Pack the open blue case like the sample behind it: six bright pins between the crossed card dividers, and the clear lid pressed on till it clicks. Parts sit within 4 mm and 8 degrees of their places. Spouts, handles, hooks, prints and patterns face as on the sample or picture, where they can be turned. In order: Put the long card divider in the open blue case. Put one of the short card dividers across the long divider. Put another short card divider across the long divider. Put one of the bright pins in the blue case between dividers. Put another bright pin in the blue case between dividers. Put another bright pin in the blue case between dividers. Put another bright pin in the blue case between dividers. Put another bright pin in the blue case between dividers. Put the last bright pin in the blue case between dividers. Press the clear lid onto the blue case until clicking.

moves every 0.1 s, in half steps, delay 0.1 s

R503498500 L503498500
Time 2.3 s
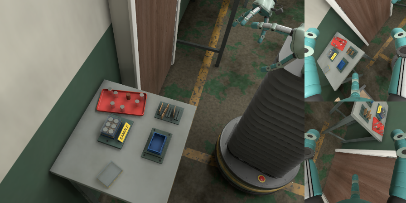C556 R598686472441563450420459543142t500418647i571541647m429541647e664675559 L584635396446560560576504565142t500582647i571459647m429459647e603639304

B501502501
B503509502
B506518504
B509527507
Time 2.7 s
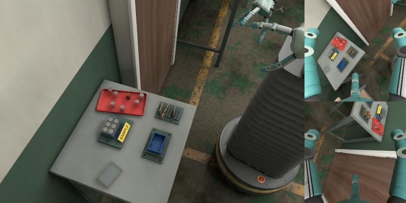C556 R597686471441563449420459543142t500418647i571541647m429541647e662675558 L583635395446560559576504565142t500582647i571459647m429459647e602639303

B512535510
B515543512
B517550513
L502498496 B519555514
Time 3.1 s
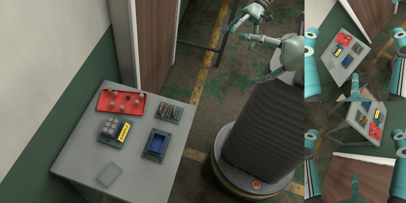C556 R582686458443563448418459541142t500418647i571541647m429541647e647675548 L570635382444560558574504567142t500582647i571459647m429459647e594640293

B520559515
B521563516
B521565517
B522566518
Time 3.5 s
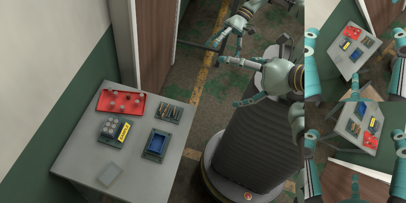C556 R561686437445563445417459537142t500418647i571541647m429541647e622675531 L552635360442560555571504570142t500582647i571459647m429459647e580639273

B522565517
B521563517
B520559516
B518555515
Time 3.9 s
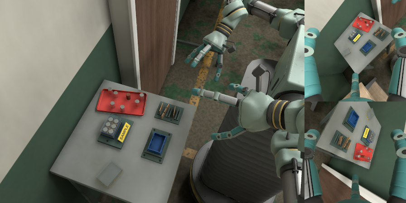C556 R538686413448563443415459533142t500418647i571541647m429541647e595675510 L533635335439560553567503574142t500582647i571459647m429459647e566639250

B517549512
B515543511
B512535509
B509527507
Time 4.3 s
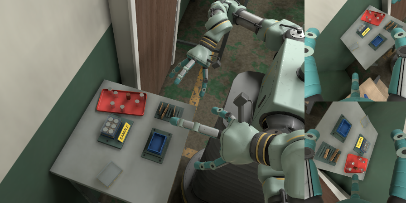C556 R522686395450563441414459530142t500418647i571541647m429541647e575675493 L520635317437560550565504576142t500582647i571459647m429459647e556639232

B506518505
B503509503
hold
hold
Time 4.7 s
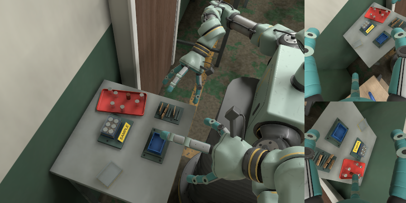C556 R517686388451563440413459529142t500418647i571541647m429541647e568675486 L516635311437560550564504577142t500582647i571459647m429459647e553638225

hold
hold
hold
hold
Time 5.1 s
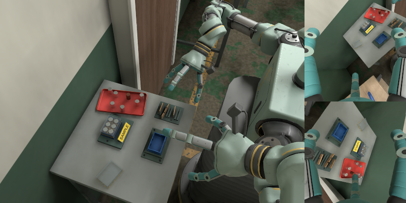C556 R518686389450563440413459529142t500418647i571541647m429541647e567675486 L517635312437560549564504577142t500582647i571459647m429459647e552639225

hold
hold
hold
hold
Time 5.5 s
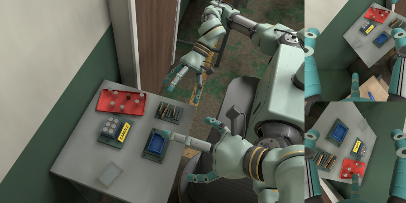C556 R518686389451563440413459529142t500418647i571541647m429541647e567675486 L517635311437560550564504577142t500582647i571459647m429459647e552639225

hold
R501500501t500502500i499499500m501499500
R501502501t500510500i492495500m508495500
R501506504t500512500i490494500m510494500
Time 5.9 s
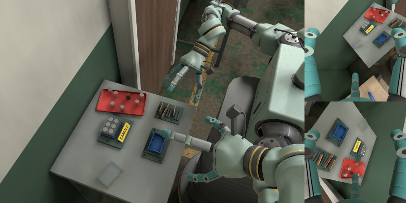C556 R518686389451563440413459529142t500419647i570541647m430541647e567675486 L517635312437560549564504577142t500582647i571459647m429459647e552639225

R503508506t500510500i491495500m509495500
R501512507t500507499i491495499m509495499
R501514507500502497500t500506500i491495500m509495500
R500516508500502494500t500505500i491495500m509495500
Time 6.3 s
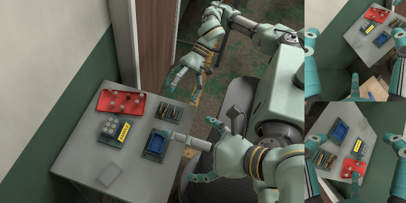C556 R517688390451563440413459529116t500433647i557533647m443533647e568676486 L517635312437560550564504577142t500582647i571459647m429459647e552639225

R498518510502504493500t500506500i490494500m510494500
R498522513502504493500t500507500i490494500m510494500
R498526513502504490500t500508500i490494500m510494500
R498530513502504490500t500508500i490494500m510494500
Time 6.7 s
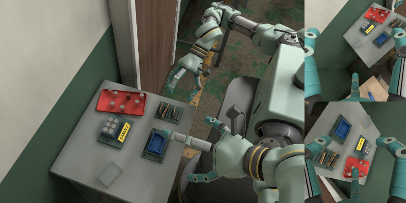C556 R517692391452566442412463530093t500441647i545526647m455526647e569677486 L517635311437560550564504577142t500582647i571459647m429459647e552639225

R496532514502506487500t500508500i490494500m510494500
R496532514502506487500t500508500i489494500m511494500
R495530515502506487500t500508500i489494500m511494500
R498532515502506487500t500512500i489494500m511494500
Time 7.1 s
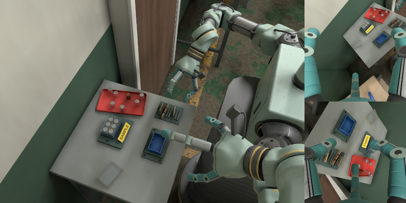C556 R516698394455570444411469533067t500451647i533519647m467519647e570679487 L517635312437560550564504577142t500582647i571459647m429459647e552639225

R498532515503506489500t500512500i489494500m511494500
R498532515502506487500t500512500i489494500m511494500
R496532514502506487500t500512500i489493500m511493500
R495532515504506486500t500513500i495497500m505497500
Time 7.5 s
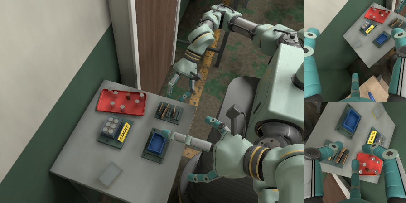C556 R515704396459574447410475535038t500466647i520512647m480512647e571681487 L517635312437560550564504577142t500582647i571459647m429459647e552639225

R495532515505506487500t500513500i495497500m505497500
R495532515503506489500t500513499i497498499m503498499
R496532514502506487500t500506497i489494495m511494495
R498532515502506487500t500503500i498499500m502499500
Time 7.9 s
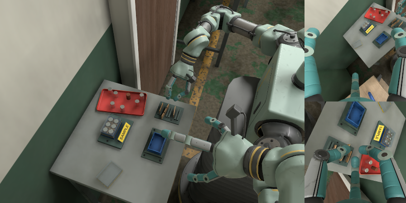C556 R514710399463578450409482538018t500482646i514508647m486508647e571682486 L517635311437560550564504577142t500582647i571459647m429459647e552639225

R498532515502504487500t500504498i494497497m506497497
R496534514502504487500t500513494i486492491m514492491
R496534514502506487500t500499500i501501500m499501500
R496532514502506487500t500502500i496498498m504498498
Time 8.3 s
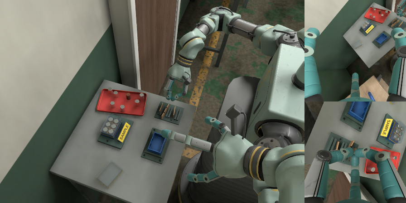C556 R513717401468581451409489540000t500490642i506502642m494502642e571683486 L517635312437560550564504577142t500582647i571459647m429459647e552639225

R496532514503506489500t500496504i507505504m493505504
R497532511503506489500t500500501i500501500m501500500
R497532511503506489500t500497502i506504503m494504503
R498528510502504490500
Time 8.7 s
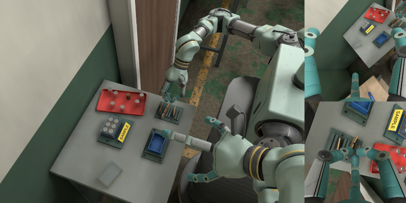C556 R512723403472584454410495544007t500486646i509505644m491505645e571685485 L517635312437560550564504577142t500582647i571459647m429459647e552639225

R498526510502504490500
R500524508
R501522507500502494500
R501518504500502497500
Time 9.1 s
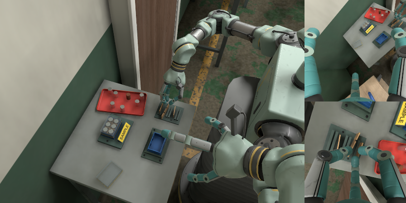C556 R511728405476586455411499546014t500485647i513508646m487507646e570686484 L517635312437560550564504577142t500582647i571459647m429459647e552639225

R501514504
R501512501
R501510501
R501508501
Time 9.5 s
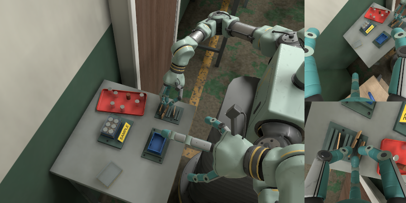C556 R511731405477587456411500546014t500485647i513508646m487508646e571687484 L517635312437560550564504577142t500582647i571459647m429459647e552639225

R503508500
R504506502
R504504502
hold
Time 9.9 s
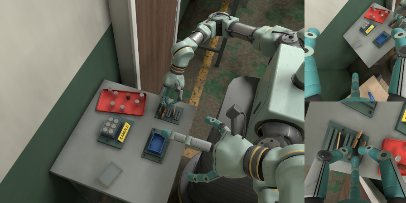C556 R511733405477586456411500546014t500485647i513508646m487508646e571688484 L517635312437560550564504577142t500582647i571459647m429459647e552639225

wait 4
R504496502
hold
hold
hold
R503510500
R503522500
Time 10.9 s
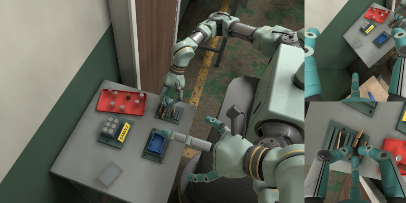C556 R511733406477587456411500546014t500485647i513508646m487508646e571688484 L517635312437560550564504577142t500582647i571459647m429459647e552639225

R503530500
R503526500t500504500i497498500m503498500
R503518500500500500500t500505500i496498500m504498500
R503510500t500505500i496497500m504498500
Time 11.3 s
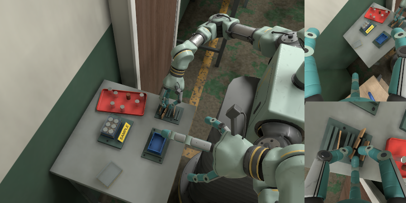C556 R511737406477587456411500546013t500485647i513507647m487507647e572691484 L517635312437560550564504577142t500582647i571459647m429459647e552639225

Rt500505500i496497500m504497500
R501500501t500501500i499500500m500499500
Rt500504498i495497497m505497497
Rt500507496i491494494m509494494
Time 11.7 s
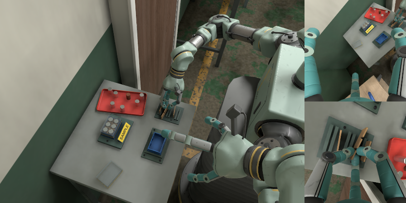C556 R511738405477587456411500546006t500490647i510506647m491506647e572692483 L517635311437560550564504577142t500582647i571459647m429459647e552639225

Rt500510494i488492492m512493492
Ri490493493m509493494
R503498500t500510495i491493494m509493495
R503496500i491492494
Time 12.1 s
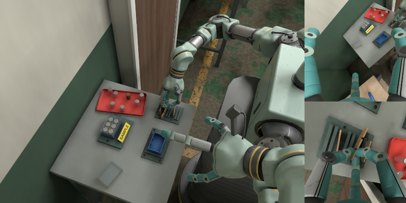C556 R511739406477587456411500546001t500491646i507505645m493505645e572692483 L517635311437560550564504577142t500582647i571459647m429459647e552639225

R503484500
R501468499e492490500
R499442493500498500500e480474499
R498426480499494499500e466464493
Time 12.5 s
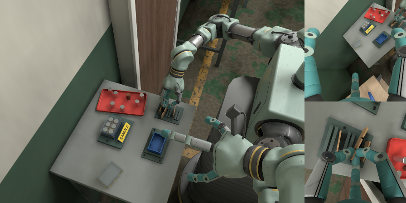C556 R511737405477587456411500546001t500491646i507505645m494505646e572691483 L517635312437560549564504577142t500582647i571459647m429459647e552639225

R488432448499490499500e442468472
R479456414500488497500i492492494m508492494e421484445
R472480388500488497500
R468494378500488497500
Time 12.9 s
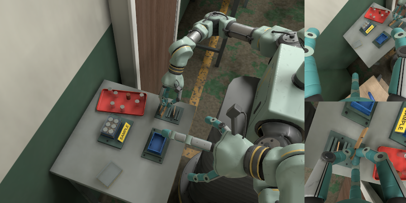C556 R510727400479587454410501543001t500491646i507505645m494505646e564686480 L517635312437560549564504577142t500582647i571459647m429459647e552639225

R469500380497488497500
R470502387497488497500
R476508405497490500500
R482516427
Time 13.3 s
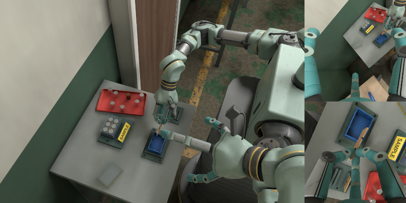C556 R503726377485587453407504535001t500490646i507505645m494505645e548686464 L516635311437560550564504577142t500582647i571459647m429459647e552639225

R491522457i492491495m507492495
R498522480500498500500
R502514496
hold
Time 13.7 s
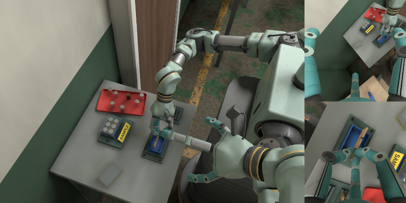C556 R501729367487587452406504533001t500490646i507504646m493504646e544688456 L517635311437560550564504577142t500582647i571459647m429459647e552639225

hold
hold
R504500502500502503500
R504502502498502504500
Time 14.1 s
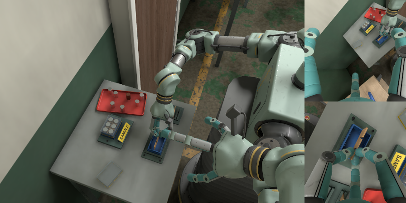C556 R501731367487587452405504532001t500490647i507504646m493504646e543689455 L517635311437560549564504577142t500582647i571459647m429459647e552639225

hold
R504498502500500503500t500511494i493491494m506492495
hold
hold
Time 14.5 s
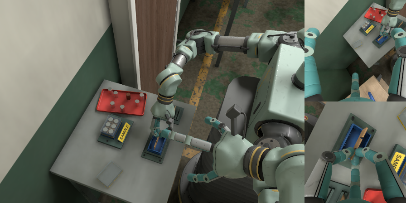C556 R501731367485586452406502533001t500490647i507504646m493504646e544690456 L517635312437560550564504577142t500582647i571459647m429459647e552639225

R503498500
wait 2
R503498500
R503500500i494491495e502510496
R503504500
R503508500
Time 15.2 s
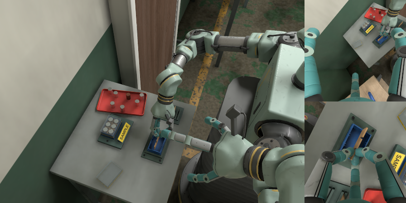C556 R501731367485586452405502533001t500490647i507504646m493504646e544690456 L517635311437560550564504577142t500582647i571459647m429459647e552639225

R501510501t500510495i490494493m510494493
hold
hold
R503498500
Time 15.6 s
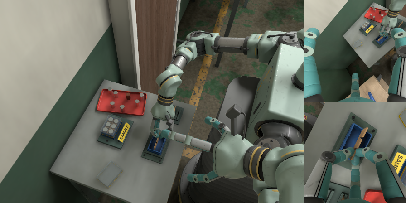C556 R501733366485586452405502533001t500490646i507504645m494504645e545691455 L517635311437560550564504577142t500582647i571459647m429459647e552639225

hold
hold
R501498501
hold
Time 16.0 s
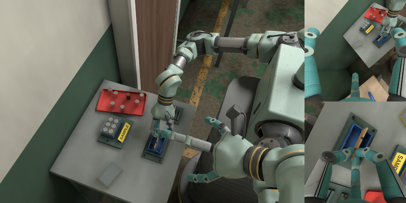C556 R501733366485586452406502533001t500490646i507505645m494505645e545691455 L517635311437560549564504577142t500582647i571459647m429459647e552639225

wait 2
R503496503
R503494503
hold
Ri491492494m508493495
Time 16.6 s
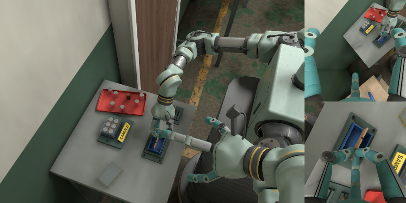C556 R501732367485586452405502533001t500490646i506505645m494505645e545691455 L517635311437560550564504577142t500582647i571459647m429459647e552639225

R503500500
R503506500i490494494m509494494
hold
hold
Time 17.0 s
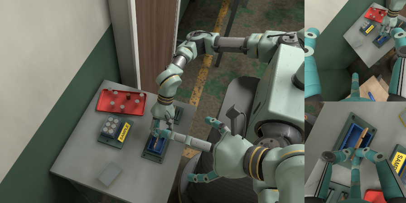C556 R501733367485586452406502533001t500490646i506505645m494505645e545691455 L517635311437560550564504577142t500582647i571459647m429459647e552639225

hold
hold
R503494500
R504490499
R504488499
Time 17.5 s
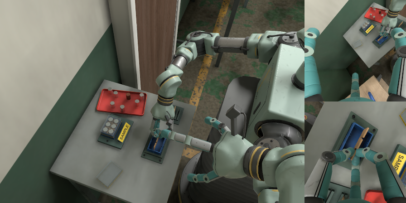C556 R501733367485586452405502533001t500491646i506505645m494505645e545691455 L517635311437560549564504577142t500582647i571459647m429459647e552639225

hold
R503500503
R503506503
hold
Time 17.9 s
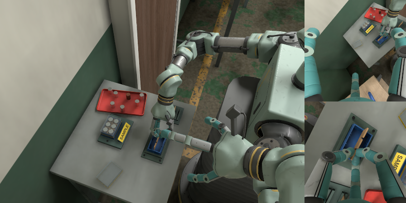C556 R501732366485586452406502533001t500491646i506505645m494505645e544691455 L517635311437560550564504577142t500582647i571459647m429459647e552639225

hold
hold
hold
R503494503i490492493
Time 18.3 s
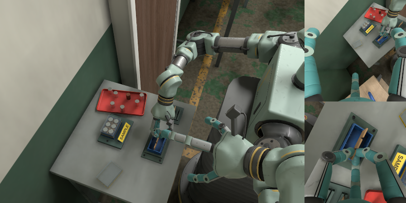C556 R501733366485586452405502533001t500491646i506505645m494505645e545691455 L517635311437560550564504577142t500582647i571459647m429459647e552639225

R503492503
hold
R503498500i490493494
R503502500
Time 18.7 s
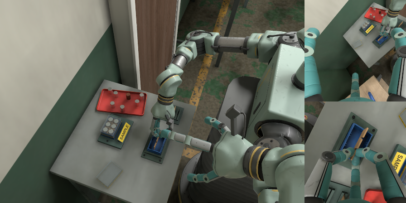C556 R501732367485586452406502533001t500491646i506505645m494505645e545691456 L517635311437560549564504577142t500582647i571459647m429459647e552639225

R503506500
hold
hold
hold
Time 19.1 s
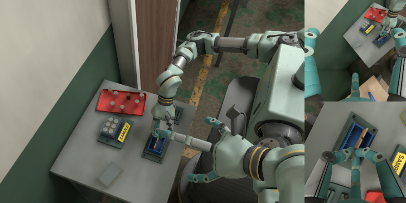C556 R501733367485586452405502533001t500491646i506505646m494505645e545691455 L517635311437560550564504577142t500582647i571459647m429459647e552639225

R503500500t500507496i493495495m507495495
R503504500t500502499i497498499m502498499
Rt500499500i501500500m499500500
Rt500498500i502501500m498501500
Rt500497500i503502500m497502500
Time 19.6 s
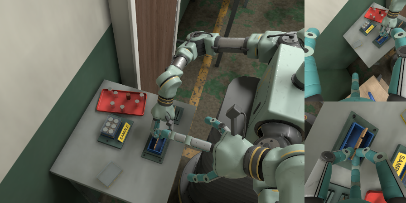C556 R501734367485586452406502533003t500489647i507505646m493505646e545692455 L517635311437560550564504577142t500582647i571459647m429459647e552639225

Rm498501500
Ri502501500
Ri502501500m499500500
R504496502i502500501m498500501
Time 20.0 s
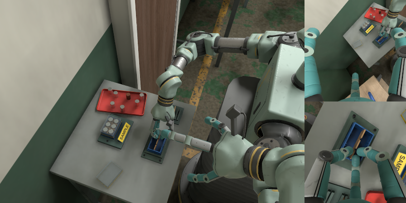C556 R501734367485586452405502533009t500486647i509507646m491507645e545692455 L517635311437560550564504577142t500582647i571459647m429459647e552639225

R504484502t500499500i502500501
R504470504t500498500i503501501m497501501
R509452516
R518444532500496500500m498501500
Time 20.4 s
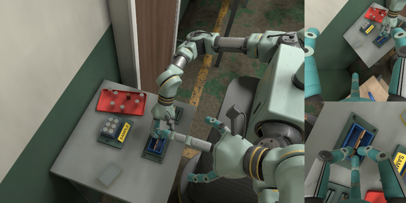C556 R501732367485586452405502533012t500485647i512507647m489507646e545691456 L517635311437560550564504577142t500582647i571459647m429459647e552639225

R534456561500494500500
R548476589501492501500e550488576
R556496606501490501500m499500500
R558504609501488501500
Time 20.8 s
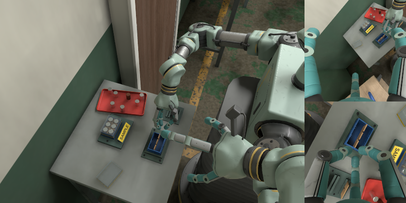C556 R505725375486586452405501530015t500484647i513508647m487508646e548686464 L517635311437560550564504577142t500582647i571459647m429459647e552639225

R557506605500488500500
R553510598500490500500
R542520576500492500500
R529530552
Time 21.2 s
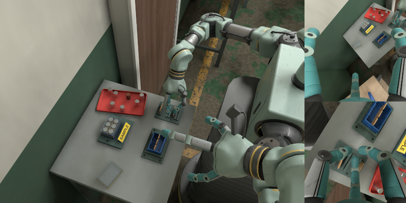C556 R515726394488586451403500524015t500484647i513508647m486508646e562685479 L517635312437560550564504577142t500582647i571459647m429459647e552639225

R517532528
R508528512
R504516504501500501500
R503506500
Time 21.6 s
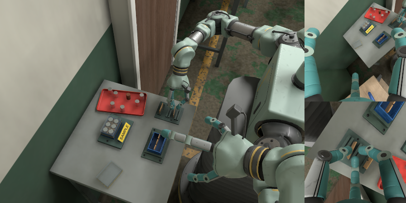C556 R519732401490586451402500522015t500484647i513508647m486508646e570687484 L517635312437560550564504577142t500582647i571459647m429459647e552639225

R503500500
hold
hold
R501510499
R501520499
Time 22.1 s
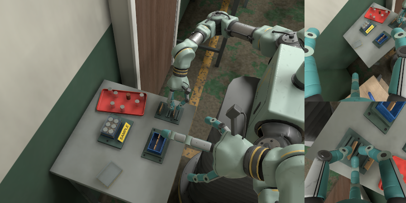C556 R519733401489587451402500522015t500484647i513508647m486508646e570687484 L517635311437560550564504577142t500582647i571459647m429459647e552639225

R503528497
R503524500t500504500i496497500m503498500
R503518500t500505500i495497500m504498500
R501512501t500505500i495497499m504498500
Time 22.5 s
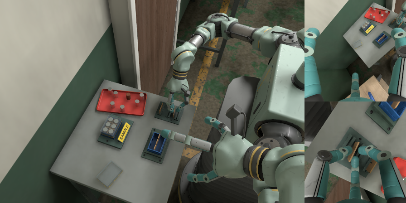C556 R519737400489587451402500522014t500485647i513508647m487507646e570690483 L517635312437560550564504577142t500582647i571459647m429459647e552639225

Rt500505500i495497499m504498500
Rt500501500i495497500m504498500
Rm500499500
Rt500504498i497497498m502498498
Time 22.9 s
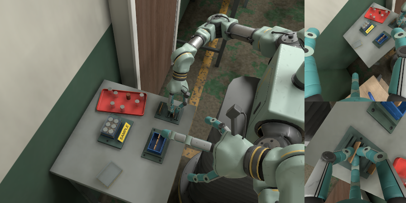C556 R519739400489587451402500522005t500489647i508506648m491506647e570690483 L517635311437560550564504577142t500582647i571459647m429459647e552639225

Rt500508496i494495495m506496496
Rt500512494i490493492m511493493
Rt500512494i489492492m511492493
R504494502
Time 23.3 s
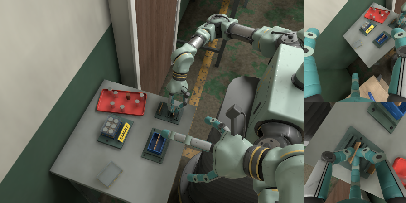C556 R519739400489587451402500522001t500491646i506505646m493505646e570690483 L517635311437560550564504577142t500582647i571459647m429459647e552639225

R504482502t500510495
R503466500500502500500
R501448499500512500500
R502438496499522499500
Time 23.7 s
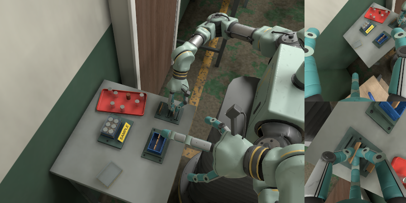C556 R519736400489587452403500523001t500491646i506505646m493505646e570689483 L517635312437560550564504577142t500582647i571459647m429459647e552639225

R500440492497534500500
R497450484497540500500i491491493m509492494e490500492
R494466476499544501500
R490476466500544500500
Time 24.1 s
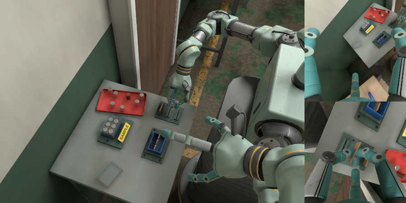C556 R518726399480586454409501541001t500491646i506505646m493505646e569686484 L517635312437560550564504577142t500582647i571459647m429459647e552639225

R489488461500544500500
R486494458499544499500
R486496458497546500500
R486498458497546500500
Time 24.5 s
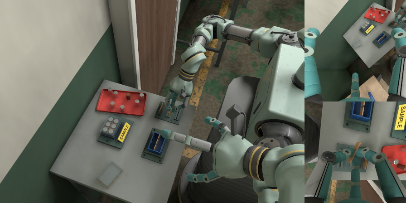C556 R515724392469586461423501564001t500491646i506505646m493505646e563688478 L517635311437560550564504577142t500582647i571459647m429459647e552639225

R486498458499546501500
R486498458500544500500
R485498457500544500500i491490493
R485498457500544500500e439474442
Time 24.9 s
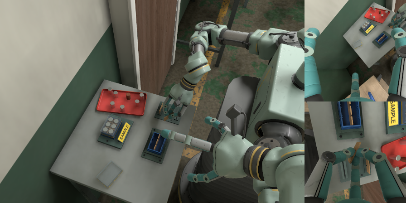C556 R512724385459586470443502582001t500491646i506505646m493505646e555690469 L517635312437560549564504577142t500582647i571459647m429459647e552639225

R485498457500544500500e432440443
R485498460500546500500i489493493m511493494e428410444
R485498460499546499500e430402431
R485498460497546500500e439414426
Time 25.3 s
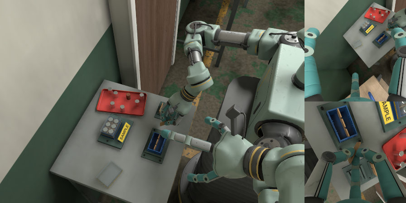C556 R508725377453586482467502595001t500491646i506505646m493505646e543682459 L517635311437560549564504577142t500582647i571459647m429459647e552639225

R485498460497544500500e448432415
R486498458500544500500e455452414
R486498458499544499500e462462410
R485498457499546499500e466464409
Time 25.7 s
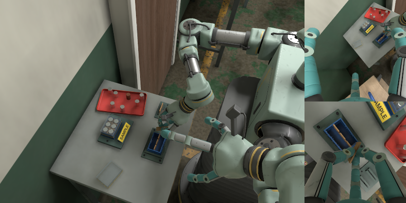C556 R505725370450586495494503600001t500491646i506505646m493505646e533669445 L517635311437560549564504577142t500582647i571459647m429459647e552639225

R484498458499546499500e472464409
R485502457500544500500e476468408
R484506455500538500500e482472408
R484514455499532501500e487480417
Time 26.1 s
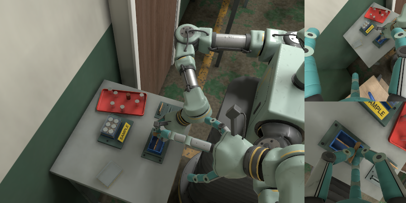C556 R502725363451587508521503598001t500491646i506505646m493505646e528662429 L517635311437560549564504577142t500582647i571459647m429459647e552639225

R489520467499520501500i490491493m510493493e493492439
R495520483e497502467
R500514494500502500500e499504490
Ri489492492
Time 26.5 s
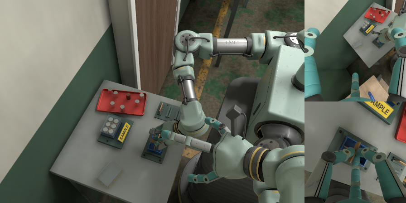C556 R500729358452586513533504594001t500491647i506505646m493505646e526660418 L517635311437560550564504577142t500582647i571459647m429459647e553638225

hold
hold
hold
hold
hold
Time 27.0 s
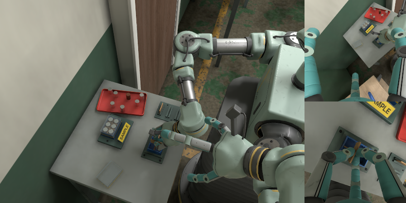C556 R500730358452587513532503595001t500491647i506505646m493505646e526660418 L517635311437560550564504577142t500582647i571459647m429459647e552639225

R503500503
R501502504e499492496
R501506501e500488494
R501506501e499488493
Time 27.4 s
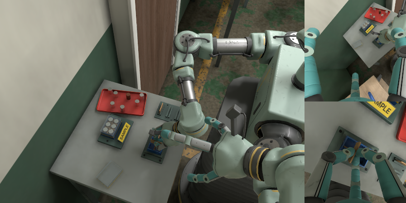C556 R500730358452587513532503595001t500491647i506505646m493505646e526660418 L517635311437560550564504577142t500582647i571459647m429459647e553639225

R503506500
R503512503
R503512500
R501510501
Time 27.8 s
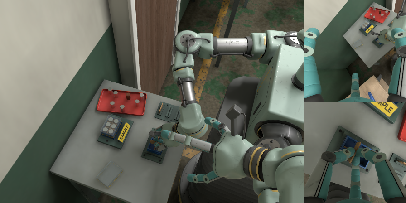C556 R500732358452587513532503595001t500491646i506505646m493505646e526659417 L517635311437560550564504577142t500582647i571459647m429459647e552639225

R503506500
hold
hold
hold
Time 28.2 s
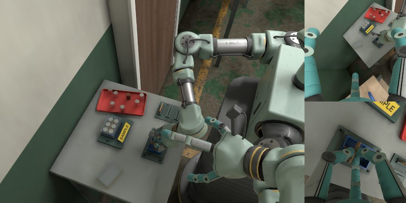C556 R500733358452587513532503595001t500491646i506505646m493505646e526660416 L517635311437560550564504577142t500582647i571459647m429459647e553639225

R501496501
R501492501
R501490501
hold
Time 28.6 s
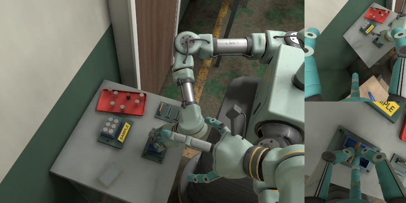C556 R499733358452587513532503595001t500491647i506505646m493505646e526660416 L517635311437560550564504577142t500582647i571459647m429459647e553639225

R503496500
R503502500
R503506500
hold
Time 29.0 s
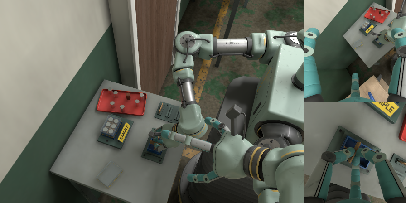C556 R499733357452587513532503595001t500491647i506505646m493505646e526659416 L517635311437560550564504577142t500582647i571459647m429459647e553639225

hold
hold
hold
R504494502
R504492502
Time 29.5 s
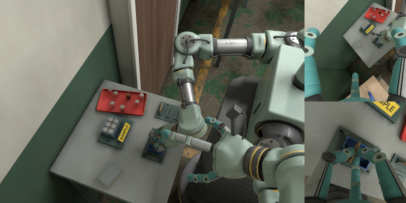C556 R499733357452587513532503595001t500491646i506505646m494505645e526660416 L517635311437560549564504577142t500582647i571459647m429459647e553639225

R504490502
R504494502
R504500502
R503506500
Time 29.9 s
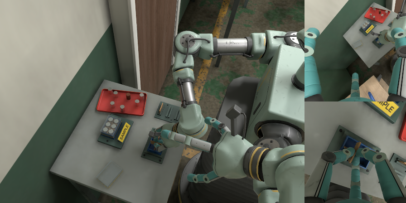C556 R500732357452587513532503595001t500491647i506505646m493505645e526659416 L517635311437560550564504577142t500582647i571459647m429459647e553639225

hold
hold
hold
R503502503t500508496i492494494m508495495
R503504503t500503499i497498499m503498499
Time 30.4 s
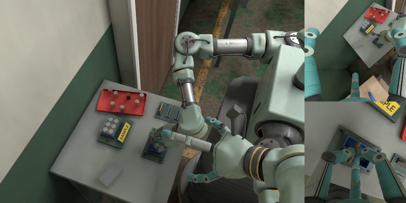C556 R500733357452587513532503595001t500491646i506505646m493505645e526660416 L517635311437560550564504577142t500582647i571459647m429459647e553639225

Rt500499500i501500500m499500500
R503498500t500498500i502501500m498501500
R501486501t500496500i503501500m497501500
R500472500i503501500m497501500
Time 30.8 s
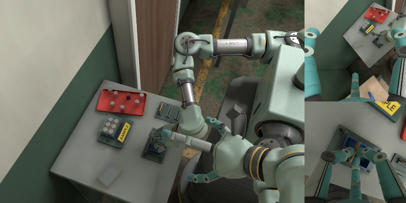C556 R500734358452587513532503595004t500489647i507506647m492506646e526660416 L517635311437560550564504577142t500582647i571459647m429459647e553639225

R494460500i502501500
R489460497i502501500
R482476495i502501500
R482498495m499500500
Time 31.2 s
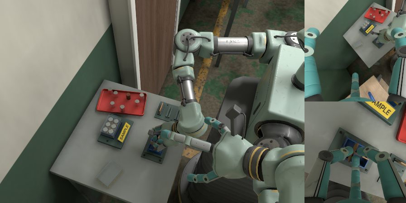C556 R499729357452587513532503595010t500486647i510507646m490507646e526656416 L517635311437560550564504577142t500582647i571459647m429459647e553639225

R489514497i502500500
R496520498m498500501
R500522500
R501522501
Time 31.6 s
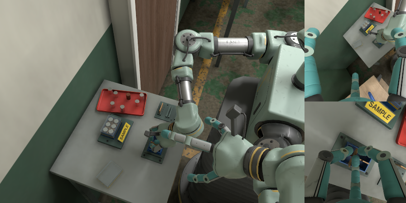C556 R496730356452587513532503595011t500486647i512507646m490507645e526657416 L517635311437560550564504577142t500582647i571459647m429459647e553639225

Rm496501502
Rm495501502
R503502500m495501502
Rm495501502
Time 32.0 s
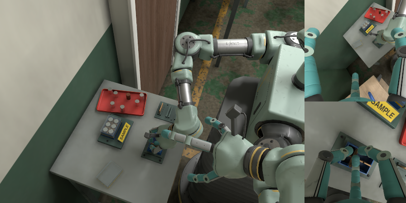C556 R496733356452587513532503595011t500486647i512507646m490507646e526659415 L517635311437560549564504577142t500582647i571459647m429459647e553639225

Rm495501502
R504496502m494501502
R504484502
R504468504500498500500t500498500i502501500m492501502
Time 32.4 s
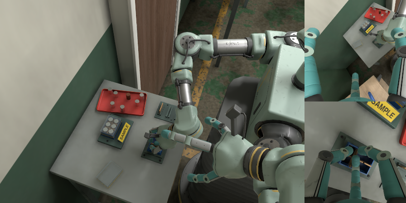C556 R496733356452587513532503595011t500486647i512507646m490507646e526659415 L517635311437560550564504577142t500582647i571459647m429459647e553639225

R505452514500488500500
R506446527500478500500m500501500
R508458541500466500500m503500499
R510474547501460501500e512490581
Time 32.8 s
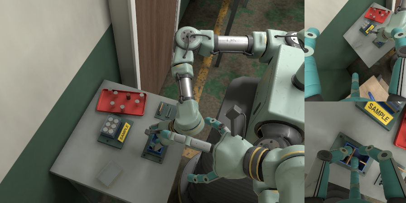C556 R496726358451587511527503596018t500484647i514508646m483508648e526654419 L517635311437560550564504577142t500582647i571459647m429459647e553639225

R512490552501456501500e517502593
R510498550501456501500e520506587
R510502550500456500500
R510502550500456500500
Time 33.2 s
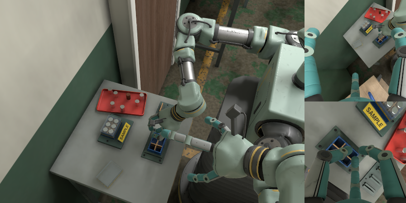C556 R497723365450586500505503600017t500484647i514508646m485508647e529653434 L517635311437560549564504577142t500582647i571459647m429459647e552639225

R512500552500454500500
R512502552500454500500
R512500552501456501500
R512500552501456501500
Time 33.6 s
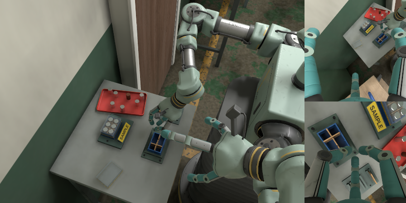C556 R499724374452586485475502597016t500484647i514508646m486508647e535654450 L517635311437560550564504577142t500582647i571459647m429459647e552639225

R510500550501456501500
R509502551500454500500
R509502551500454500500
R509502551501456499500
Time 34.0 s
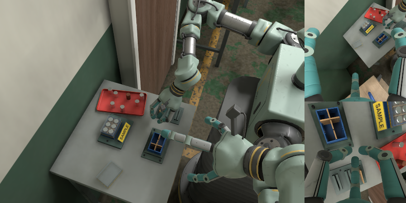C556 R500725383457586474450501586016t500484647i514508646m486508647e542653464 L517635311437560550564504577142t500582647i571459647m429459647e552639225

R509500551501456499500
R510500550501456501500
R510502550501454501500
R510502550501454501500
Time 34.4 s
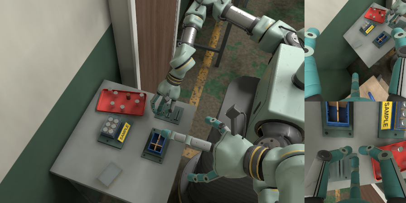C556 R502725391466587464428501570016t500484647i514508646m486508647e550651473 L517635312437560550564504577142t500582647i571459647m429459647e552639225

R507502550500454500500
R507504550500456500500
R508514547500460500500
R509526543501468501500
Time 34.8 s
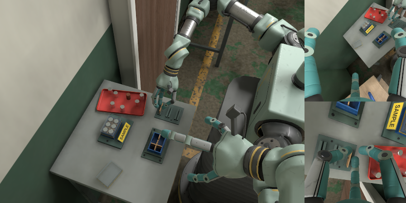C556 R503726400476587456412500548016t500484647i514508646m486508647e556649478 L517635311437560550564504577142t500582647i571459647m429459647e552639225

R509532527500480500500
R506530516500490500500
R504518504
hold
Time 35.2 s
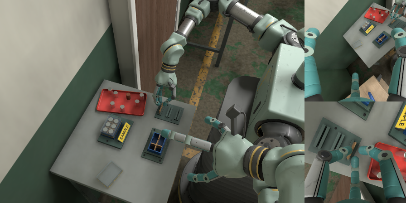C556 R504731405483587453406500535016t500484647i514508646m486508647e558652481 L517635312437560549564504577142t500582647i571459647m429459647e552639225

hold
hold
R503510500
R503522500
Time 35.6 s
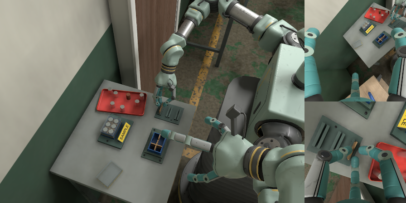C556 R504733406483587453406500534016t500484647i514508646m486508647e558653481 L517635311437560550564504577142t500582647i571459647m429459647e552639225

R503530500
R503526500t500505500i497498500m504498500
R503518500i496497500m505497500
R503510500t500505500
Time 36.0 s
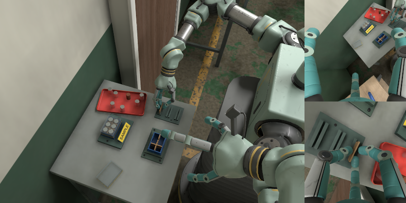C556 R504738405483587453406500534013t500487647i513508647m487507647e557656480 L517635312437560550564504577142t500582647i571459647m429459647e552639225

Rt500505500i496497500m505497500
Rt500501500i496497500m503498500
Rt500503498i497498498m504498498
Rt500507496i493496495m508495495
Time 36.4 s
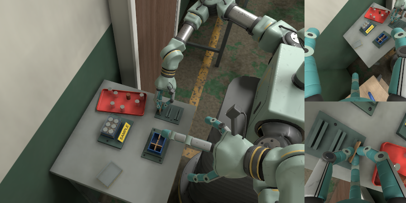C556 R504738405483587453406500534006t500489648i510506647m491506648e557657480 L517635311437560549564504577142t500582647i571459647m429459647e552639225

Rt500511494i489494492m511493492
Rm510492493
Rt500510495i492493495
R503494500
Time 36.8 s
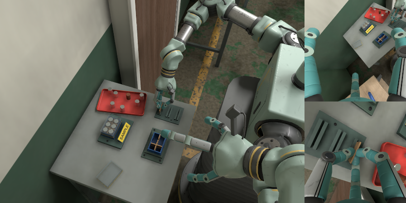C556 R504739405483587453406500534001t500491646i507505645m493505646e557657480 L517635312437560550564504577142t500582647i571459647m429459647e552639225

R503482500m509492494e497486497
R503468500500502500500
R503450500499512501500
R503440497500524500500
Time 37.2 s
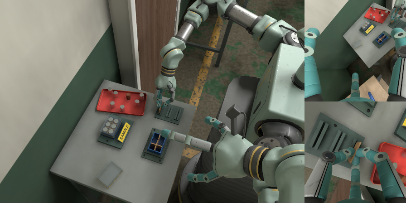C556 R504736405483587453406500535001t500491646i507505645m493505646e557655480 L517635312437560549564504577142t500582647i571459647m429459647e552639225

R503442492500534500500i493492495m508491494
R504450483500540500500
R506466473499542499500
R503474465497544500500
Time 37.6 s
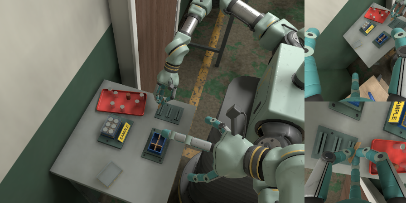C556 R504727404475587457414500550001t500491646i507505645m493505646e558648481 L517635312437560550564504577142t500582647i571459647m429459647e552639225

R503486459497544500500
R502492455499546501500i494493496m508491494
R502496455500546500500
R501498453500546500500e454512455
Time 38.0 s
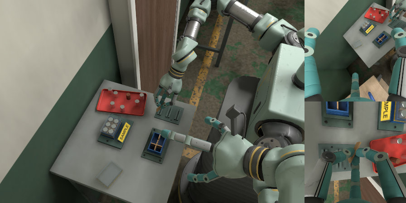C556 R504724397464586465432501573001t500491646i507505645m493505646e555648477 L517635312437560549564504577142t500582647i571459647m429459647e552639225

R501498453497546500500
R501498453497546500500
R502498455497546500500
R502496455499544501500i495492496m507490494
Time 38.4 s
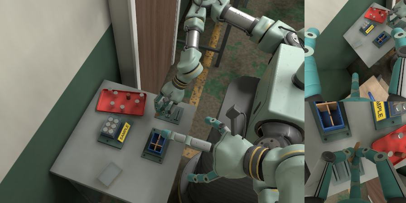C556 R503724389456586476455502589001t500490646i507505645m493504646e547650469 L517635311437560549564504577142t500582647i571459647m429459647e552639225

R502498455499544501500
R502498455500544500500
R501500453500546500500
R501500453500546500500
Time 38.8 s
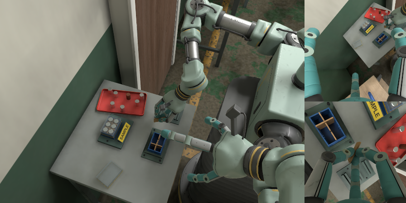C556 R503724381451586488480502598001t500490647i507504645m493504646e538652457 L517635311437560549564504577142t500582647i571459647m429459647e552639225

R501500453499544501500
R501498456499544501500
R501498456500544500500
R499500455499544499500e475490407
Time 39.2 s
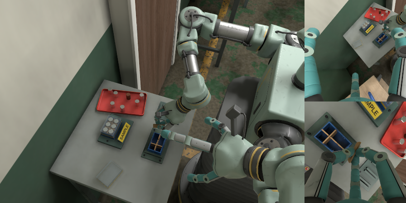C556 R502725373449586501507503600001t500490647i507504645m493504646e531652441 L517635311437560549564504577142t500582647i571459647m429459647e552639225

R501506450499540499500t500511494i496492496m506491494e479488403
R500514452499532501500e484496414
R502520466500520500500
R501522483
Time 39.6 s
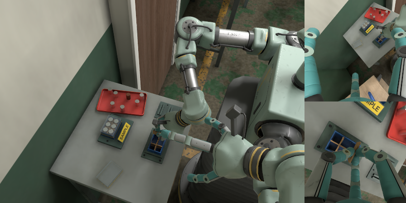C556 R502727365451586512530503595001t500490647i507504645m493504645e527651425 L517635311437560549564504577142t500582647i571459647m429459647e552639225

R503514497
hold
R504500502t500512494i497492497m506490495
R503498500
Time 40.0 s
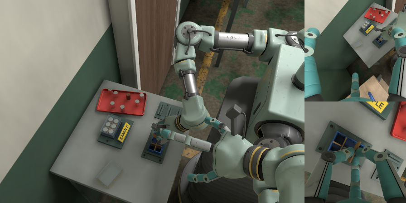C556 R502729364452587513532503595001t500490646i507504645m493504645e527653421 L517635312437560549564504577142t500582647i571459647m429459647e553638225

hold
hold
hold
R504504502500498503500
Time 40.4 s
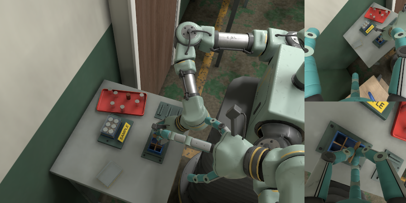C556 R502730364452587513532503595001t500490647i507504646m493504646e527653421 L517635311437560550564504577142t500582647i571459647m429459647e552639225

R504510502500496506500
R504512502
hold
hold
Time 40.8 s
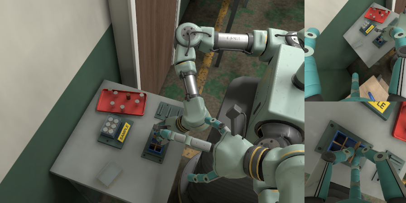C556 R502731364450585512530504595001t500490647i507504646m493504646e527654421 L517635311437560550564504577142t500582647i571459647m429459647e552639225

hold
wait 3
R501500501
R501504501t500512493m505491495
R501508501
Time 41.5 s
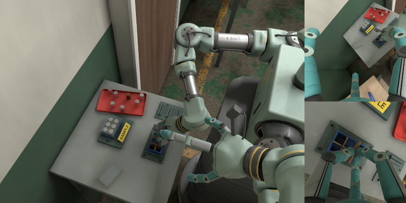C556 R502732364450585512530504595001t500490647i507504646m493504646e527654421 L517635311437560550564504577142t500582647i571459647m429459647e552639225

R503510500
hold
hold
hold
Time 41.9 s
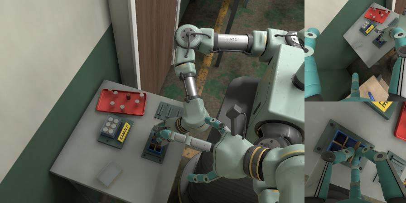C556 R502733364450585512530504595001t500490646i507504645m493504646e527656421 L517635311437560550564504577142t500582647i571459647m429459647e552639225

hold
R503502503t500506497i498496498m503495498
R503506503t500499500i499500500m501500500
Rt500499500i501501500m499501500
R501500501t500498500i503501500m497501500
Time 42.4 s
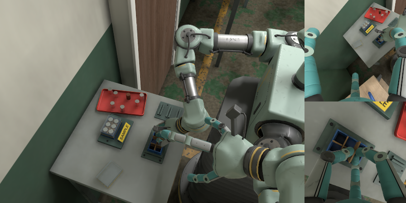C556 R502734364449585512530504595003t500489647i508505646m493504646e527656421 L517635311437560550564504577142t500582647i571459647m429459647e552639225

R501488501t500498500i503501500m496501500
R500472500t500498500m497501500
R494460500
R489458497
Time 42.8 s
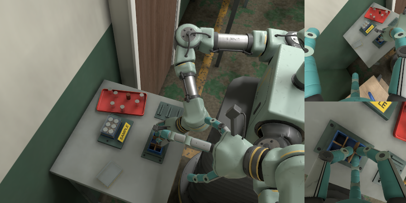C556 R502731364450585512530504595009t500487646i510506646m490506646e527655421 L517635311437560550564504577142t500582647i571459647m429459647e552639225

R483476494
R481496493i501501500m499501500
R487514495m498501501
R494522497t500499500i502501501
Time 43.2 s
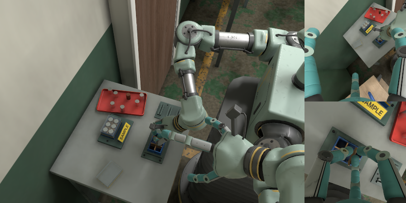C556 R499728363450586512530504595010t500486646i511506646m489506646e527652421 L517635311437560550564504577142t500582647i571459647m429459647e552639225

R500522500
R503522500
R504516502m494502503
Rm493502503
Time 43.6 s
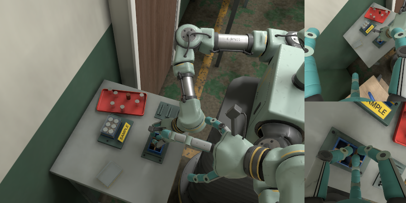C556 R498732362450585512530504595010t500485646i512507647m492506645e526655420 L517635311437560550564504577142t500582647i571459647m429459647e552639225

Rm493502503
Rm493502503
Rm493502503
R503496503m492502503
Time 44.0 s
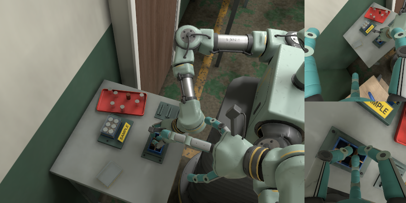C556 R498733362450585512530504595011t500485646i512507647m490506646e526656420 L517635311437560550564504577142t500582647i571459647m429459647e552639225

R503484503m492503503
R501468504500498500500t500496500i504502500m488505503
R496450522501492499500t500492500i508505500m485508502
R491442546506484497500i507504500m494504499
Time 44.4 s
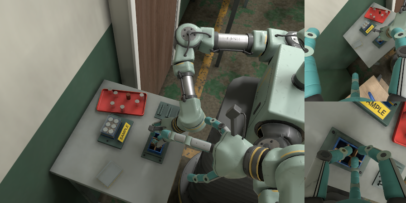C556 R498730362450586512529504595020t500483646i514508647m481510648e527654420 L517635311437560550564504577142t500582647i571459647m429459647e552639225

R482454576510474496500m500501498
R478476595513464494500t500498500m504499498
R473494608515460492500
R470498610515458492500
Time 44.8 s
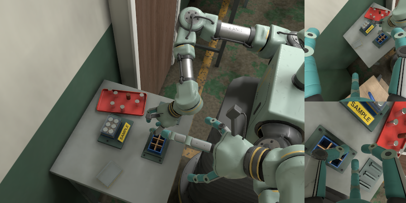C556 R495723375450586509513497599030t500477646i520511647m479512646e529647433 L517635311437560550564504577142t500582647i571459647m429459647e553639225

R472500609516458491500
R473500608516458491500
R473500608515458492500
R473500608515458492500
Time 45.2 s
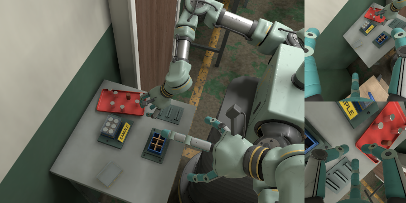C556 R489724394453588505487488598030t500477646i520511647m480512646e536644450 L517635311437560550564504577142t500582647i571459647m429459647e552639225

R473500611515458492500
R473502608515460492500
R477514594512468495500
R482526570509478498500
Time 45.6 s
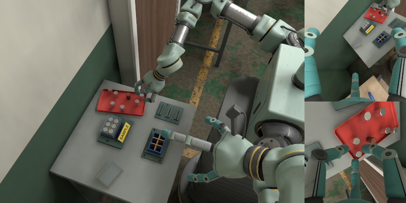C556 R484725413457590501463481591030t500477646i520511647m480512646e544641464 L517635312437560550564504577142t500582647i571459647m429459647e552639225

R491532541504488499500
R498528518
R503518506
hold
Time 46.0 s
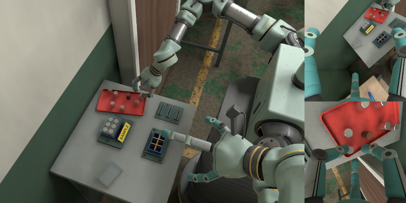C556 R482730420458591500456479587030t500477646i520511647m480512646e547644468 L517635312437560550564504577142t500582647i571459647m429459647e552639225

hold
hold
R503506500
R503514500
R501524499
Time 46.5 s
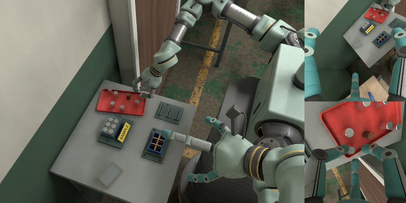C556 R482731420458591501456479587030t500477646i520511647m480512646e547645468 L517635311437560550564504577142t500582647i571459647m429459647e552639225

R503526500
R504524499
R503518500t500504500i496498500m503498500
R503510500t500510500i495498500m509495500
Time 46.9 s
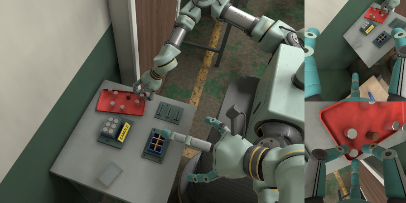C556 R482736420458591501456479587030t500477646i520511647m480512646e546649468 L517635311437560549564504577142t500582647i571459647m429459647e552639225

R503508500t500505500i495497500
Rt500505500i495497500m504498500
Rt500501500i497498500m501499500
Rt500505498i494497497m505496497
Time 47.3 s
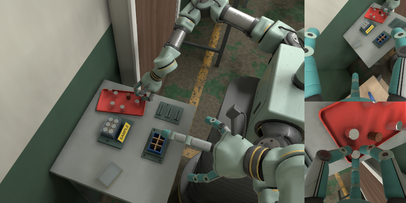C556 R482737420458591501456479587018t500483647i516509648m486509647e546650468 L517635311437560550564504577142t500582647i571459647m429459647e552639225

Rt500509496i489494494m510492494
Rt500512494i486492491m514490491
Rm513491492
hold
R503496503t500510495i487493493
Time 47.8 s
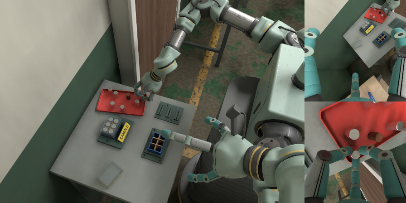C556 R482738420458591501456479587016t500485646i514508646m487509646e546650468 L517635311437560550564504577142t500582647i571459647m429459647e552639225

R501484501m512491493
R501466501
R502434496t500507497i492496496m508493496
R505414485500500500500
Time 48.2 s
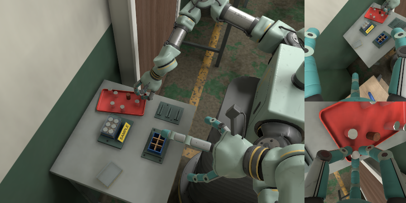C556 R482736420458591501456479587015t500484646i514508646m486508646e546649468 L517635312437560550564504577142t500582647i571459647m429459647e552639225

R514418450500498497500t500508496i492495496m510493495
R520444412500498494500t500510495i491494495m512493493
R526472382t500511495i490493494m513492492
R526490371500500494500i489493494m514491492
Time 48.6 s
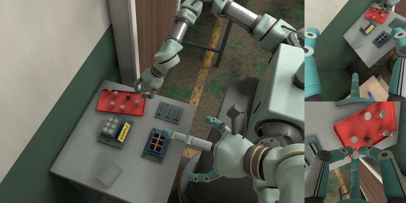C556 R484723410459591500455480587016t500484646i513508646m486508646e545640464 L517635312437560549564504577142t500582647i571459647m429459647e552639225

R526496368
R526498368500500494500
R528498370499500496500
R528498370499500496500
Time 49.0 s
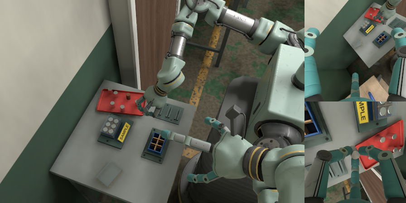C556 R488722387462593501455481587015t500484646i513508646m486508646e536638448 L517635311437560550564504577142t500582647i571459647m429459647e552639225

R528500373499500496500
R527500375499500496500
R524508392
R520514415499500499500
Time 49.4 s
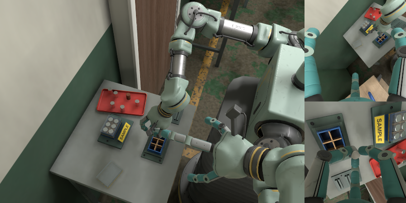C556 R493723364465594500454483587015t500484646i513508646m486508646e530639429 L517635311437560549564504577142t500582647i571459647m429459647e552639225

R511520450
R507522478
R504516496
R504506502
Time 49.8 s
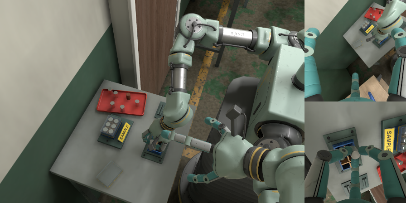C556 R494726355465594500454483587015t500484646i513508646m486508646e528642418 L517635311437560550564504577142t500582647i571459647m429459647e553638225

hold
hold
R503500500502500496500
R503502500505500493500
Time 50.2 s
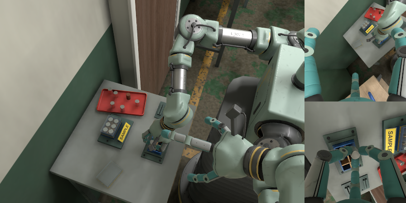C556 R494727355465594500454483587015t500484646i513508646m486508646e527643418 L517635311437560549564504577142t500582647i571459647m429459647e553639225

R503510500
R503516500i490493495
R503520500
R503520503500500500500t500509496i492494496m510493495
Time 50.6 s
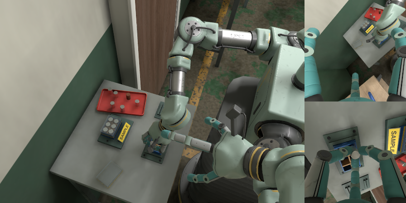C556 R495730355468595502454483587015t500484646i514508646m486508646e527644417 L517635311437560550564504577142t500582647i571459647m429459647e552639225

R503514503t500503499i497498499m503498499
R503508503t500499500i500501500m499500500
R503502500t500498500i502501500m498501500
Rt500497499i503501499m498501499
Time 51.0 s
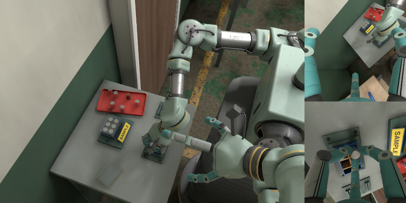C556 R494733355469595502454483587018t500483647i514509646m485509647e527647416 L517635311437560550564504577142t500582647i571459647m429459647e553639225

Rt500497500
Ri501500500
hold
Rt500499500
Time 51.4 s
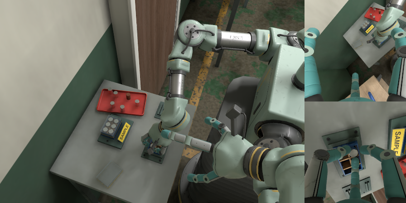C556 R495733355469595502454483587022t500481646i517509646m483509646e527647416 L517635311437560549564504577142t500582647i571459647m429459647e552639225

R501494501t500499500i501501500m499501500
R503482503
R503466506t500497500i503502500m497502500
R496448525
R486442550500500503500i502501501m498501501
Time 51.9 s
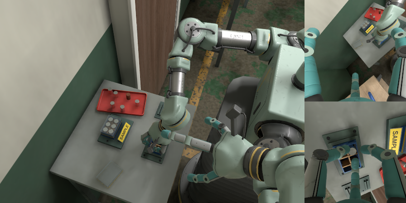C556 R494730355469595502454483587027t500478646i518511646m481511646e527645417 L517635311437560550564504577142t500582647i571459647m429459647e553639225

R477456585500500506500
R470478610498500507500
R467496627498500507500
R464500630500500508500
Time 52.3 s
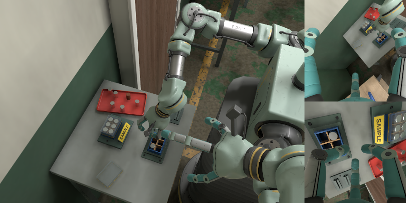C556 R490723370466594502454482587030t500477646i520511647m480512647e529639428 L517635311437560550564504577142t500582647i571459647m429459647e553638225

R464502630500500508500
R464500627500500508500
R465502629500500508500
R467504622500500508500
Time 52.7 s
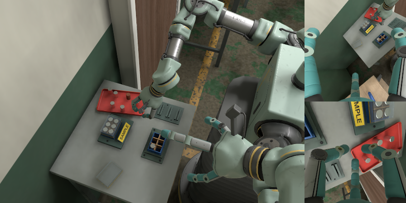C556 R483724393461592501455480587030t500477646i520511647m480512647e535640447 L517635311437560550564504577142t500582647i571459647m429459647e552639225

R472516603
R479528575498500504500
R489532542
R498528518
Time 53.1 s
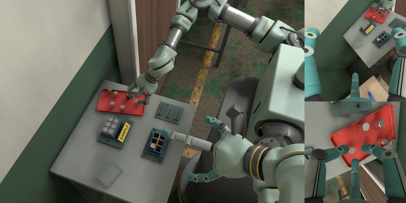C556 R478727410458591500456479587030t500477646i520511647m480512647e541643459 L517635312437560549564504577142t500582647i571459647m429459647e552639225

R501516504
hold
R503500500
hold
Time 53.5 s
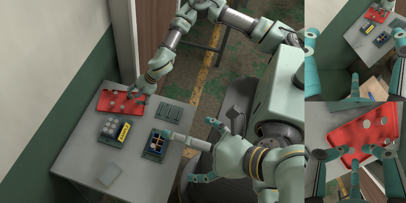C556 R477731411458591500456479587030t500477646i520511647m480512647e541646461 L517635311437560550564504577142t500582647i571459647m429459647e552639225

hold
R503506500
R503514500
R503524500
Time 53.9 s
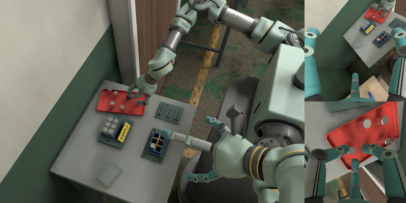C556 R477731411458591500456479587030t500477646i520511647m480512647e541646461 L517635312437560549564504577142t500582647i571459647m429459647e552639225

R504526502
R504524502
R503518503t500503501i496498500m504498500
R503512500t500510501i495497500m505497500
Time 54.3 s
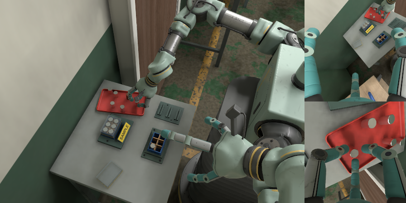C556 R477736411458591500456479587030t500477646i520511647m480512647e541649460 L517635311437560550564504577142t500582647i571459647m429459647e552639225

R503508500t500505500i495497500m505497500
Rt500506500i495497500m505497500
Rt500503499i497498499m503498499
Rt500507497i493496496m507495496
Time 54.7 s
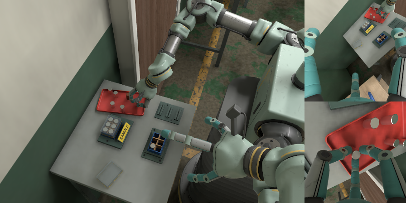C556 R477738411458591500456479587018t500484647i515509648m485509648e540651460 L517635311437560549564504577142t500582647i571459647m429459647e552639225

Rt500511494i487493492m512492492
Rt500510495i488493493
Rt500507497i491495495m509494495
hold
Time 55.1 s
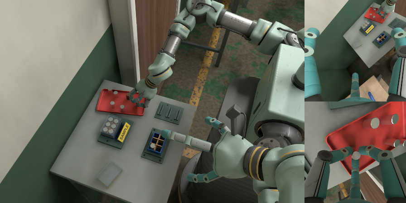C556 R477738411458591500456479587016t500486646i514508646m485509646e540651460 L517635311437560550564504577142t500582647i571459647m429459647e552639225

R503494503
R503482503
R501464501
R504436496500500500500
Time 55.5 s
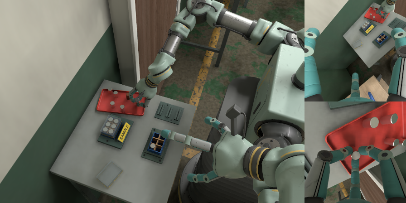C556 R477737411458591500456479587016t500485647i514508646m485509646e540651460 L517635311437560550564504577142t500582647i571459647m429459647e552639225

R508416485501500499500
R522420453500500497500t500509496m511493495
R534442418500500494500t500510495i489494494m512492493
R547472390500500494500t500511495i488493494m514491493
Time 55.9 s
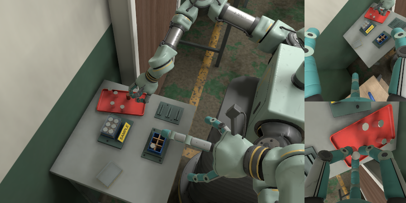C556 R479724406459591501456479587016t500485647i514508646m485509646e541642459 L517635312437560549564504577142t500582647i571459647m429459647e552639225

R549488378500500494500m514491492
R550498376500500494500
R550500376499500493500
R550500379499500493500
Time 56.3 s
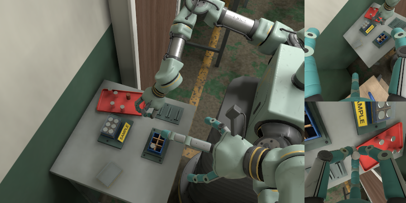C556 R487722385462593501455481587015t500486647i514508646m485509646e535638446 L517635311437560550564504577142t500582647i571459647m429459647e552639225

R550500385
R543506399499500496500
R535514422
R522520453
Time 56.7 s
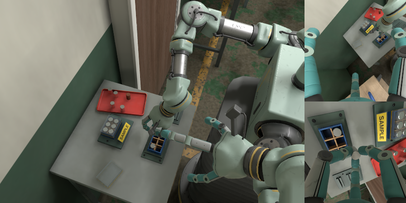C556 R495723366465594501455483587015t500486647i514508646m485509646e530639430 L517635311437560550564504577142t500582647i571459647m429459647e552639225

R511522479
R506516495
hold
hold
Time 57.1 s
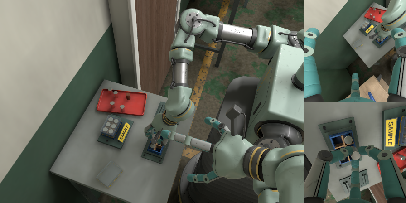C556 R497727361466594500454483587015t500486647i514508646m485509646e528642424 L517635311437560550564504577142t500582647i571459647m429459647e553638225

hold
R503500500500500497500
R501504499500500494500
R500510500500500494500
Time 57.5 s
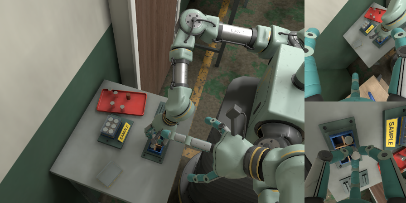C556 R497728361467594500454484587015t500486647i514508646m485509646e528642424 L517635311437560550564504577142t500582647i571459647m429459647e552639225

R503514500
R504518502i489494494m513490492
R504518502t500508496i491496496m510492494
R503514500t500503499i497498499m504497499
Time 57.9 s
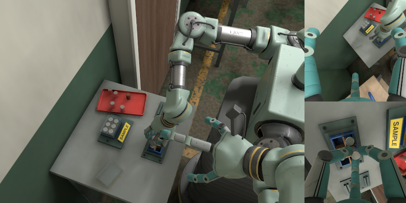C556 R497730361469595501454484587015t500486647i514508646m485509646e528644423 L517635311437560550564504577142t500582647i571459647m429459647e552639225

R503508500t500499500i501500500m500501500
Rt500498500i502501500m498501500
Rt500496500i503501499m497501499
R501502501m498501499
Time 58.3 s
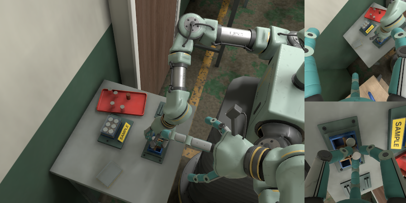C556 R497732361469595500454484587019t500485646i515509646m483510647e528646423 L517635311437560549564504577142t500582647i571459647m429459647e552639225

Rt500495501
Rt500495501i500500501m501500500
R504498502t500494502m501500500
R504486502i499500500
R501470504t500490502i502501500m498501500
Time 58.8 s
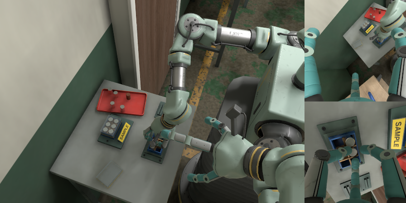C556 R496732361469595500454484587022t500483645i517510646m482511646e528646423 L517635311437560550564504577142t500582647i571459647m429459647e552639225

R489450518t500495501i503502500
R474442537500500503500t500499500
R452456563500500506500
R433476584500500508500
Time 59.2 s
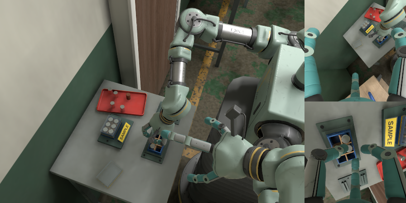C556 R495726363468595501454484587030t500476647i519511646m481511646e529641426 L517635311437560550564504577142t500582647i571459647m429459647e552639225

R421494598500500508500e514514569
R420500602500500508500e514522566
R420504602501500507500
R421502601501500510500
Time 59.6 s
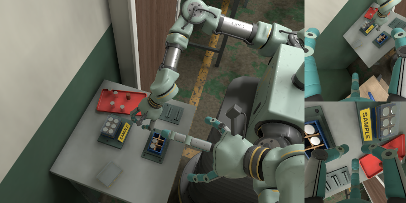C556 R482723379464593500455482587030t500477647i520511646m481512646e531641437 L517635312437560549564504577142t500582647i571459647m429459647e552639225

R421502598501500510500
R424504595500500508500
R439516579500500506500
R456528559501500504500
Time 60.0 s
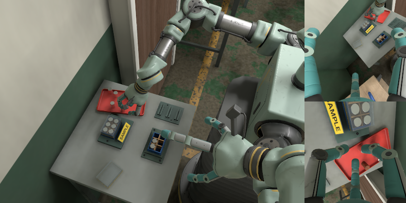C556 R467724396460591500455480587030t500477647i520511646m481512646e534645446 L517635311437560550564504577142t500582647i571459647m429459647e552639225

R477534531
R491528514
hold
R503504500
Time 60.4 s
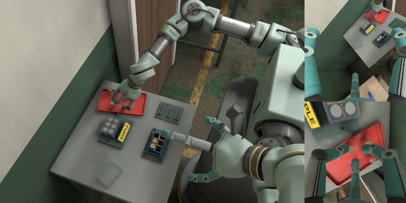C556 R461730404458591501456479587030t500477647i520511646m481512646e534650448 L517635312437560549564504577142t500582647i571459647m429459647e552639225

hold
hold
hold
R504506502499500501500
R506516500
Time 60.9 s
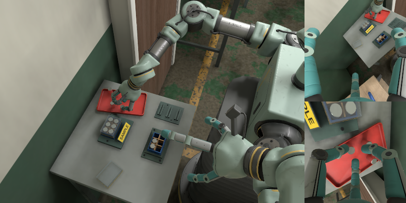C556 R461731404458591501456479587030t500477647i520511646m481512646e534651448 L517635311437560550564504577142t500582647i571459647m429459647e552639225

R506524500
R503526500
R503524500
R503518500t500505499i497498500m503498500
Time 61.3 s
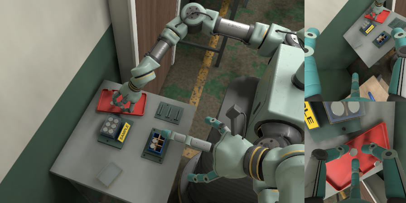C556 R461734403458591500456479587030t500477647i520511646m481512646e534654448 L517635311437560549564504577142t500582647i571459647m429459647e552639225

R504512502t500506499i492495500m508495500
R503506503t500505500i496498500m504498500
R503502503t500504500i496498500m504497500
Rt500500501i499500500m501499500
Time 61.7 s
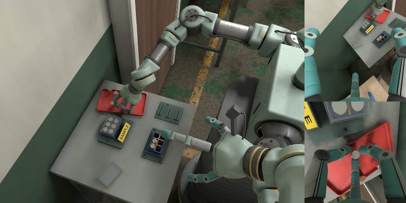C556 R461738403458591500456479587019t500482646i515509647m485509647e534656448 L517635311437560550564504577142t500582647i571459647m429459647e552639225

Rt500503498i493496497m506496497
Rt500507496i488493494m511494494
Rt500510495i485492492m514492492
hold
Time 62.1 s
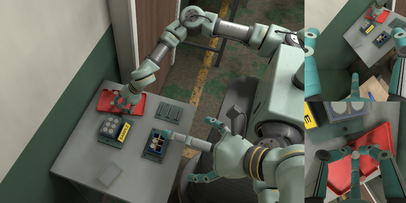C556 R461738404458591500456479587016t500483646i514508646m486508646e534656448 L517635311437560550564504577142t500582647i571459647m429459647e552639225

Ri487493493
R503496500
R503484500m512493493
R503466500
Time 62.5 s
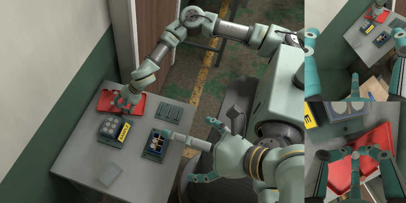C556 R461738404458591500456479587016t500483646i514507646m487508646e534656448 L517635311437560550564504577142t500582647i571459647m429459647e552639225

R504436499
R513416491500500497500
R537420466
R565442441500500494500
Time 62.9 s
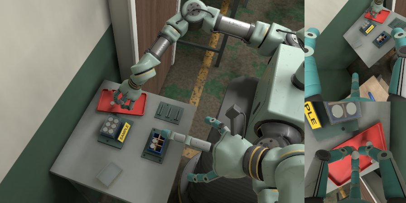C556 R461729403458591501456479587016t500483646i513507646m486508646e534650448 L517635312437560550564504577142t500582647i571459647m429459647e552639225

R586470419500500494500
R595486411500500494500
R599496410499500493500
R599500410499500493500
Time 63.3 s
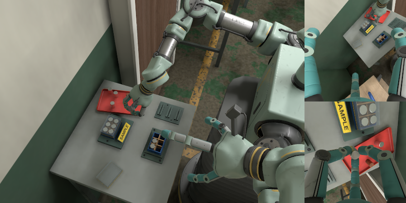C556 R476722389461592501455480587016t500483646i513507646m486508646e534641445 L517635311437560550564504577142t500582647i571459647m429459647e552639225

R596500413
R593502415500500494500
R580506428
R562514444499500496500
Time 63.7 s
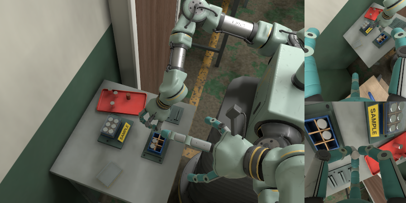C556 R492723373464593501455482587016t500483646i513507646m486508646e531639436 L517635311437560550564504577142t500582647i571459647m429459647e552639225

R540522467
R521524484
R509516498
R504506502
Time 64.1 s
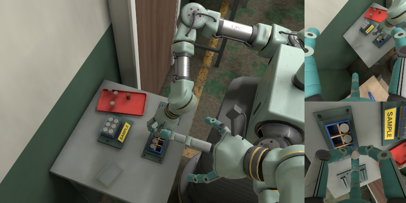C556 R499727367465594500454483587016t500483646i513507646m486508646e530641430 L517635311437560550564504577142t500582647i571459647m429459647e553639225

hold
hold
hold
R501500501501500501500
R501504501503500503500
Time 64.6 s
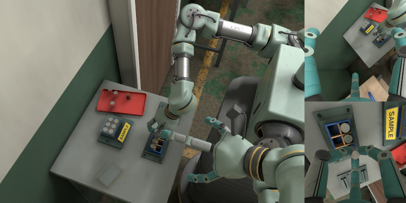C556 R499727367466594500454483587016t500483646i513507646m486508646e529642430 L517635311437560550564504577142t500582647i571459647m429459647e552639225

R501510501
R503514500
R503518500
R504518502t500508496i491495495m509494495
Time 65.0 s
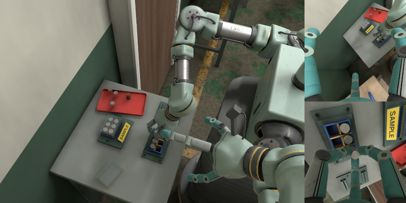C556 R499730367464593501455482587016t500483646i513507646m486508646e529642429 L517635311437560550564504577142t500582647i571459647m429459647e552639225

R504514502t500503499i497498499m503498499
R504508502t500499500i501500500m499500500
R501502501t500498500i502501500m499501500
R501500501t500498500m499501500
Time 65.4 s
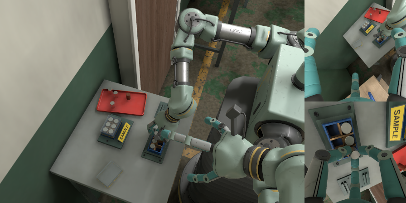C556 R499733368465593501455482587019t500482646i514508646m485508647e529645429 L517635311437560550564504577142t500582647i571459647m429459647e552639225

hold
hold
R503484500
R500470503t500496500i503502500m498502499
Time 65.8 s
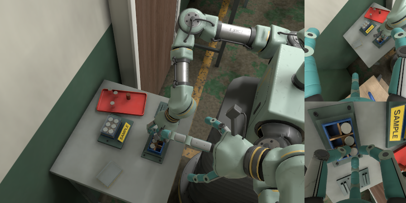C556 R499733368464593501455482587020t500481646i515508646m484509646e529645429 L517635311437560549564504577142t500582647i571459647m429459647e552639225

R488448514i504502500m497502500
R472442528t500498500i504502500m497502500
R445454550500500503500m497501501
R423476567t500499501i501501501
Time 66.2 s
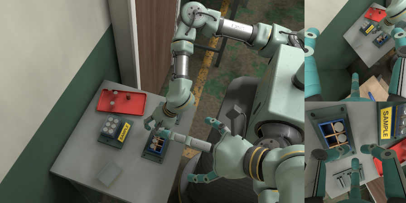C556 R495725370464593501455481587027t500478646i519510646m482511646e530640431 L517635311437560550564504577142t500582647i571459647m429459647e552639225

R410492579500500506500m499501500
R405500583
R405500583500500506500
R407502582500500506500
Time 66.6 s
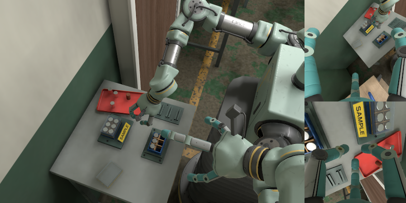C556 R479723383462593501455481587030t500477647i520511647m481511646e532640439 L517635312437560549564504577142t500582647i571459647m429459647e552639225

R407500582500500506500
R407500582500500506500
R408502580500500506500
R413504576500500506500
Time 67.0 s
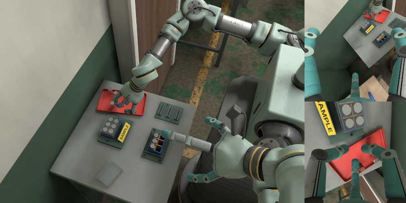C556 R465724396460592501455480587030t500477647i520511647m480512646e533644444 L517635311437560550564504577142t500582647i571459647m429459647e552639225

R429516562
R451526544
R475532523
R491526511
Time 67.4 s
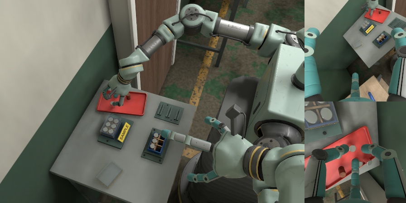C556 R450728408459591501456479587030t500477647i520511647m480512646e532651444 L517635311437560549564504577142t500582647i571459647m429459647e552639225

R500516503
hold
hold
hold
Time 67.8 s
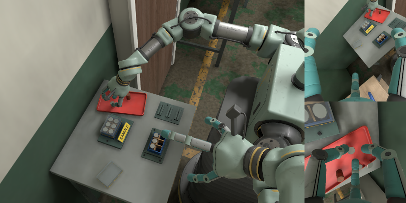C556 R449731409458591501456479587030t500477647i520511647m480512646e532654443 L517635311437560550564504577142t500582647i571459647m429459647e552639225

R504506499
R504514499499500501500
R506524500
R504526502
R503524503
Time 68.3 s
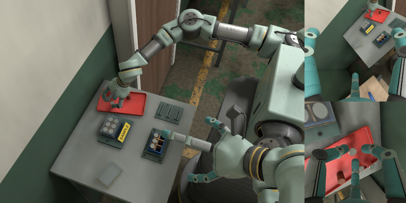C556 R449733408458591500456479587030t500477647i520511647m480512646e532656443 L517635311437560550564504577142t500582647i571459647m429459647e552639225

R503518500t500505500i495498500m503498501
R503510500t500506500i495497500m508495501
R503506500t500506500i495497500m504497500
Rt500506499i495497499m506496499
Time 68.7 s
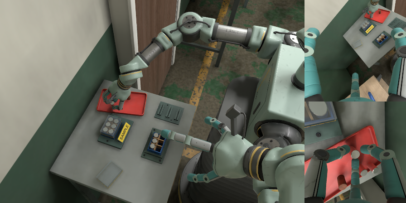C556 R449737408458591500456479587023t500481647i517510647m483510647e531659442 L517635311437560549564504577142t500582647i571459647m429459647e552639225

Rt500502499i497498498m504498498
Rt500505498i492496496m508495496
Rt500508496i488493493m512493493
Rt500509495m513492493
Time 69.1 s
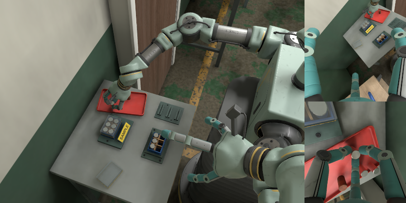C556 R449738408458591500456479587017t500483647i514508647m486508647e531659442 L517635311437560550564504577142t500582647i571459647m429459647e552639225

hold
Rt500508496m512493494
R503494500
R503482500
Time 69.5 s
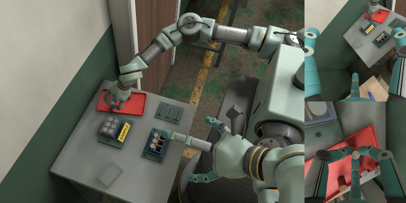C556 R449738408458591500456479587016t500484646i514508646m487508646e531659442 L517635311437560550564504577142t500582647i571459647m429459647e552639225

R503464500
R506436497
R513416491
R539420465500500497500t500509496m512492493
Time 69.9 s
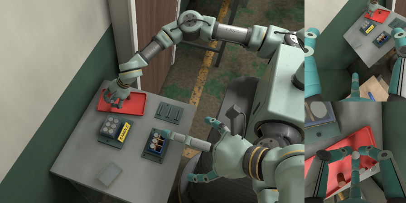C556 R449733408458591500456479587015t500484646i513507646m487508647e532656443 L517635311437560550564504577142t500582647i571459647m429459647e552639225

R563442438t500510496i488494494m513491493
R583470416500500494500
R590488408m513492492e495476480
R591496404500500494500t500510495e492484470
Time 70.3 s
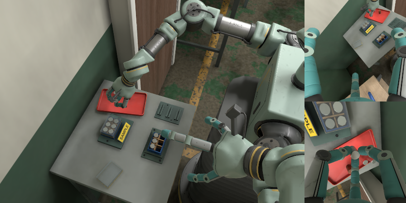C556 R458722399459591500456480587015t500484646i513507646m486508647e533645443 L517635311437560549564504577142t500582647i571459647m429459647e552639225

R593498403e491484463
R591498404499500496500
R594498404499500496500
R592498405500500494500
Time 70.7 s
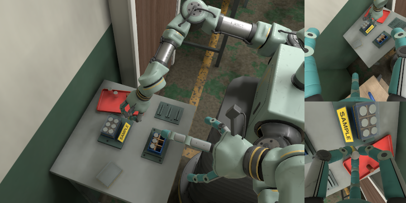C556 R473723382461592500455481587015t500484646i513508646m486508646e531642438 L517635311437560550564504577142t500582647i571459647m429459647e552639225

R594498404500500494500
R591500404
R588500410499500496500
R576506423
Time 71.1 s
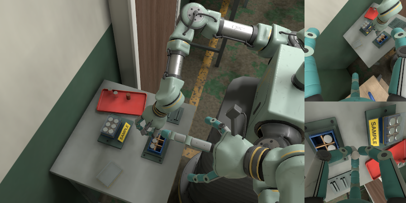C556 R489723365464593501455482587015t500484646i513508646m486508646e529639427 L517635311437560550564504577142t500582647i571459647m429459647e553639225

R560514441
R536522465
R519522485
R506514497
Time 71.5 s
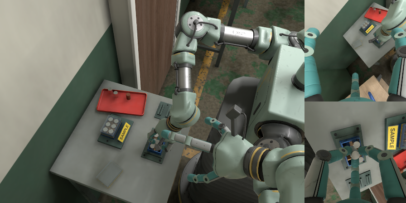C556 R500725353465594500454483587015t500484646i513508646m486508646e528640417 L517635311437560550564504577142t500582647i571459647m429459647e553639225

R503506500
R503500500
hold
hold
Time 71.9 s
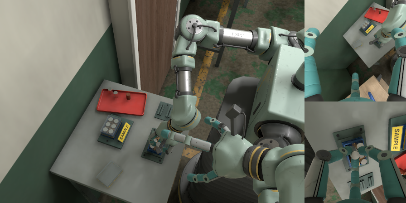C556 R500728353465594500454483587015t500484646i513508646m486508646e528642416 L517635311437560549564504577142t500582647i571459647m429459647e553638225

R503500500502500496500
R501504501502500493500
R501510501
R501514501
R503518500i490493495m513491493
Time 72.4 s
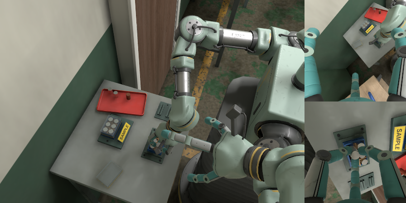C556 R500729353468595501454484587015t500484646i513508646m486508646e527643416 L517635311437560550564504577142t500582647i571459647m429459647e553639225

R503518500t500508496i492495496m510493494
R504514502t500503499i497498499m503498499
R503510503t500499500i500501500m499500500
Rt500498500i502501500m498501500
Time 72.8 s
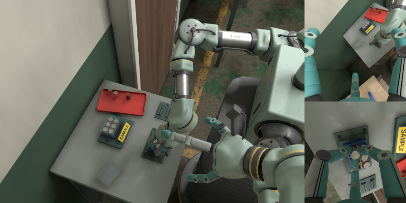C556 R500732353468595501454484587016t500483646i513507646m486508647e527645415 L517635311437560550564504577142t500582647i571459647m429459647e553639225

Rt500497500i502501500m498501500
hold
R503498500t500500499
Rt500501500m497502501
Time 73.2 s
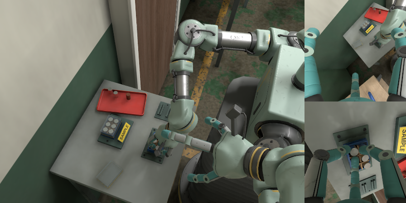C556 R500733353468595501454484587020t500480647i515509646m485508646e527646415 L517635311437560550564504577142t500582647i571459647m429459647e553639225

R503496500
R503484500m497502500
R501470504t500497500i503502500m494504501
R492450518501500501500m496503500
R480442534t500497500i503502500m498501500
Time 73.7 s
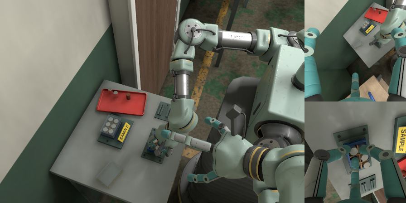C556 R500731353468595501454484587023t500480646i516509646m482510647e527644415 L517635311437560550564504577142t500582647i571459647m429459647e553639225

R462452562500500503500i502501500
R446474584500500503500i502501500
R433492601500500506500
R431498606
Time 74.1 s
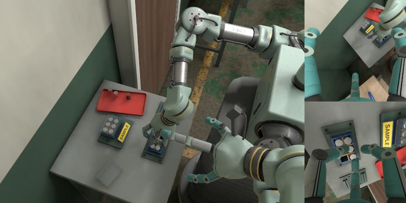C556 R494723362467594501454483587029t500477646i519511646m480512647e529639424 L517635311437560550564504577142t500582647i571459647m429459647e553639225

R431500606500500506500
R433500604500500506500
R433500604500500506500
R433500604500500506500
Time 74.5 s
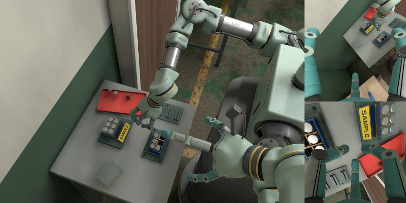C556 R482723380464593501455482587030t500477646i520511646m480512647e532640437 L517635312437560549564504577142t500582647i571459647m429459647e553639225

R431500606500500506500
R433500604500500506500
R431500606500500506500
R433500604500500506500
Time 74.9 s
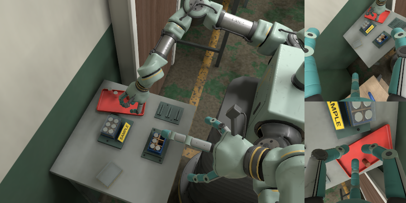C556 R469724398462592501455481587030t500477646i520511646m480512647e535643447 L517635311437560550564504577142t500582647i571459647m429459647e553639225

R433500601500500506500
R437502595500500506500
R451514577500500506500
R466528555
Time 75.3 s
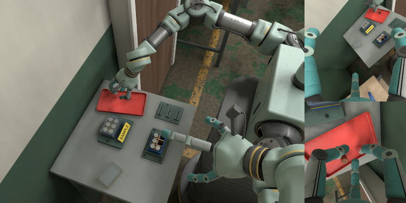C556 R457724416459591501455480587030t500477646i520511646m480512647e537647453 L517635311437560550564504577142t500582647i571459647m429459647e552639225

R483532529
R495526513
R501514501
hold
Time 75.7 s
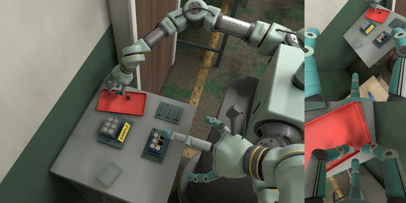C556 R452730423458591500456479587030t500477646i520511646m480512647e536653453 L517635312437560549564504577142t500582647i571459647m429459647e552639225

R503498500
hold
hold
R504506502
R504516502
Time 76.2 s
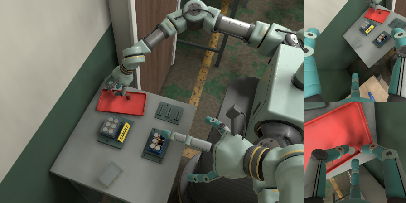C556 R452731423458591501456479587030t500477646i520511646m480512647e536654453 L517635311437560550564504577142t500582647i571459647m429459647e552639225

R503524500
R503528500
R503524500
R504518502t500504500i497498500m504498500
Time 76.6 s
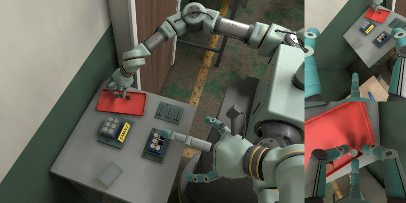C556 R452735423458591501456479587030t500477646i520511646m480512647e536656453 L517635311437560549564504577142t500582647i571459647m429459647e552639225

R504510502t500505500i491495500m509495500
R504506502t500505500m504498500
Rt500505500i496498500m505497500
Rt500501500m501499500
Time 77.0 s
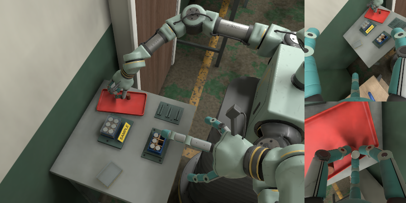C556 R452737423458591501456479587018t500483647i514508647m485509647e536658453 L517635311437560550564504577142t500582647i571459647m429459647e552639225

Rt500504498i494497497m507496497
Rt500507496i488493493m512493493
Ri489494494m511494494
R503500500
Rm509495495
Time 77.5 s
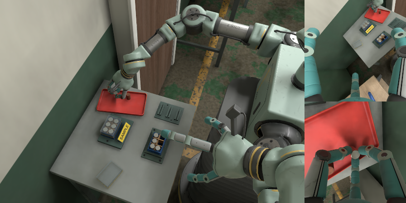C556 R452738423458591501456479587016t500483646i514508646m487508646e536658453 L517635311437560550564504577142t500582647i571459647m429459647e552639225

R503496500
R503484500m510494495
R503468500t500508497i488493494m511493494
R503440500t500506497i490495495m509495495
R510420493m510495495
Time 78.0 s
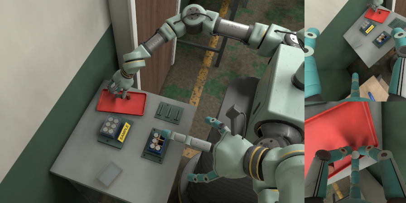C556 R452736423458591501456479587016t500483646i513507646m486508646e536657453 L517635311437560550564504577142t500582647i571459647m429459647e552639225

R530420468500502500500t500507497m511495495
R551436440500500497500t500509496i489494495m512494494
R571464417500500494500t500510496i488493494m513494493
R578482408i487493493m514493492
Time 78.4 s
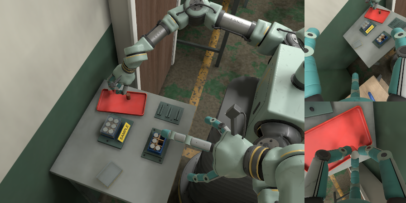C556 R456724418458591501456479587016t500483646i513507646m486507646e537647454 L517635312437560549564504577142t500582647i571459647m429459647e552639225

R581496402499500496500
R581498402499500496500t500510495
R581500402m514493493e484490461
R581498402502500496500
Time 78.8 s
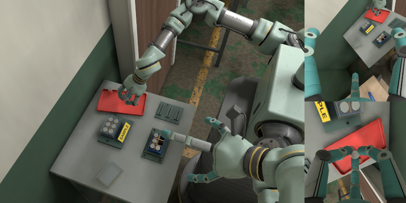C556 R469722401461592501455480587015t500483646i513507646m486507646e536641450 L517635311437560550564504577142t500582647i571459647m429459647e552639225

R583498404
R581498402499500496500
R581498402499500496500
R581498402499500496500
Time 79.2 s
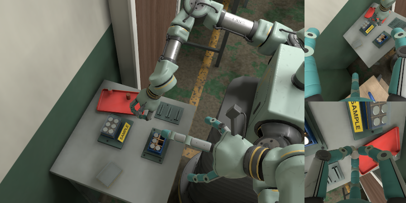C556 R483722384462593501455481587015t500484646i513507646m486508646e533639442 L517635311437560549564504577142t500582647i571459647m429459647e552639225

R580498403499500496500
R577500409499500496500
R566508424
R551516443
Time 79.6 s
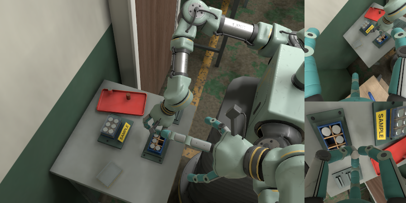C556 R496723367465594501455483587015t500484646i513507646m486508646e530638429 L517635311437560550564504577142t500582647i571459647m429459647e552639225

R531522466
R516522485
R506514497
hold
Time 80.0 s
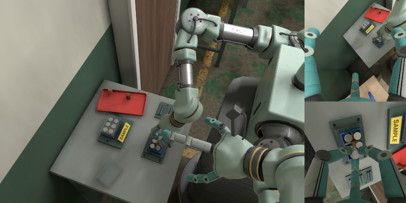C556 R503726359465594501455483587015t500484646i513507646m486508646e528640422 L517635311437560550564504577142t500582647i571459647m429459647e553639225

hold
hold
R503500500503500497500
R501502501504500496500
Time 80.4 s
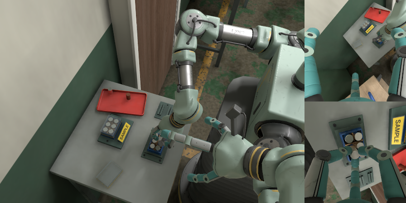C556 R503727359466594500455483587015t500484646i513507646m486508646e528641422 L517635311437560549564504577142t500582647i571459647m429459647e553639225

R501510501
R501514501
R504520502
R504518502t500507496i491494495m511495494
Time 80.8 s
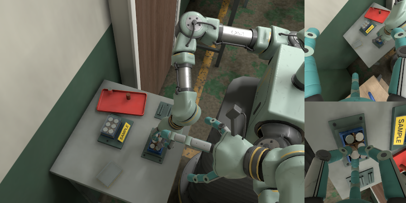C556 R503730359467595502454482587015t500484646i513507646m486508646e528642421 L517635311437560550564504577142t500582647i571459647m429459647e553639225

R504514502t500502499i497498498m504498498
R503508500t500499500i501500500m499500500
Rt500498500i501501500m498501500
Rt500498500i502502500m498502500
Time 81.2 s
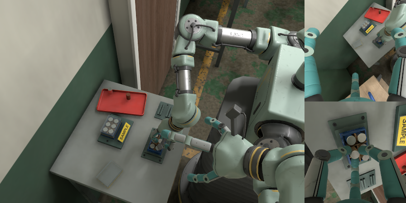C556 R503733359467594502454482587018t500482646i514508646m485508647e527644420 L517635311437560549564504577142t500582647i571459647m429459647e553639225

hold
Ri502502500m498501500
hold
hold
R503484503i501500500m499501500
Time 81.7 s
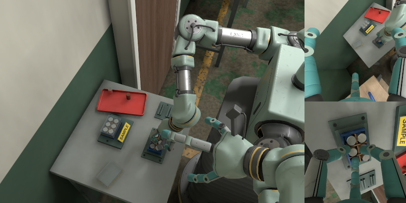C556 R503733359467594502454482587022t500480646i516510646m483509646e527644420 L517635311437560550564504577142t500582647i571459647m429459647e553639225

R501468504t500497500i503501500m497502500
R489448518
R473440535501500501500
R450454564500500503500
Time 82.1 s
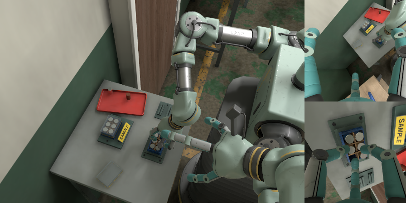C556 R502729360467594502454482587027t500478646i518510646m481511646e528641421 L517635311437560550564504577142t500582647i571459647m429459647e553639225

R432476586498500504500i501501500
R423494600498500504500
R418500604500500506500
R420500602
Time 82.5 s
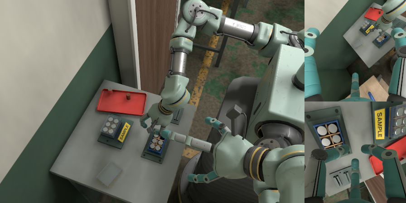C556 R491723373466594502454482587029t500477646i520511646m480511647e531638433 L517635311437560550564504577142t500582647i571459647m429459647e553639225

R419500601500500506500
R419500601
R419500601500500506500
R420500602500500506500
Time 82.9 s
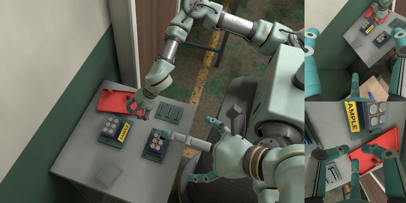C556 R477724390463593502455481587030t500477646i520512646m480511647e534640444 L517635311437560550564504577142t500582647i571459647m429459647e552639225

R420500602498500507500
R420498602
R421500601500500506500
R420498599500500506500
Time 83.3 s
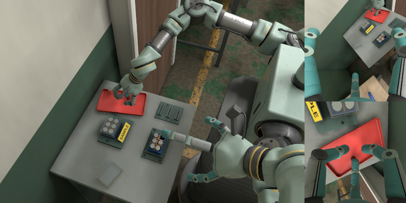C556 R462724408461592501455480587030t500477646i520512646m480511647e536645450 L517635312437560549564504577142t500582647i571459647m429459647e552639225

R424504595500500506500
R438514578
R458526557
R477532531
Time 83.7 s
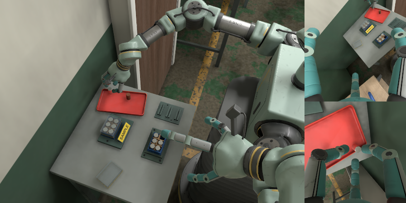C556 R448725425459591501456479587030t500477646i520512646m480511647e535652451 L517635311437560549564504577142t500582647i571459647m429459647e552639225

R491526514
R500516503
hold
R504500502
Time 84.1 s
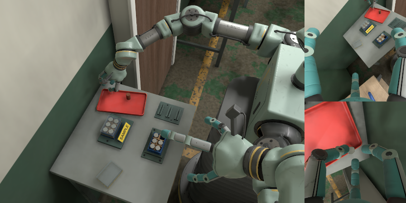C556 R445730429458591501456479587030t500477646i520512646m480511647e534657449 L517635311437560550564504577142t500582647i571459647m429459647e552639225

hold
hold
R504506502
R506514500
R506524500
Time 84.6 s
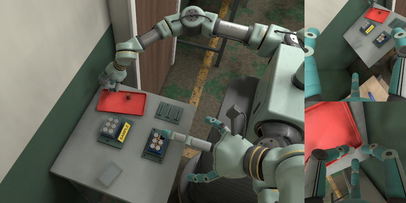C556 R445731429458591501456479587030t500477646i520512646m480511647e534657449 L517635311437560550564504577142t500582647i571459647m429459647e552639225

R503526500
R503524500
R503518500t500503500i497498500m504498500
R504512502t500510500i492495500
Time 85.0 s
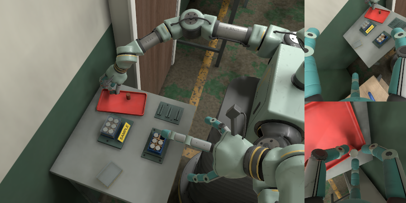C556 R445736429458591501456479587030t500477646i520512646m480511647e534661449 L517635311437560550564504577142t500582647i571459647m429459647e552639225

R504506502t500507500m504498500
Ri496498500m504497500
Rt500497500i501500500m504497500
Rt500504498i495497497m504497497
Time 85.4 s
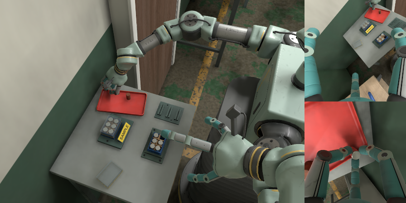C556 R445738429458591501456479587018t500484647i515509647m484509647e534662448 L517635311437560550564504577142t500582647i571459647m429459647e552639225

Rt500508497i490494495m508496496
Rt500509497i489494495m508495495
hold
Rm509495495
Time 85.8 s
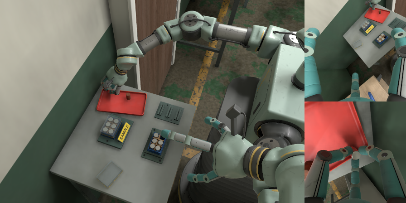C556 R445738429458591501456479587016t500485646i514508646m485509646e534662448 L517635311437560550564504577142t500582647i571459647m429459647e552639225

R503494500
R503482500
R503464500
R506436497
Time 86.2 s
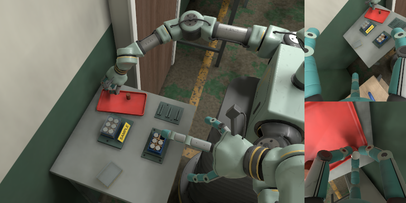C556 R445737429458591501456479587016t500485646i514508646m486508646e534662448 L517635312437560550564504577142t500582647i571459647m429459647e552639225

R513416491
R539420465
R564442439500500497500t500509496i488494494m510494495
R585470418t500510495i487493493m511493494
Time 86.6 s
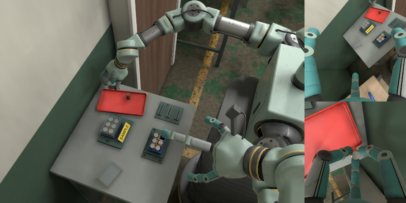C556 R448724425458591501456479587016t500485646i514508646m486508646e535653451 L517635311437560550564504577142t500582647i571459647m429459647e552639225

R591486410499500496500m512493494
R594496407499500496500t500510495
R594500404499500496500e498480489
R594500404500500494500
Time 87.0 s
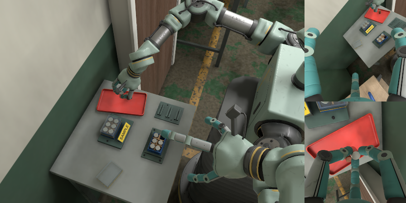C556 R463722409460592501456480587015t500485646i513508646m485508646e537644452 L517635311437560550564504577142t500582647i571459647m429459647e552639225

R594498404
R595496406499500496500
R595498406499500496500
R595500406499500496500
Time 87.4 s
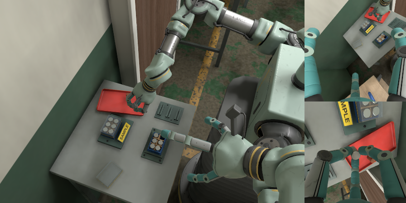C556 R479722392462593501455481587015t500485646i513508646m485508646e536640448 L517635311437560549564504577142t500582647i571459647m429459647e552639225

R592500405500500494500
R592498405
R588500410
R578506422500500497500
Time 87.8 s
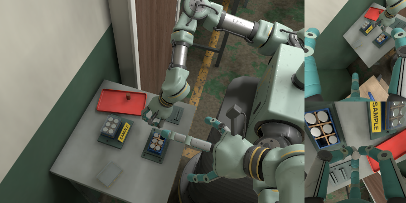C556 R495723376465593501455482587015t500485646i513508646m485508646e532638438 L517635311437560550564504577142t500582647i571459647m429459647e552639225

R562514441
R539520465
R521522484
R509516498
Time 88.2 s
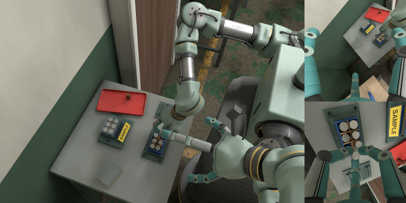C556 R505726365466594501455482587015t500485646i513508646m485508646e530638428 L517635311437560550564504577142t500582647i571459647m429459647e552639225

hold
hold
Rt499511495
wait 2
R501500499499500499500
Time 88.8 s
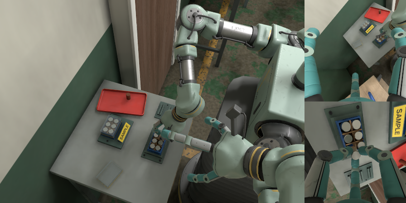C556 R505728365466594501455482587015t500486646i513508646m485508646e529640427 L517635311437560549564504577142t500582647i571459647m429459647e552639225

R501504499
R501510499
R503514500
R503518500
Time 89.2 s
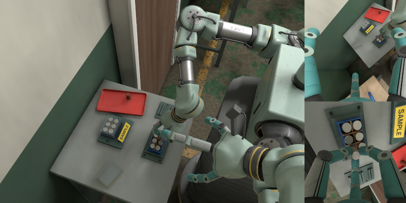C556 R505729365466594501455483588015t500486646i513508646m485508646e529641427 L517635311437560550564504577142t500582647i571459647m429459647e552639225

R504518502t499508496i491495495m509495495
R504516502t500503499i497498499m503498499
R503510503t500499500i501500500m499500500
Rt500498500i502501500m498501500
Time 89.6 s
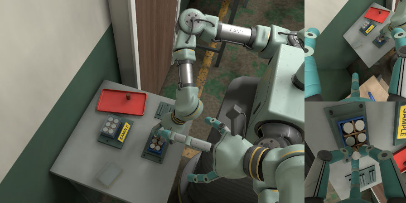C556 R505732365466594501454483587017t500485646i514509646m485509647e528644427 L517635311437560550564504577142t500582647i571459647m429459647e552639225

Rt500497500i503501500m497502500
R503498500
Rt500497500i502501500m500501500
hold
R503496500t500498500m500499500 L499498499t500496500i496502500m504502500
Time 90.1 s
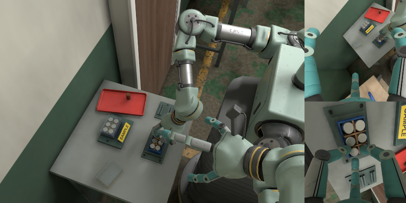C556 R505733365466594500454483587023t500481647i517510646m482511647e528644427 L517635311437560549564504577142t500582647i571459647m429459647e552639225

R503486500i501500500 L477508480t500488500i489506500m511506500
R503472503m499500500 L451520464499502501500t500488500i490506500m510506500
R499454514499500501500 L429542472494506497500t500490500i491506500m509506500e356614544
R497440530494500503500 L420564495489512494500t500494500i491506500m509506500
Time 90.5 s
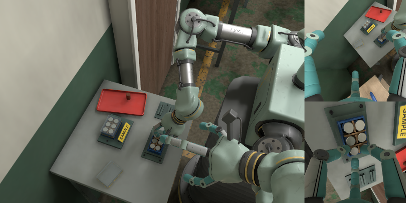C556 R505731365466594501455483587025t500480647i518510646m482510647e528643427 L513636308437559550564504577127t500572647i562464647m438464647e544646226

R494442562490502507500 L425582522481518491500t500495500i490506500m510505500e424580542
R491452592485502508500 L441590540475524490500t500495500i490505500m510505500
R490466614482502510500 L458592549469528490500t500494500i491505500m509505500
R490476623481502512500 L469594552468530488500t500493500i496502500m504502500
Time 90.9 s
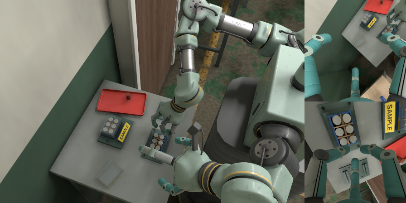C556 R503722373464593496456486589025t500480647i518510646m482510647e533637439 L499650309445567550572507569105t500564647i551471647m449471647e527661234

R490480623481504512500 L467594544468532488500t500492500i497502500m503502500e482506513
R485482621481504512500 L457594533469530487500t500497500e471516521
R484482617482502510500 L444594524469530487500t500493500i485508498m515509498e459532529
R484482614482502510500 L435596521469530487500t500498500i499501500m501501500
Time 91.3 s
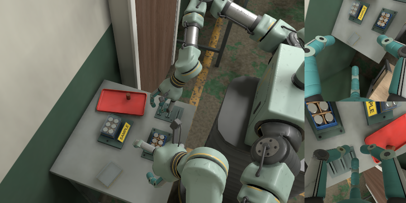C556 R501718394457589486458494591025t500480647i518510646m482510647e545639464 L493667317459579545584513553092t500556647i546474647m454473647e524663236

R489482599487502509500 L432596521469532487500t500497500i502499500
R493486582490502507500 L432594521469532487500
R496488558 L431594519469530487500
R497492541 L431596519471530489500
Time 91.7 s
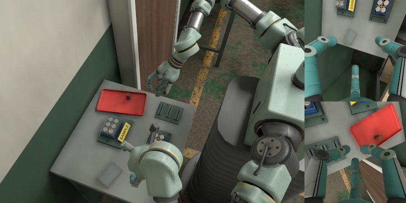C556 R498716412452585479459499591025t500480647i518510646m482510647e561642481 L481685321474590536593514533086t500552647i543475647m456475647e516668243

R499494523 L431596519471530489500
L431596519471532489500
L431594522469532487500
L431596522468532488500e443494574
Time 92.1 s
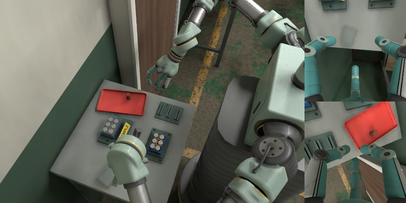C556 R497715417452585478459500591025t500480647i518510646m482510647e565642484 L469702323487596523599510513087t500552647i544475647m456475647e507672253

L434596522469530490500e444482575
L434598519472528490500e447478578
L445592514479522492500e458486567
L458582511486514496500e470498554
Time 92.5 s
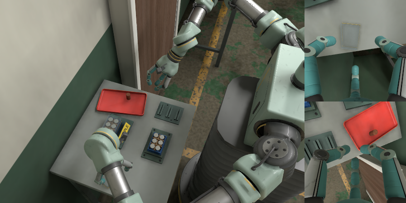C556 R497715417452585478459500591025t500480647i518510646m482510647e565642484 L457720327498600507600503493087t500552647i544475647m456475647e498671265

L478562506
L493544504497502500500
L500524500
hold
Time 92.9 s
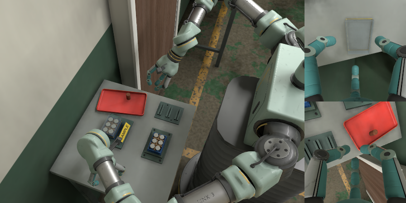C556 R497715417452585478459500591025t500480647i518510646m482510647e565642484 L451732328500600500599500486087t500552647i544475647m456475647e494671271

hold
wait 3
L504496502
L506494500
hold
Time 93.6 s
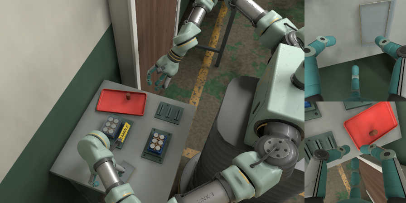C556 R497715417452585478459500591025t500480647i518510646m482510647e565642484 L451734328500600500599500486087t500552647i544475647m456475647e494672272

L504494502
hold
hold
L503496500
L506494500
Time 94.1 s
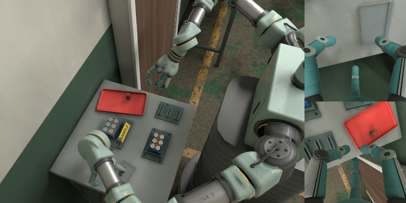C556 R497715417452585478459500591025t500480647i518510646m482510647e565642484 L451734328500600500599500486087t500552647i544475647m456475647e494672272

L514490501500498500500
L528486501500494500500
L550480501500490500500
L564478502500486500500
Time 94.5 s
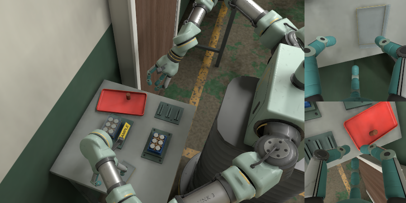C556 R497715417452585478459500591025t500480647i518510646m482510647e565642484 L454732328500600500599500488087t500552647i544475647m456475647e495671271

L566490502500484500500
L554504503500486500500
L534518502
L515520502
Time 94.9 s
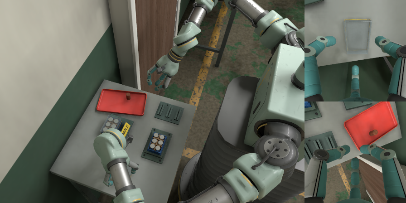C556 R497715417452585478459500591025t500480647i518510646m482510647e565642484 L464731328500600500600500497087t500552647i544475647m456475647e497672266

hold
L503504500
hold
hold
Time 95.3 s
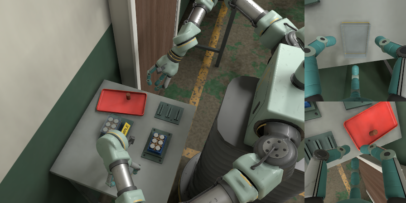C556 R497715417452585478459500591025t500480647i518510646m482510647e565642484 L465734329500600500600500497087t500552647i544475647m456475647e498673266

L503506500
L504516502
L504526502
L503528500t500496500i496502500m504502500
L503524500t500489500i490506500m510506500
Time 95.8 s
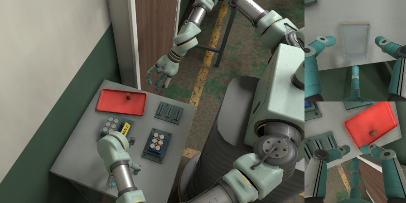C556 R497715417452585478459500591025t500480647i518510646m482510647e565642484 L465737329501600500600499497087t500552647i544475647m456475647e498674266

L503518500t500488500i490506500m510506500
L501512501t500488500i490505500m510505500
L501508501t500494498i492504498m508504498
Lt500486496i482511494m518510494
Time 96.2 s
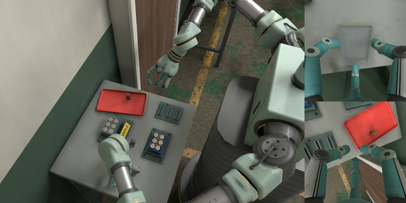C556 R497715417452585478459500591025t500480647i518510646m482510647e565642484 L465740329500600500600500497069t500542647i536479647m463479647e498676266

Lt500477492i472517488m529517488
Lt500475492i471518488m530517487
Lm529517488
L504502502
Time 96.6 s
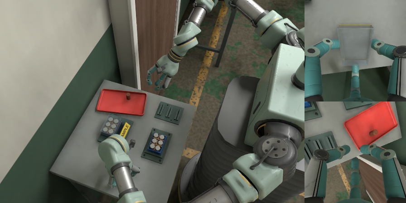C556 R497715417452585478459500591025t500480647i518510646m482510647e565642484 L465741329500600500600500497064t500540646i534480646m466481646e498677266

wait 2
L504488502
L504472502
L503442500499498501500
L506418503500496503500
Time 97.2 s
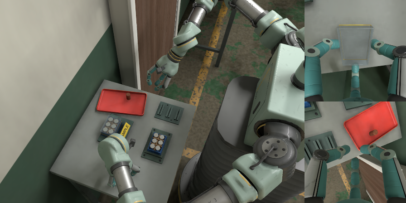C556 R497715417452585478459500591025t500480647i518510646m482510647e565642484 L465739329501600500600499497064t500540646i534480646m466481646e498676266

L525410518501492501500
L546418539500488500500
L571446560499486499500e480496534
L584472575499486499500
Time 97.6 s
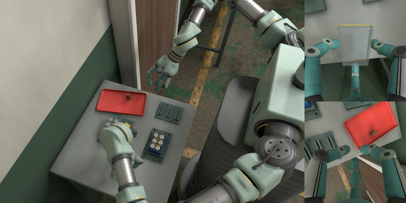C556 R497715417452585478459500591025t500480647i518510646m482510647e565642484 L469725332500600500600500503064t500540646i534480646m466481646e497669266

L594492583500486500500
L596500585500484500500
L595500584500484500500
L592502578500486500500i472519489m529516489
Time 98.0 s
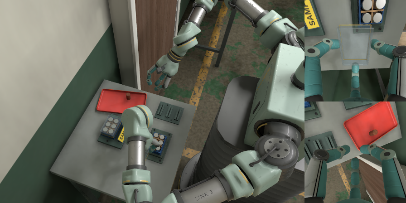C556 R497715417452585478459500591025t500480647i518510646m482510647e565642484 L485723346500600500599500512064t500540646i534480646m466481646e493672275

L577508565500490500500
L561516550501494499500
L535522530
L518522514e502528517
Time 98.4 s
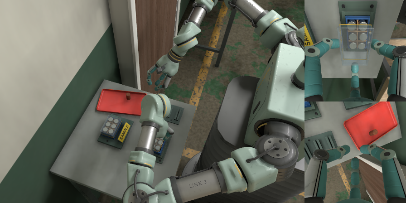C556 R497715418452585478459500591025t500480647i518510646m482510647e565642484 L498725358500600500598500517064t500540646i535480646m467480646e489676288

L506516503
Li471519488m527517489
hold
hold
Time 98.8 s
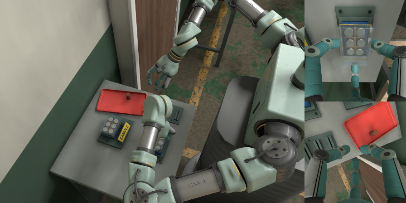C556 R497715417452585478459500591025t500480647i518510646m482510647e565642484 L499728359500600500598500518064t500540646i535480646m467480646e489680290

hold
L501502499
L503506497501498501500
L502510496
L503512497
L501512499
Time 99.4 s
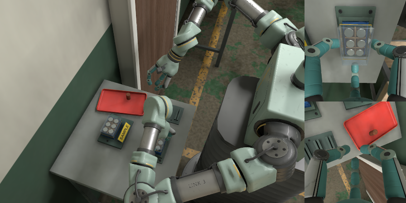C556 R497715417452585478459500591025t500480647i518510646m482510647e565642484 L499729358500600501598500518064t500540646i535480646m467480646e490680289

L503512500m526518489
L503512500
L503512500
L501512499
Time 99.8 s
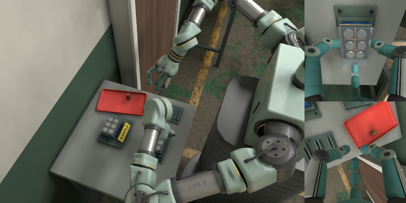C556 R497715417452585478459500591025t500480647i518510646m482510647e565642484 L499732358500600501598500518064t500540646i535480646m467481646e490682289

L501512499
L501510499
hold
hold
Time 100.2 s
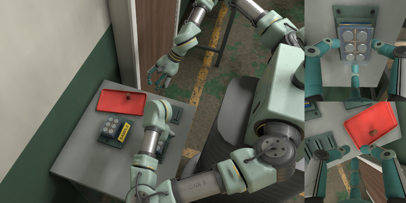C556 R497715417452585478459500591025t500480647i518510646m482510647e565642484 L499734358500600501598500518064t500540646i535480646m467481646e491683289

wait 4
L501498499
hold
hold
L501502499
L501508499
L501512499
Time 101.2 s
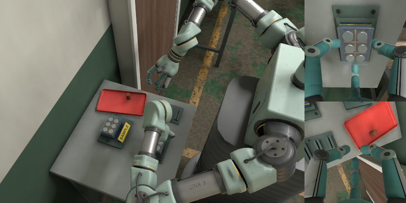C556 R497715417452585478459500591025t500480647i518510646m482510647e565642484 L499735358500600501598500518064t500540646i535481646m467481646e491684288

L501516499
L501520499
L503526497
L503528497i470516488m528516489
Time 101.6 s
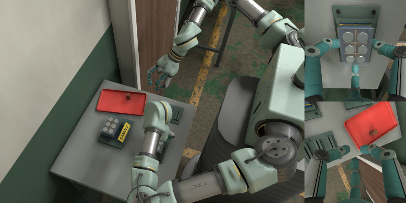C556 R498715417452585478459500591025t500480647i518510646m482510647e565642484 L499736358499600502598500518064t500540646i535481646m467481645e491684288

L503532497
hold
hold
hold
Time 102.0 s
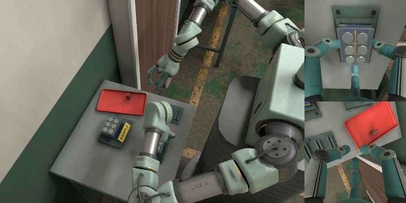C556 R498715417452585478459500591025t500480647i518510646m482510647e564642484 L499736358499600502598500518063t500540645i534480645m467480645e491684288

L500516497
L502504496t500482496i478513493m522513493
L502498496t500494499i492505499m508504499
L503498497t500501500i500499500m500499500
L503498497t500501500i501499500m498499500
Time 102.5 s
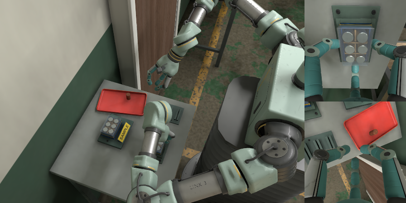C556 R497715418452585478459500591025t500480647i518510646m482510647e564642484 L499735358500600501598500518064t500541646i535480646m466481645e491684288

L503496497t500502500i502498500m498498500
L503486497t500503500i503498500m497498500
L503472497t500506500i506496500m494496500
L503448497i505497501m494497501e493478501
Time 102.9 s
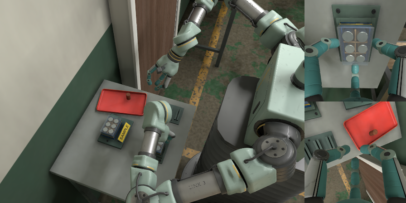C556 R497715417452585478459500591025t500480647i518510646m482510647e565642484 L499735358500600501598500518071t500544646i538478646m464479646e491683288

L503430494504500499500t500503501
L499422484516500499500
L499424472527500497500
L498432456534500496500
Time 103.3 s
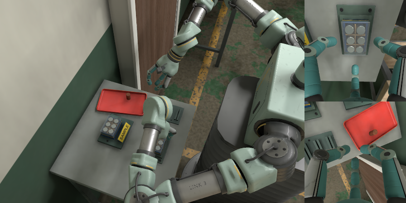C556 R497715418452585478459500591025t500480647i518510646m482510647e565642484 L499725357500600504598499518082t500549646i543475647m458476646e490679286

L499438445537500496500
L496448436540500496500
L495454432540500496500
L495460429538500495500
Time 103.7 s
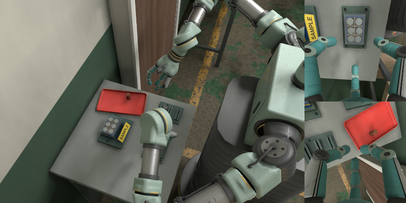C556 R497715417452585478459500591025t500480647i518510646m482510647e565642484 L498714349502597525598493518082t500549647i543475647m458476646e498677267

L496464433534500496500
L497470446526500498500
L499476463516500499500
L500486482
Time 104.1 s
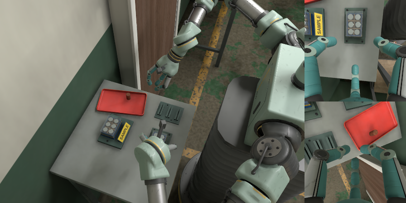C556 R497715417452585478459500591025t500480647i518510646m482510647e565642484 L497707338504589545598487516082t500549647i543475647m458476646e513674247

hold
hold
hold
hold
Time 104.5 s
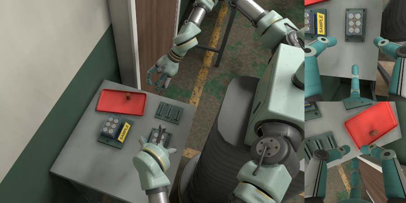C556 R497715417452585478459500591025t500480647i518510646m482510647e565642484 L496706336504588548598487515082t500549647i543475647m458476646e516673243

hold
hold
L504498502
L504498502
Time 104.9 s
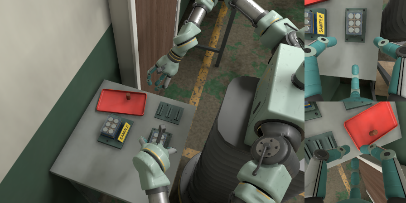C556 R497715417452585478459500591025t500480647i518510646m482510647e565642484 L496706336505588548598487515082t500549647i543475647m458476646e516673243

hold
hold
hold
hold
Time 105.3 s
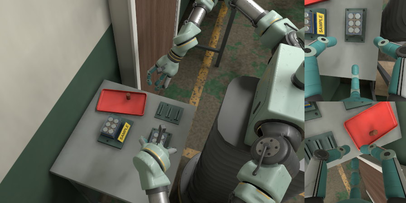C556 R497715417452585478459500591025t500480647i518510646m482510647e565642484 L496706336505588548598487515082t500549647i543475647m458476646e516673243

done
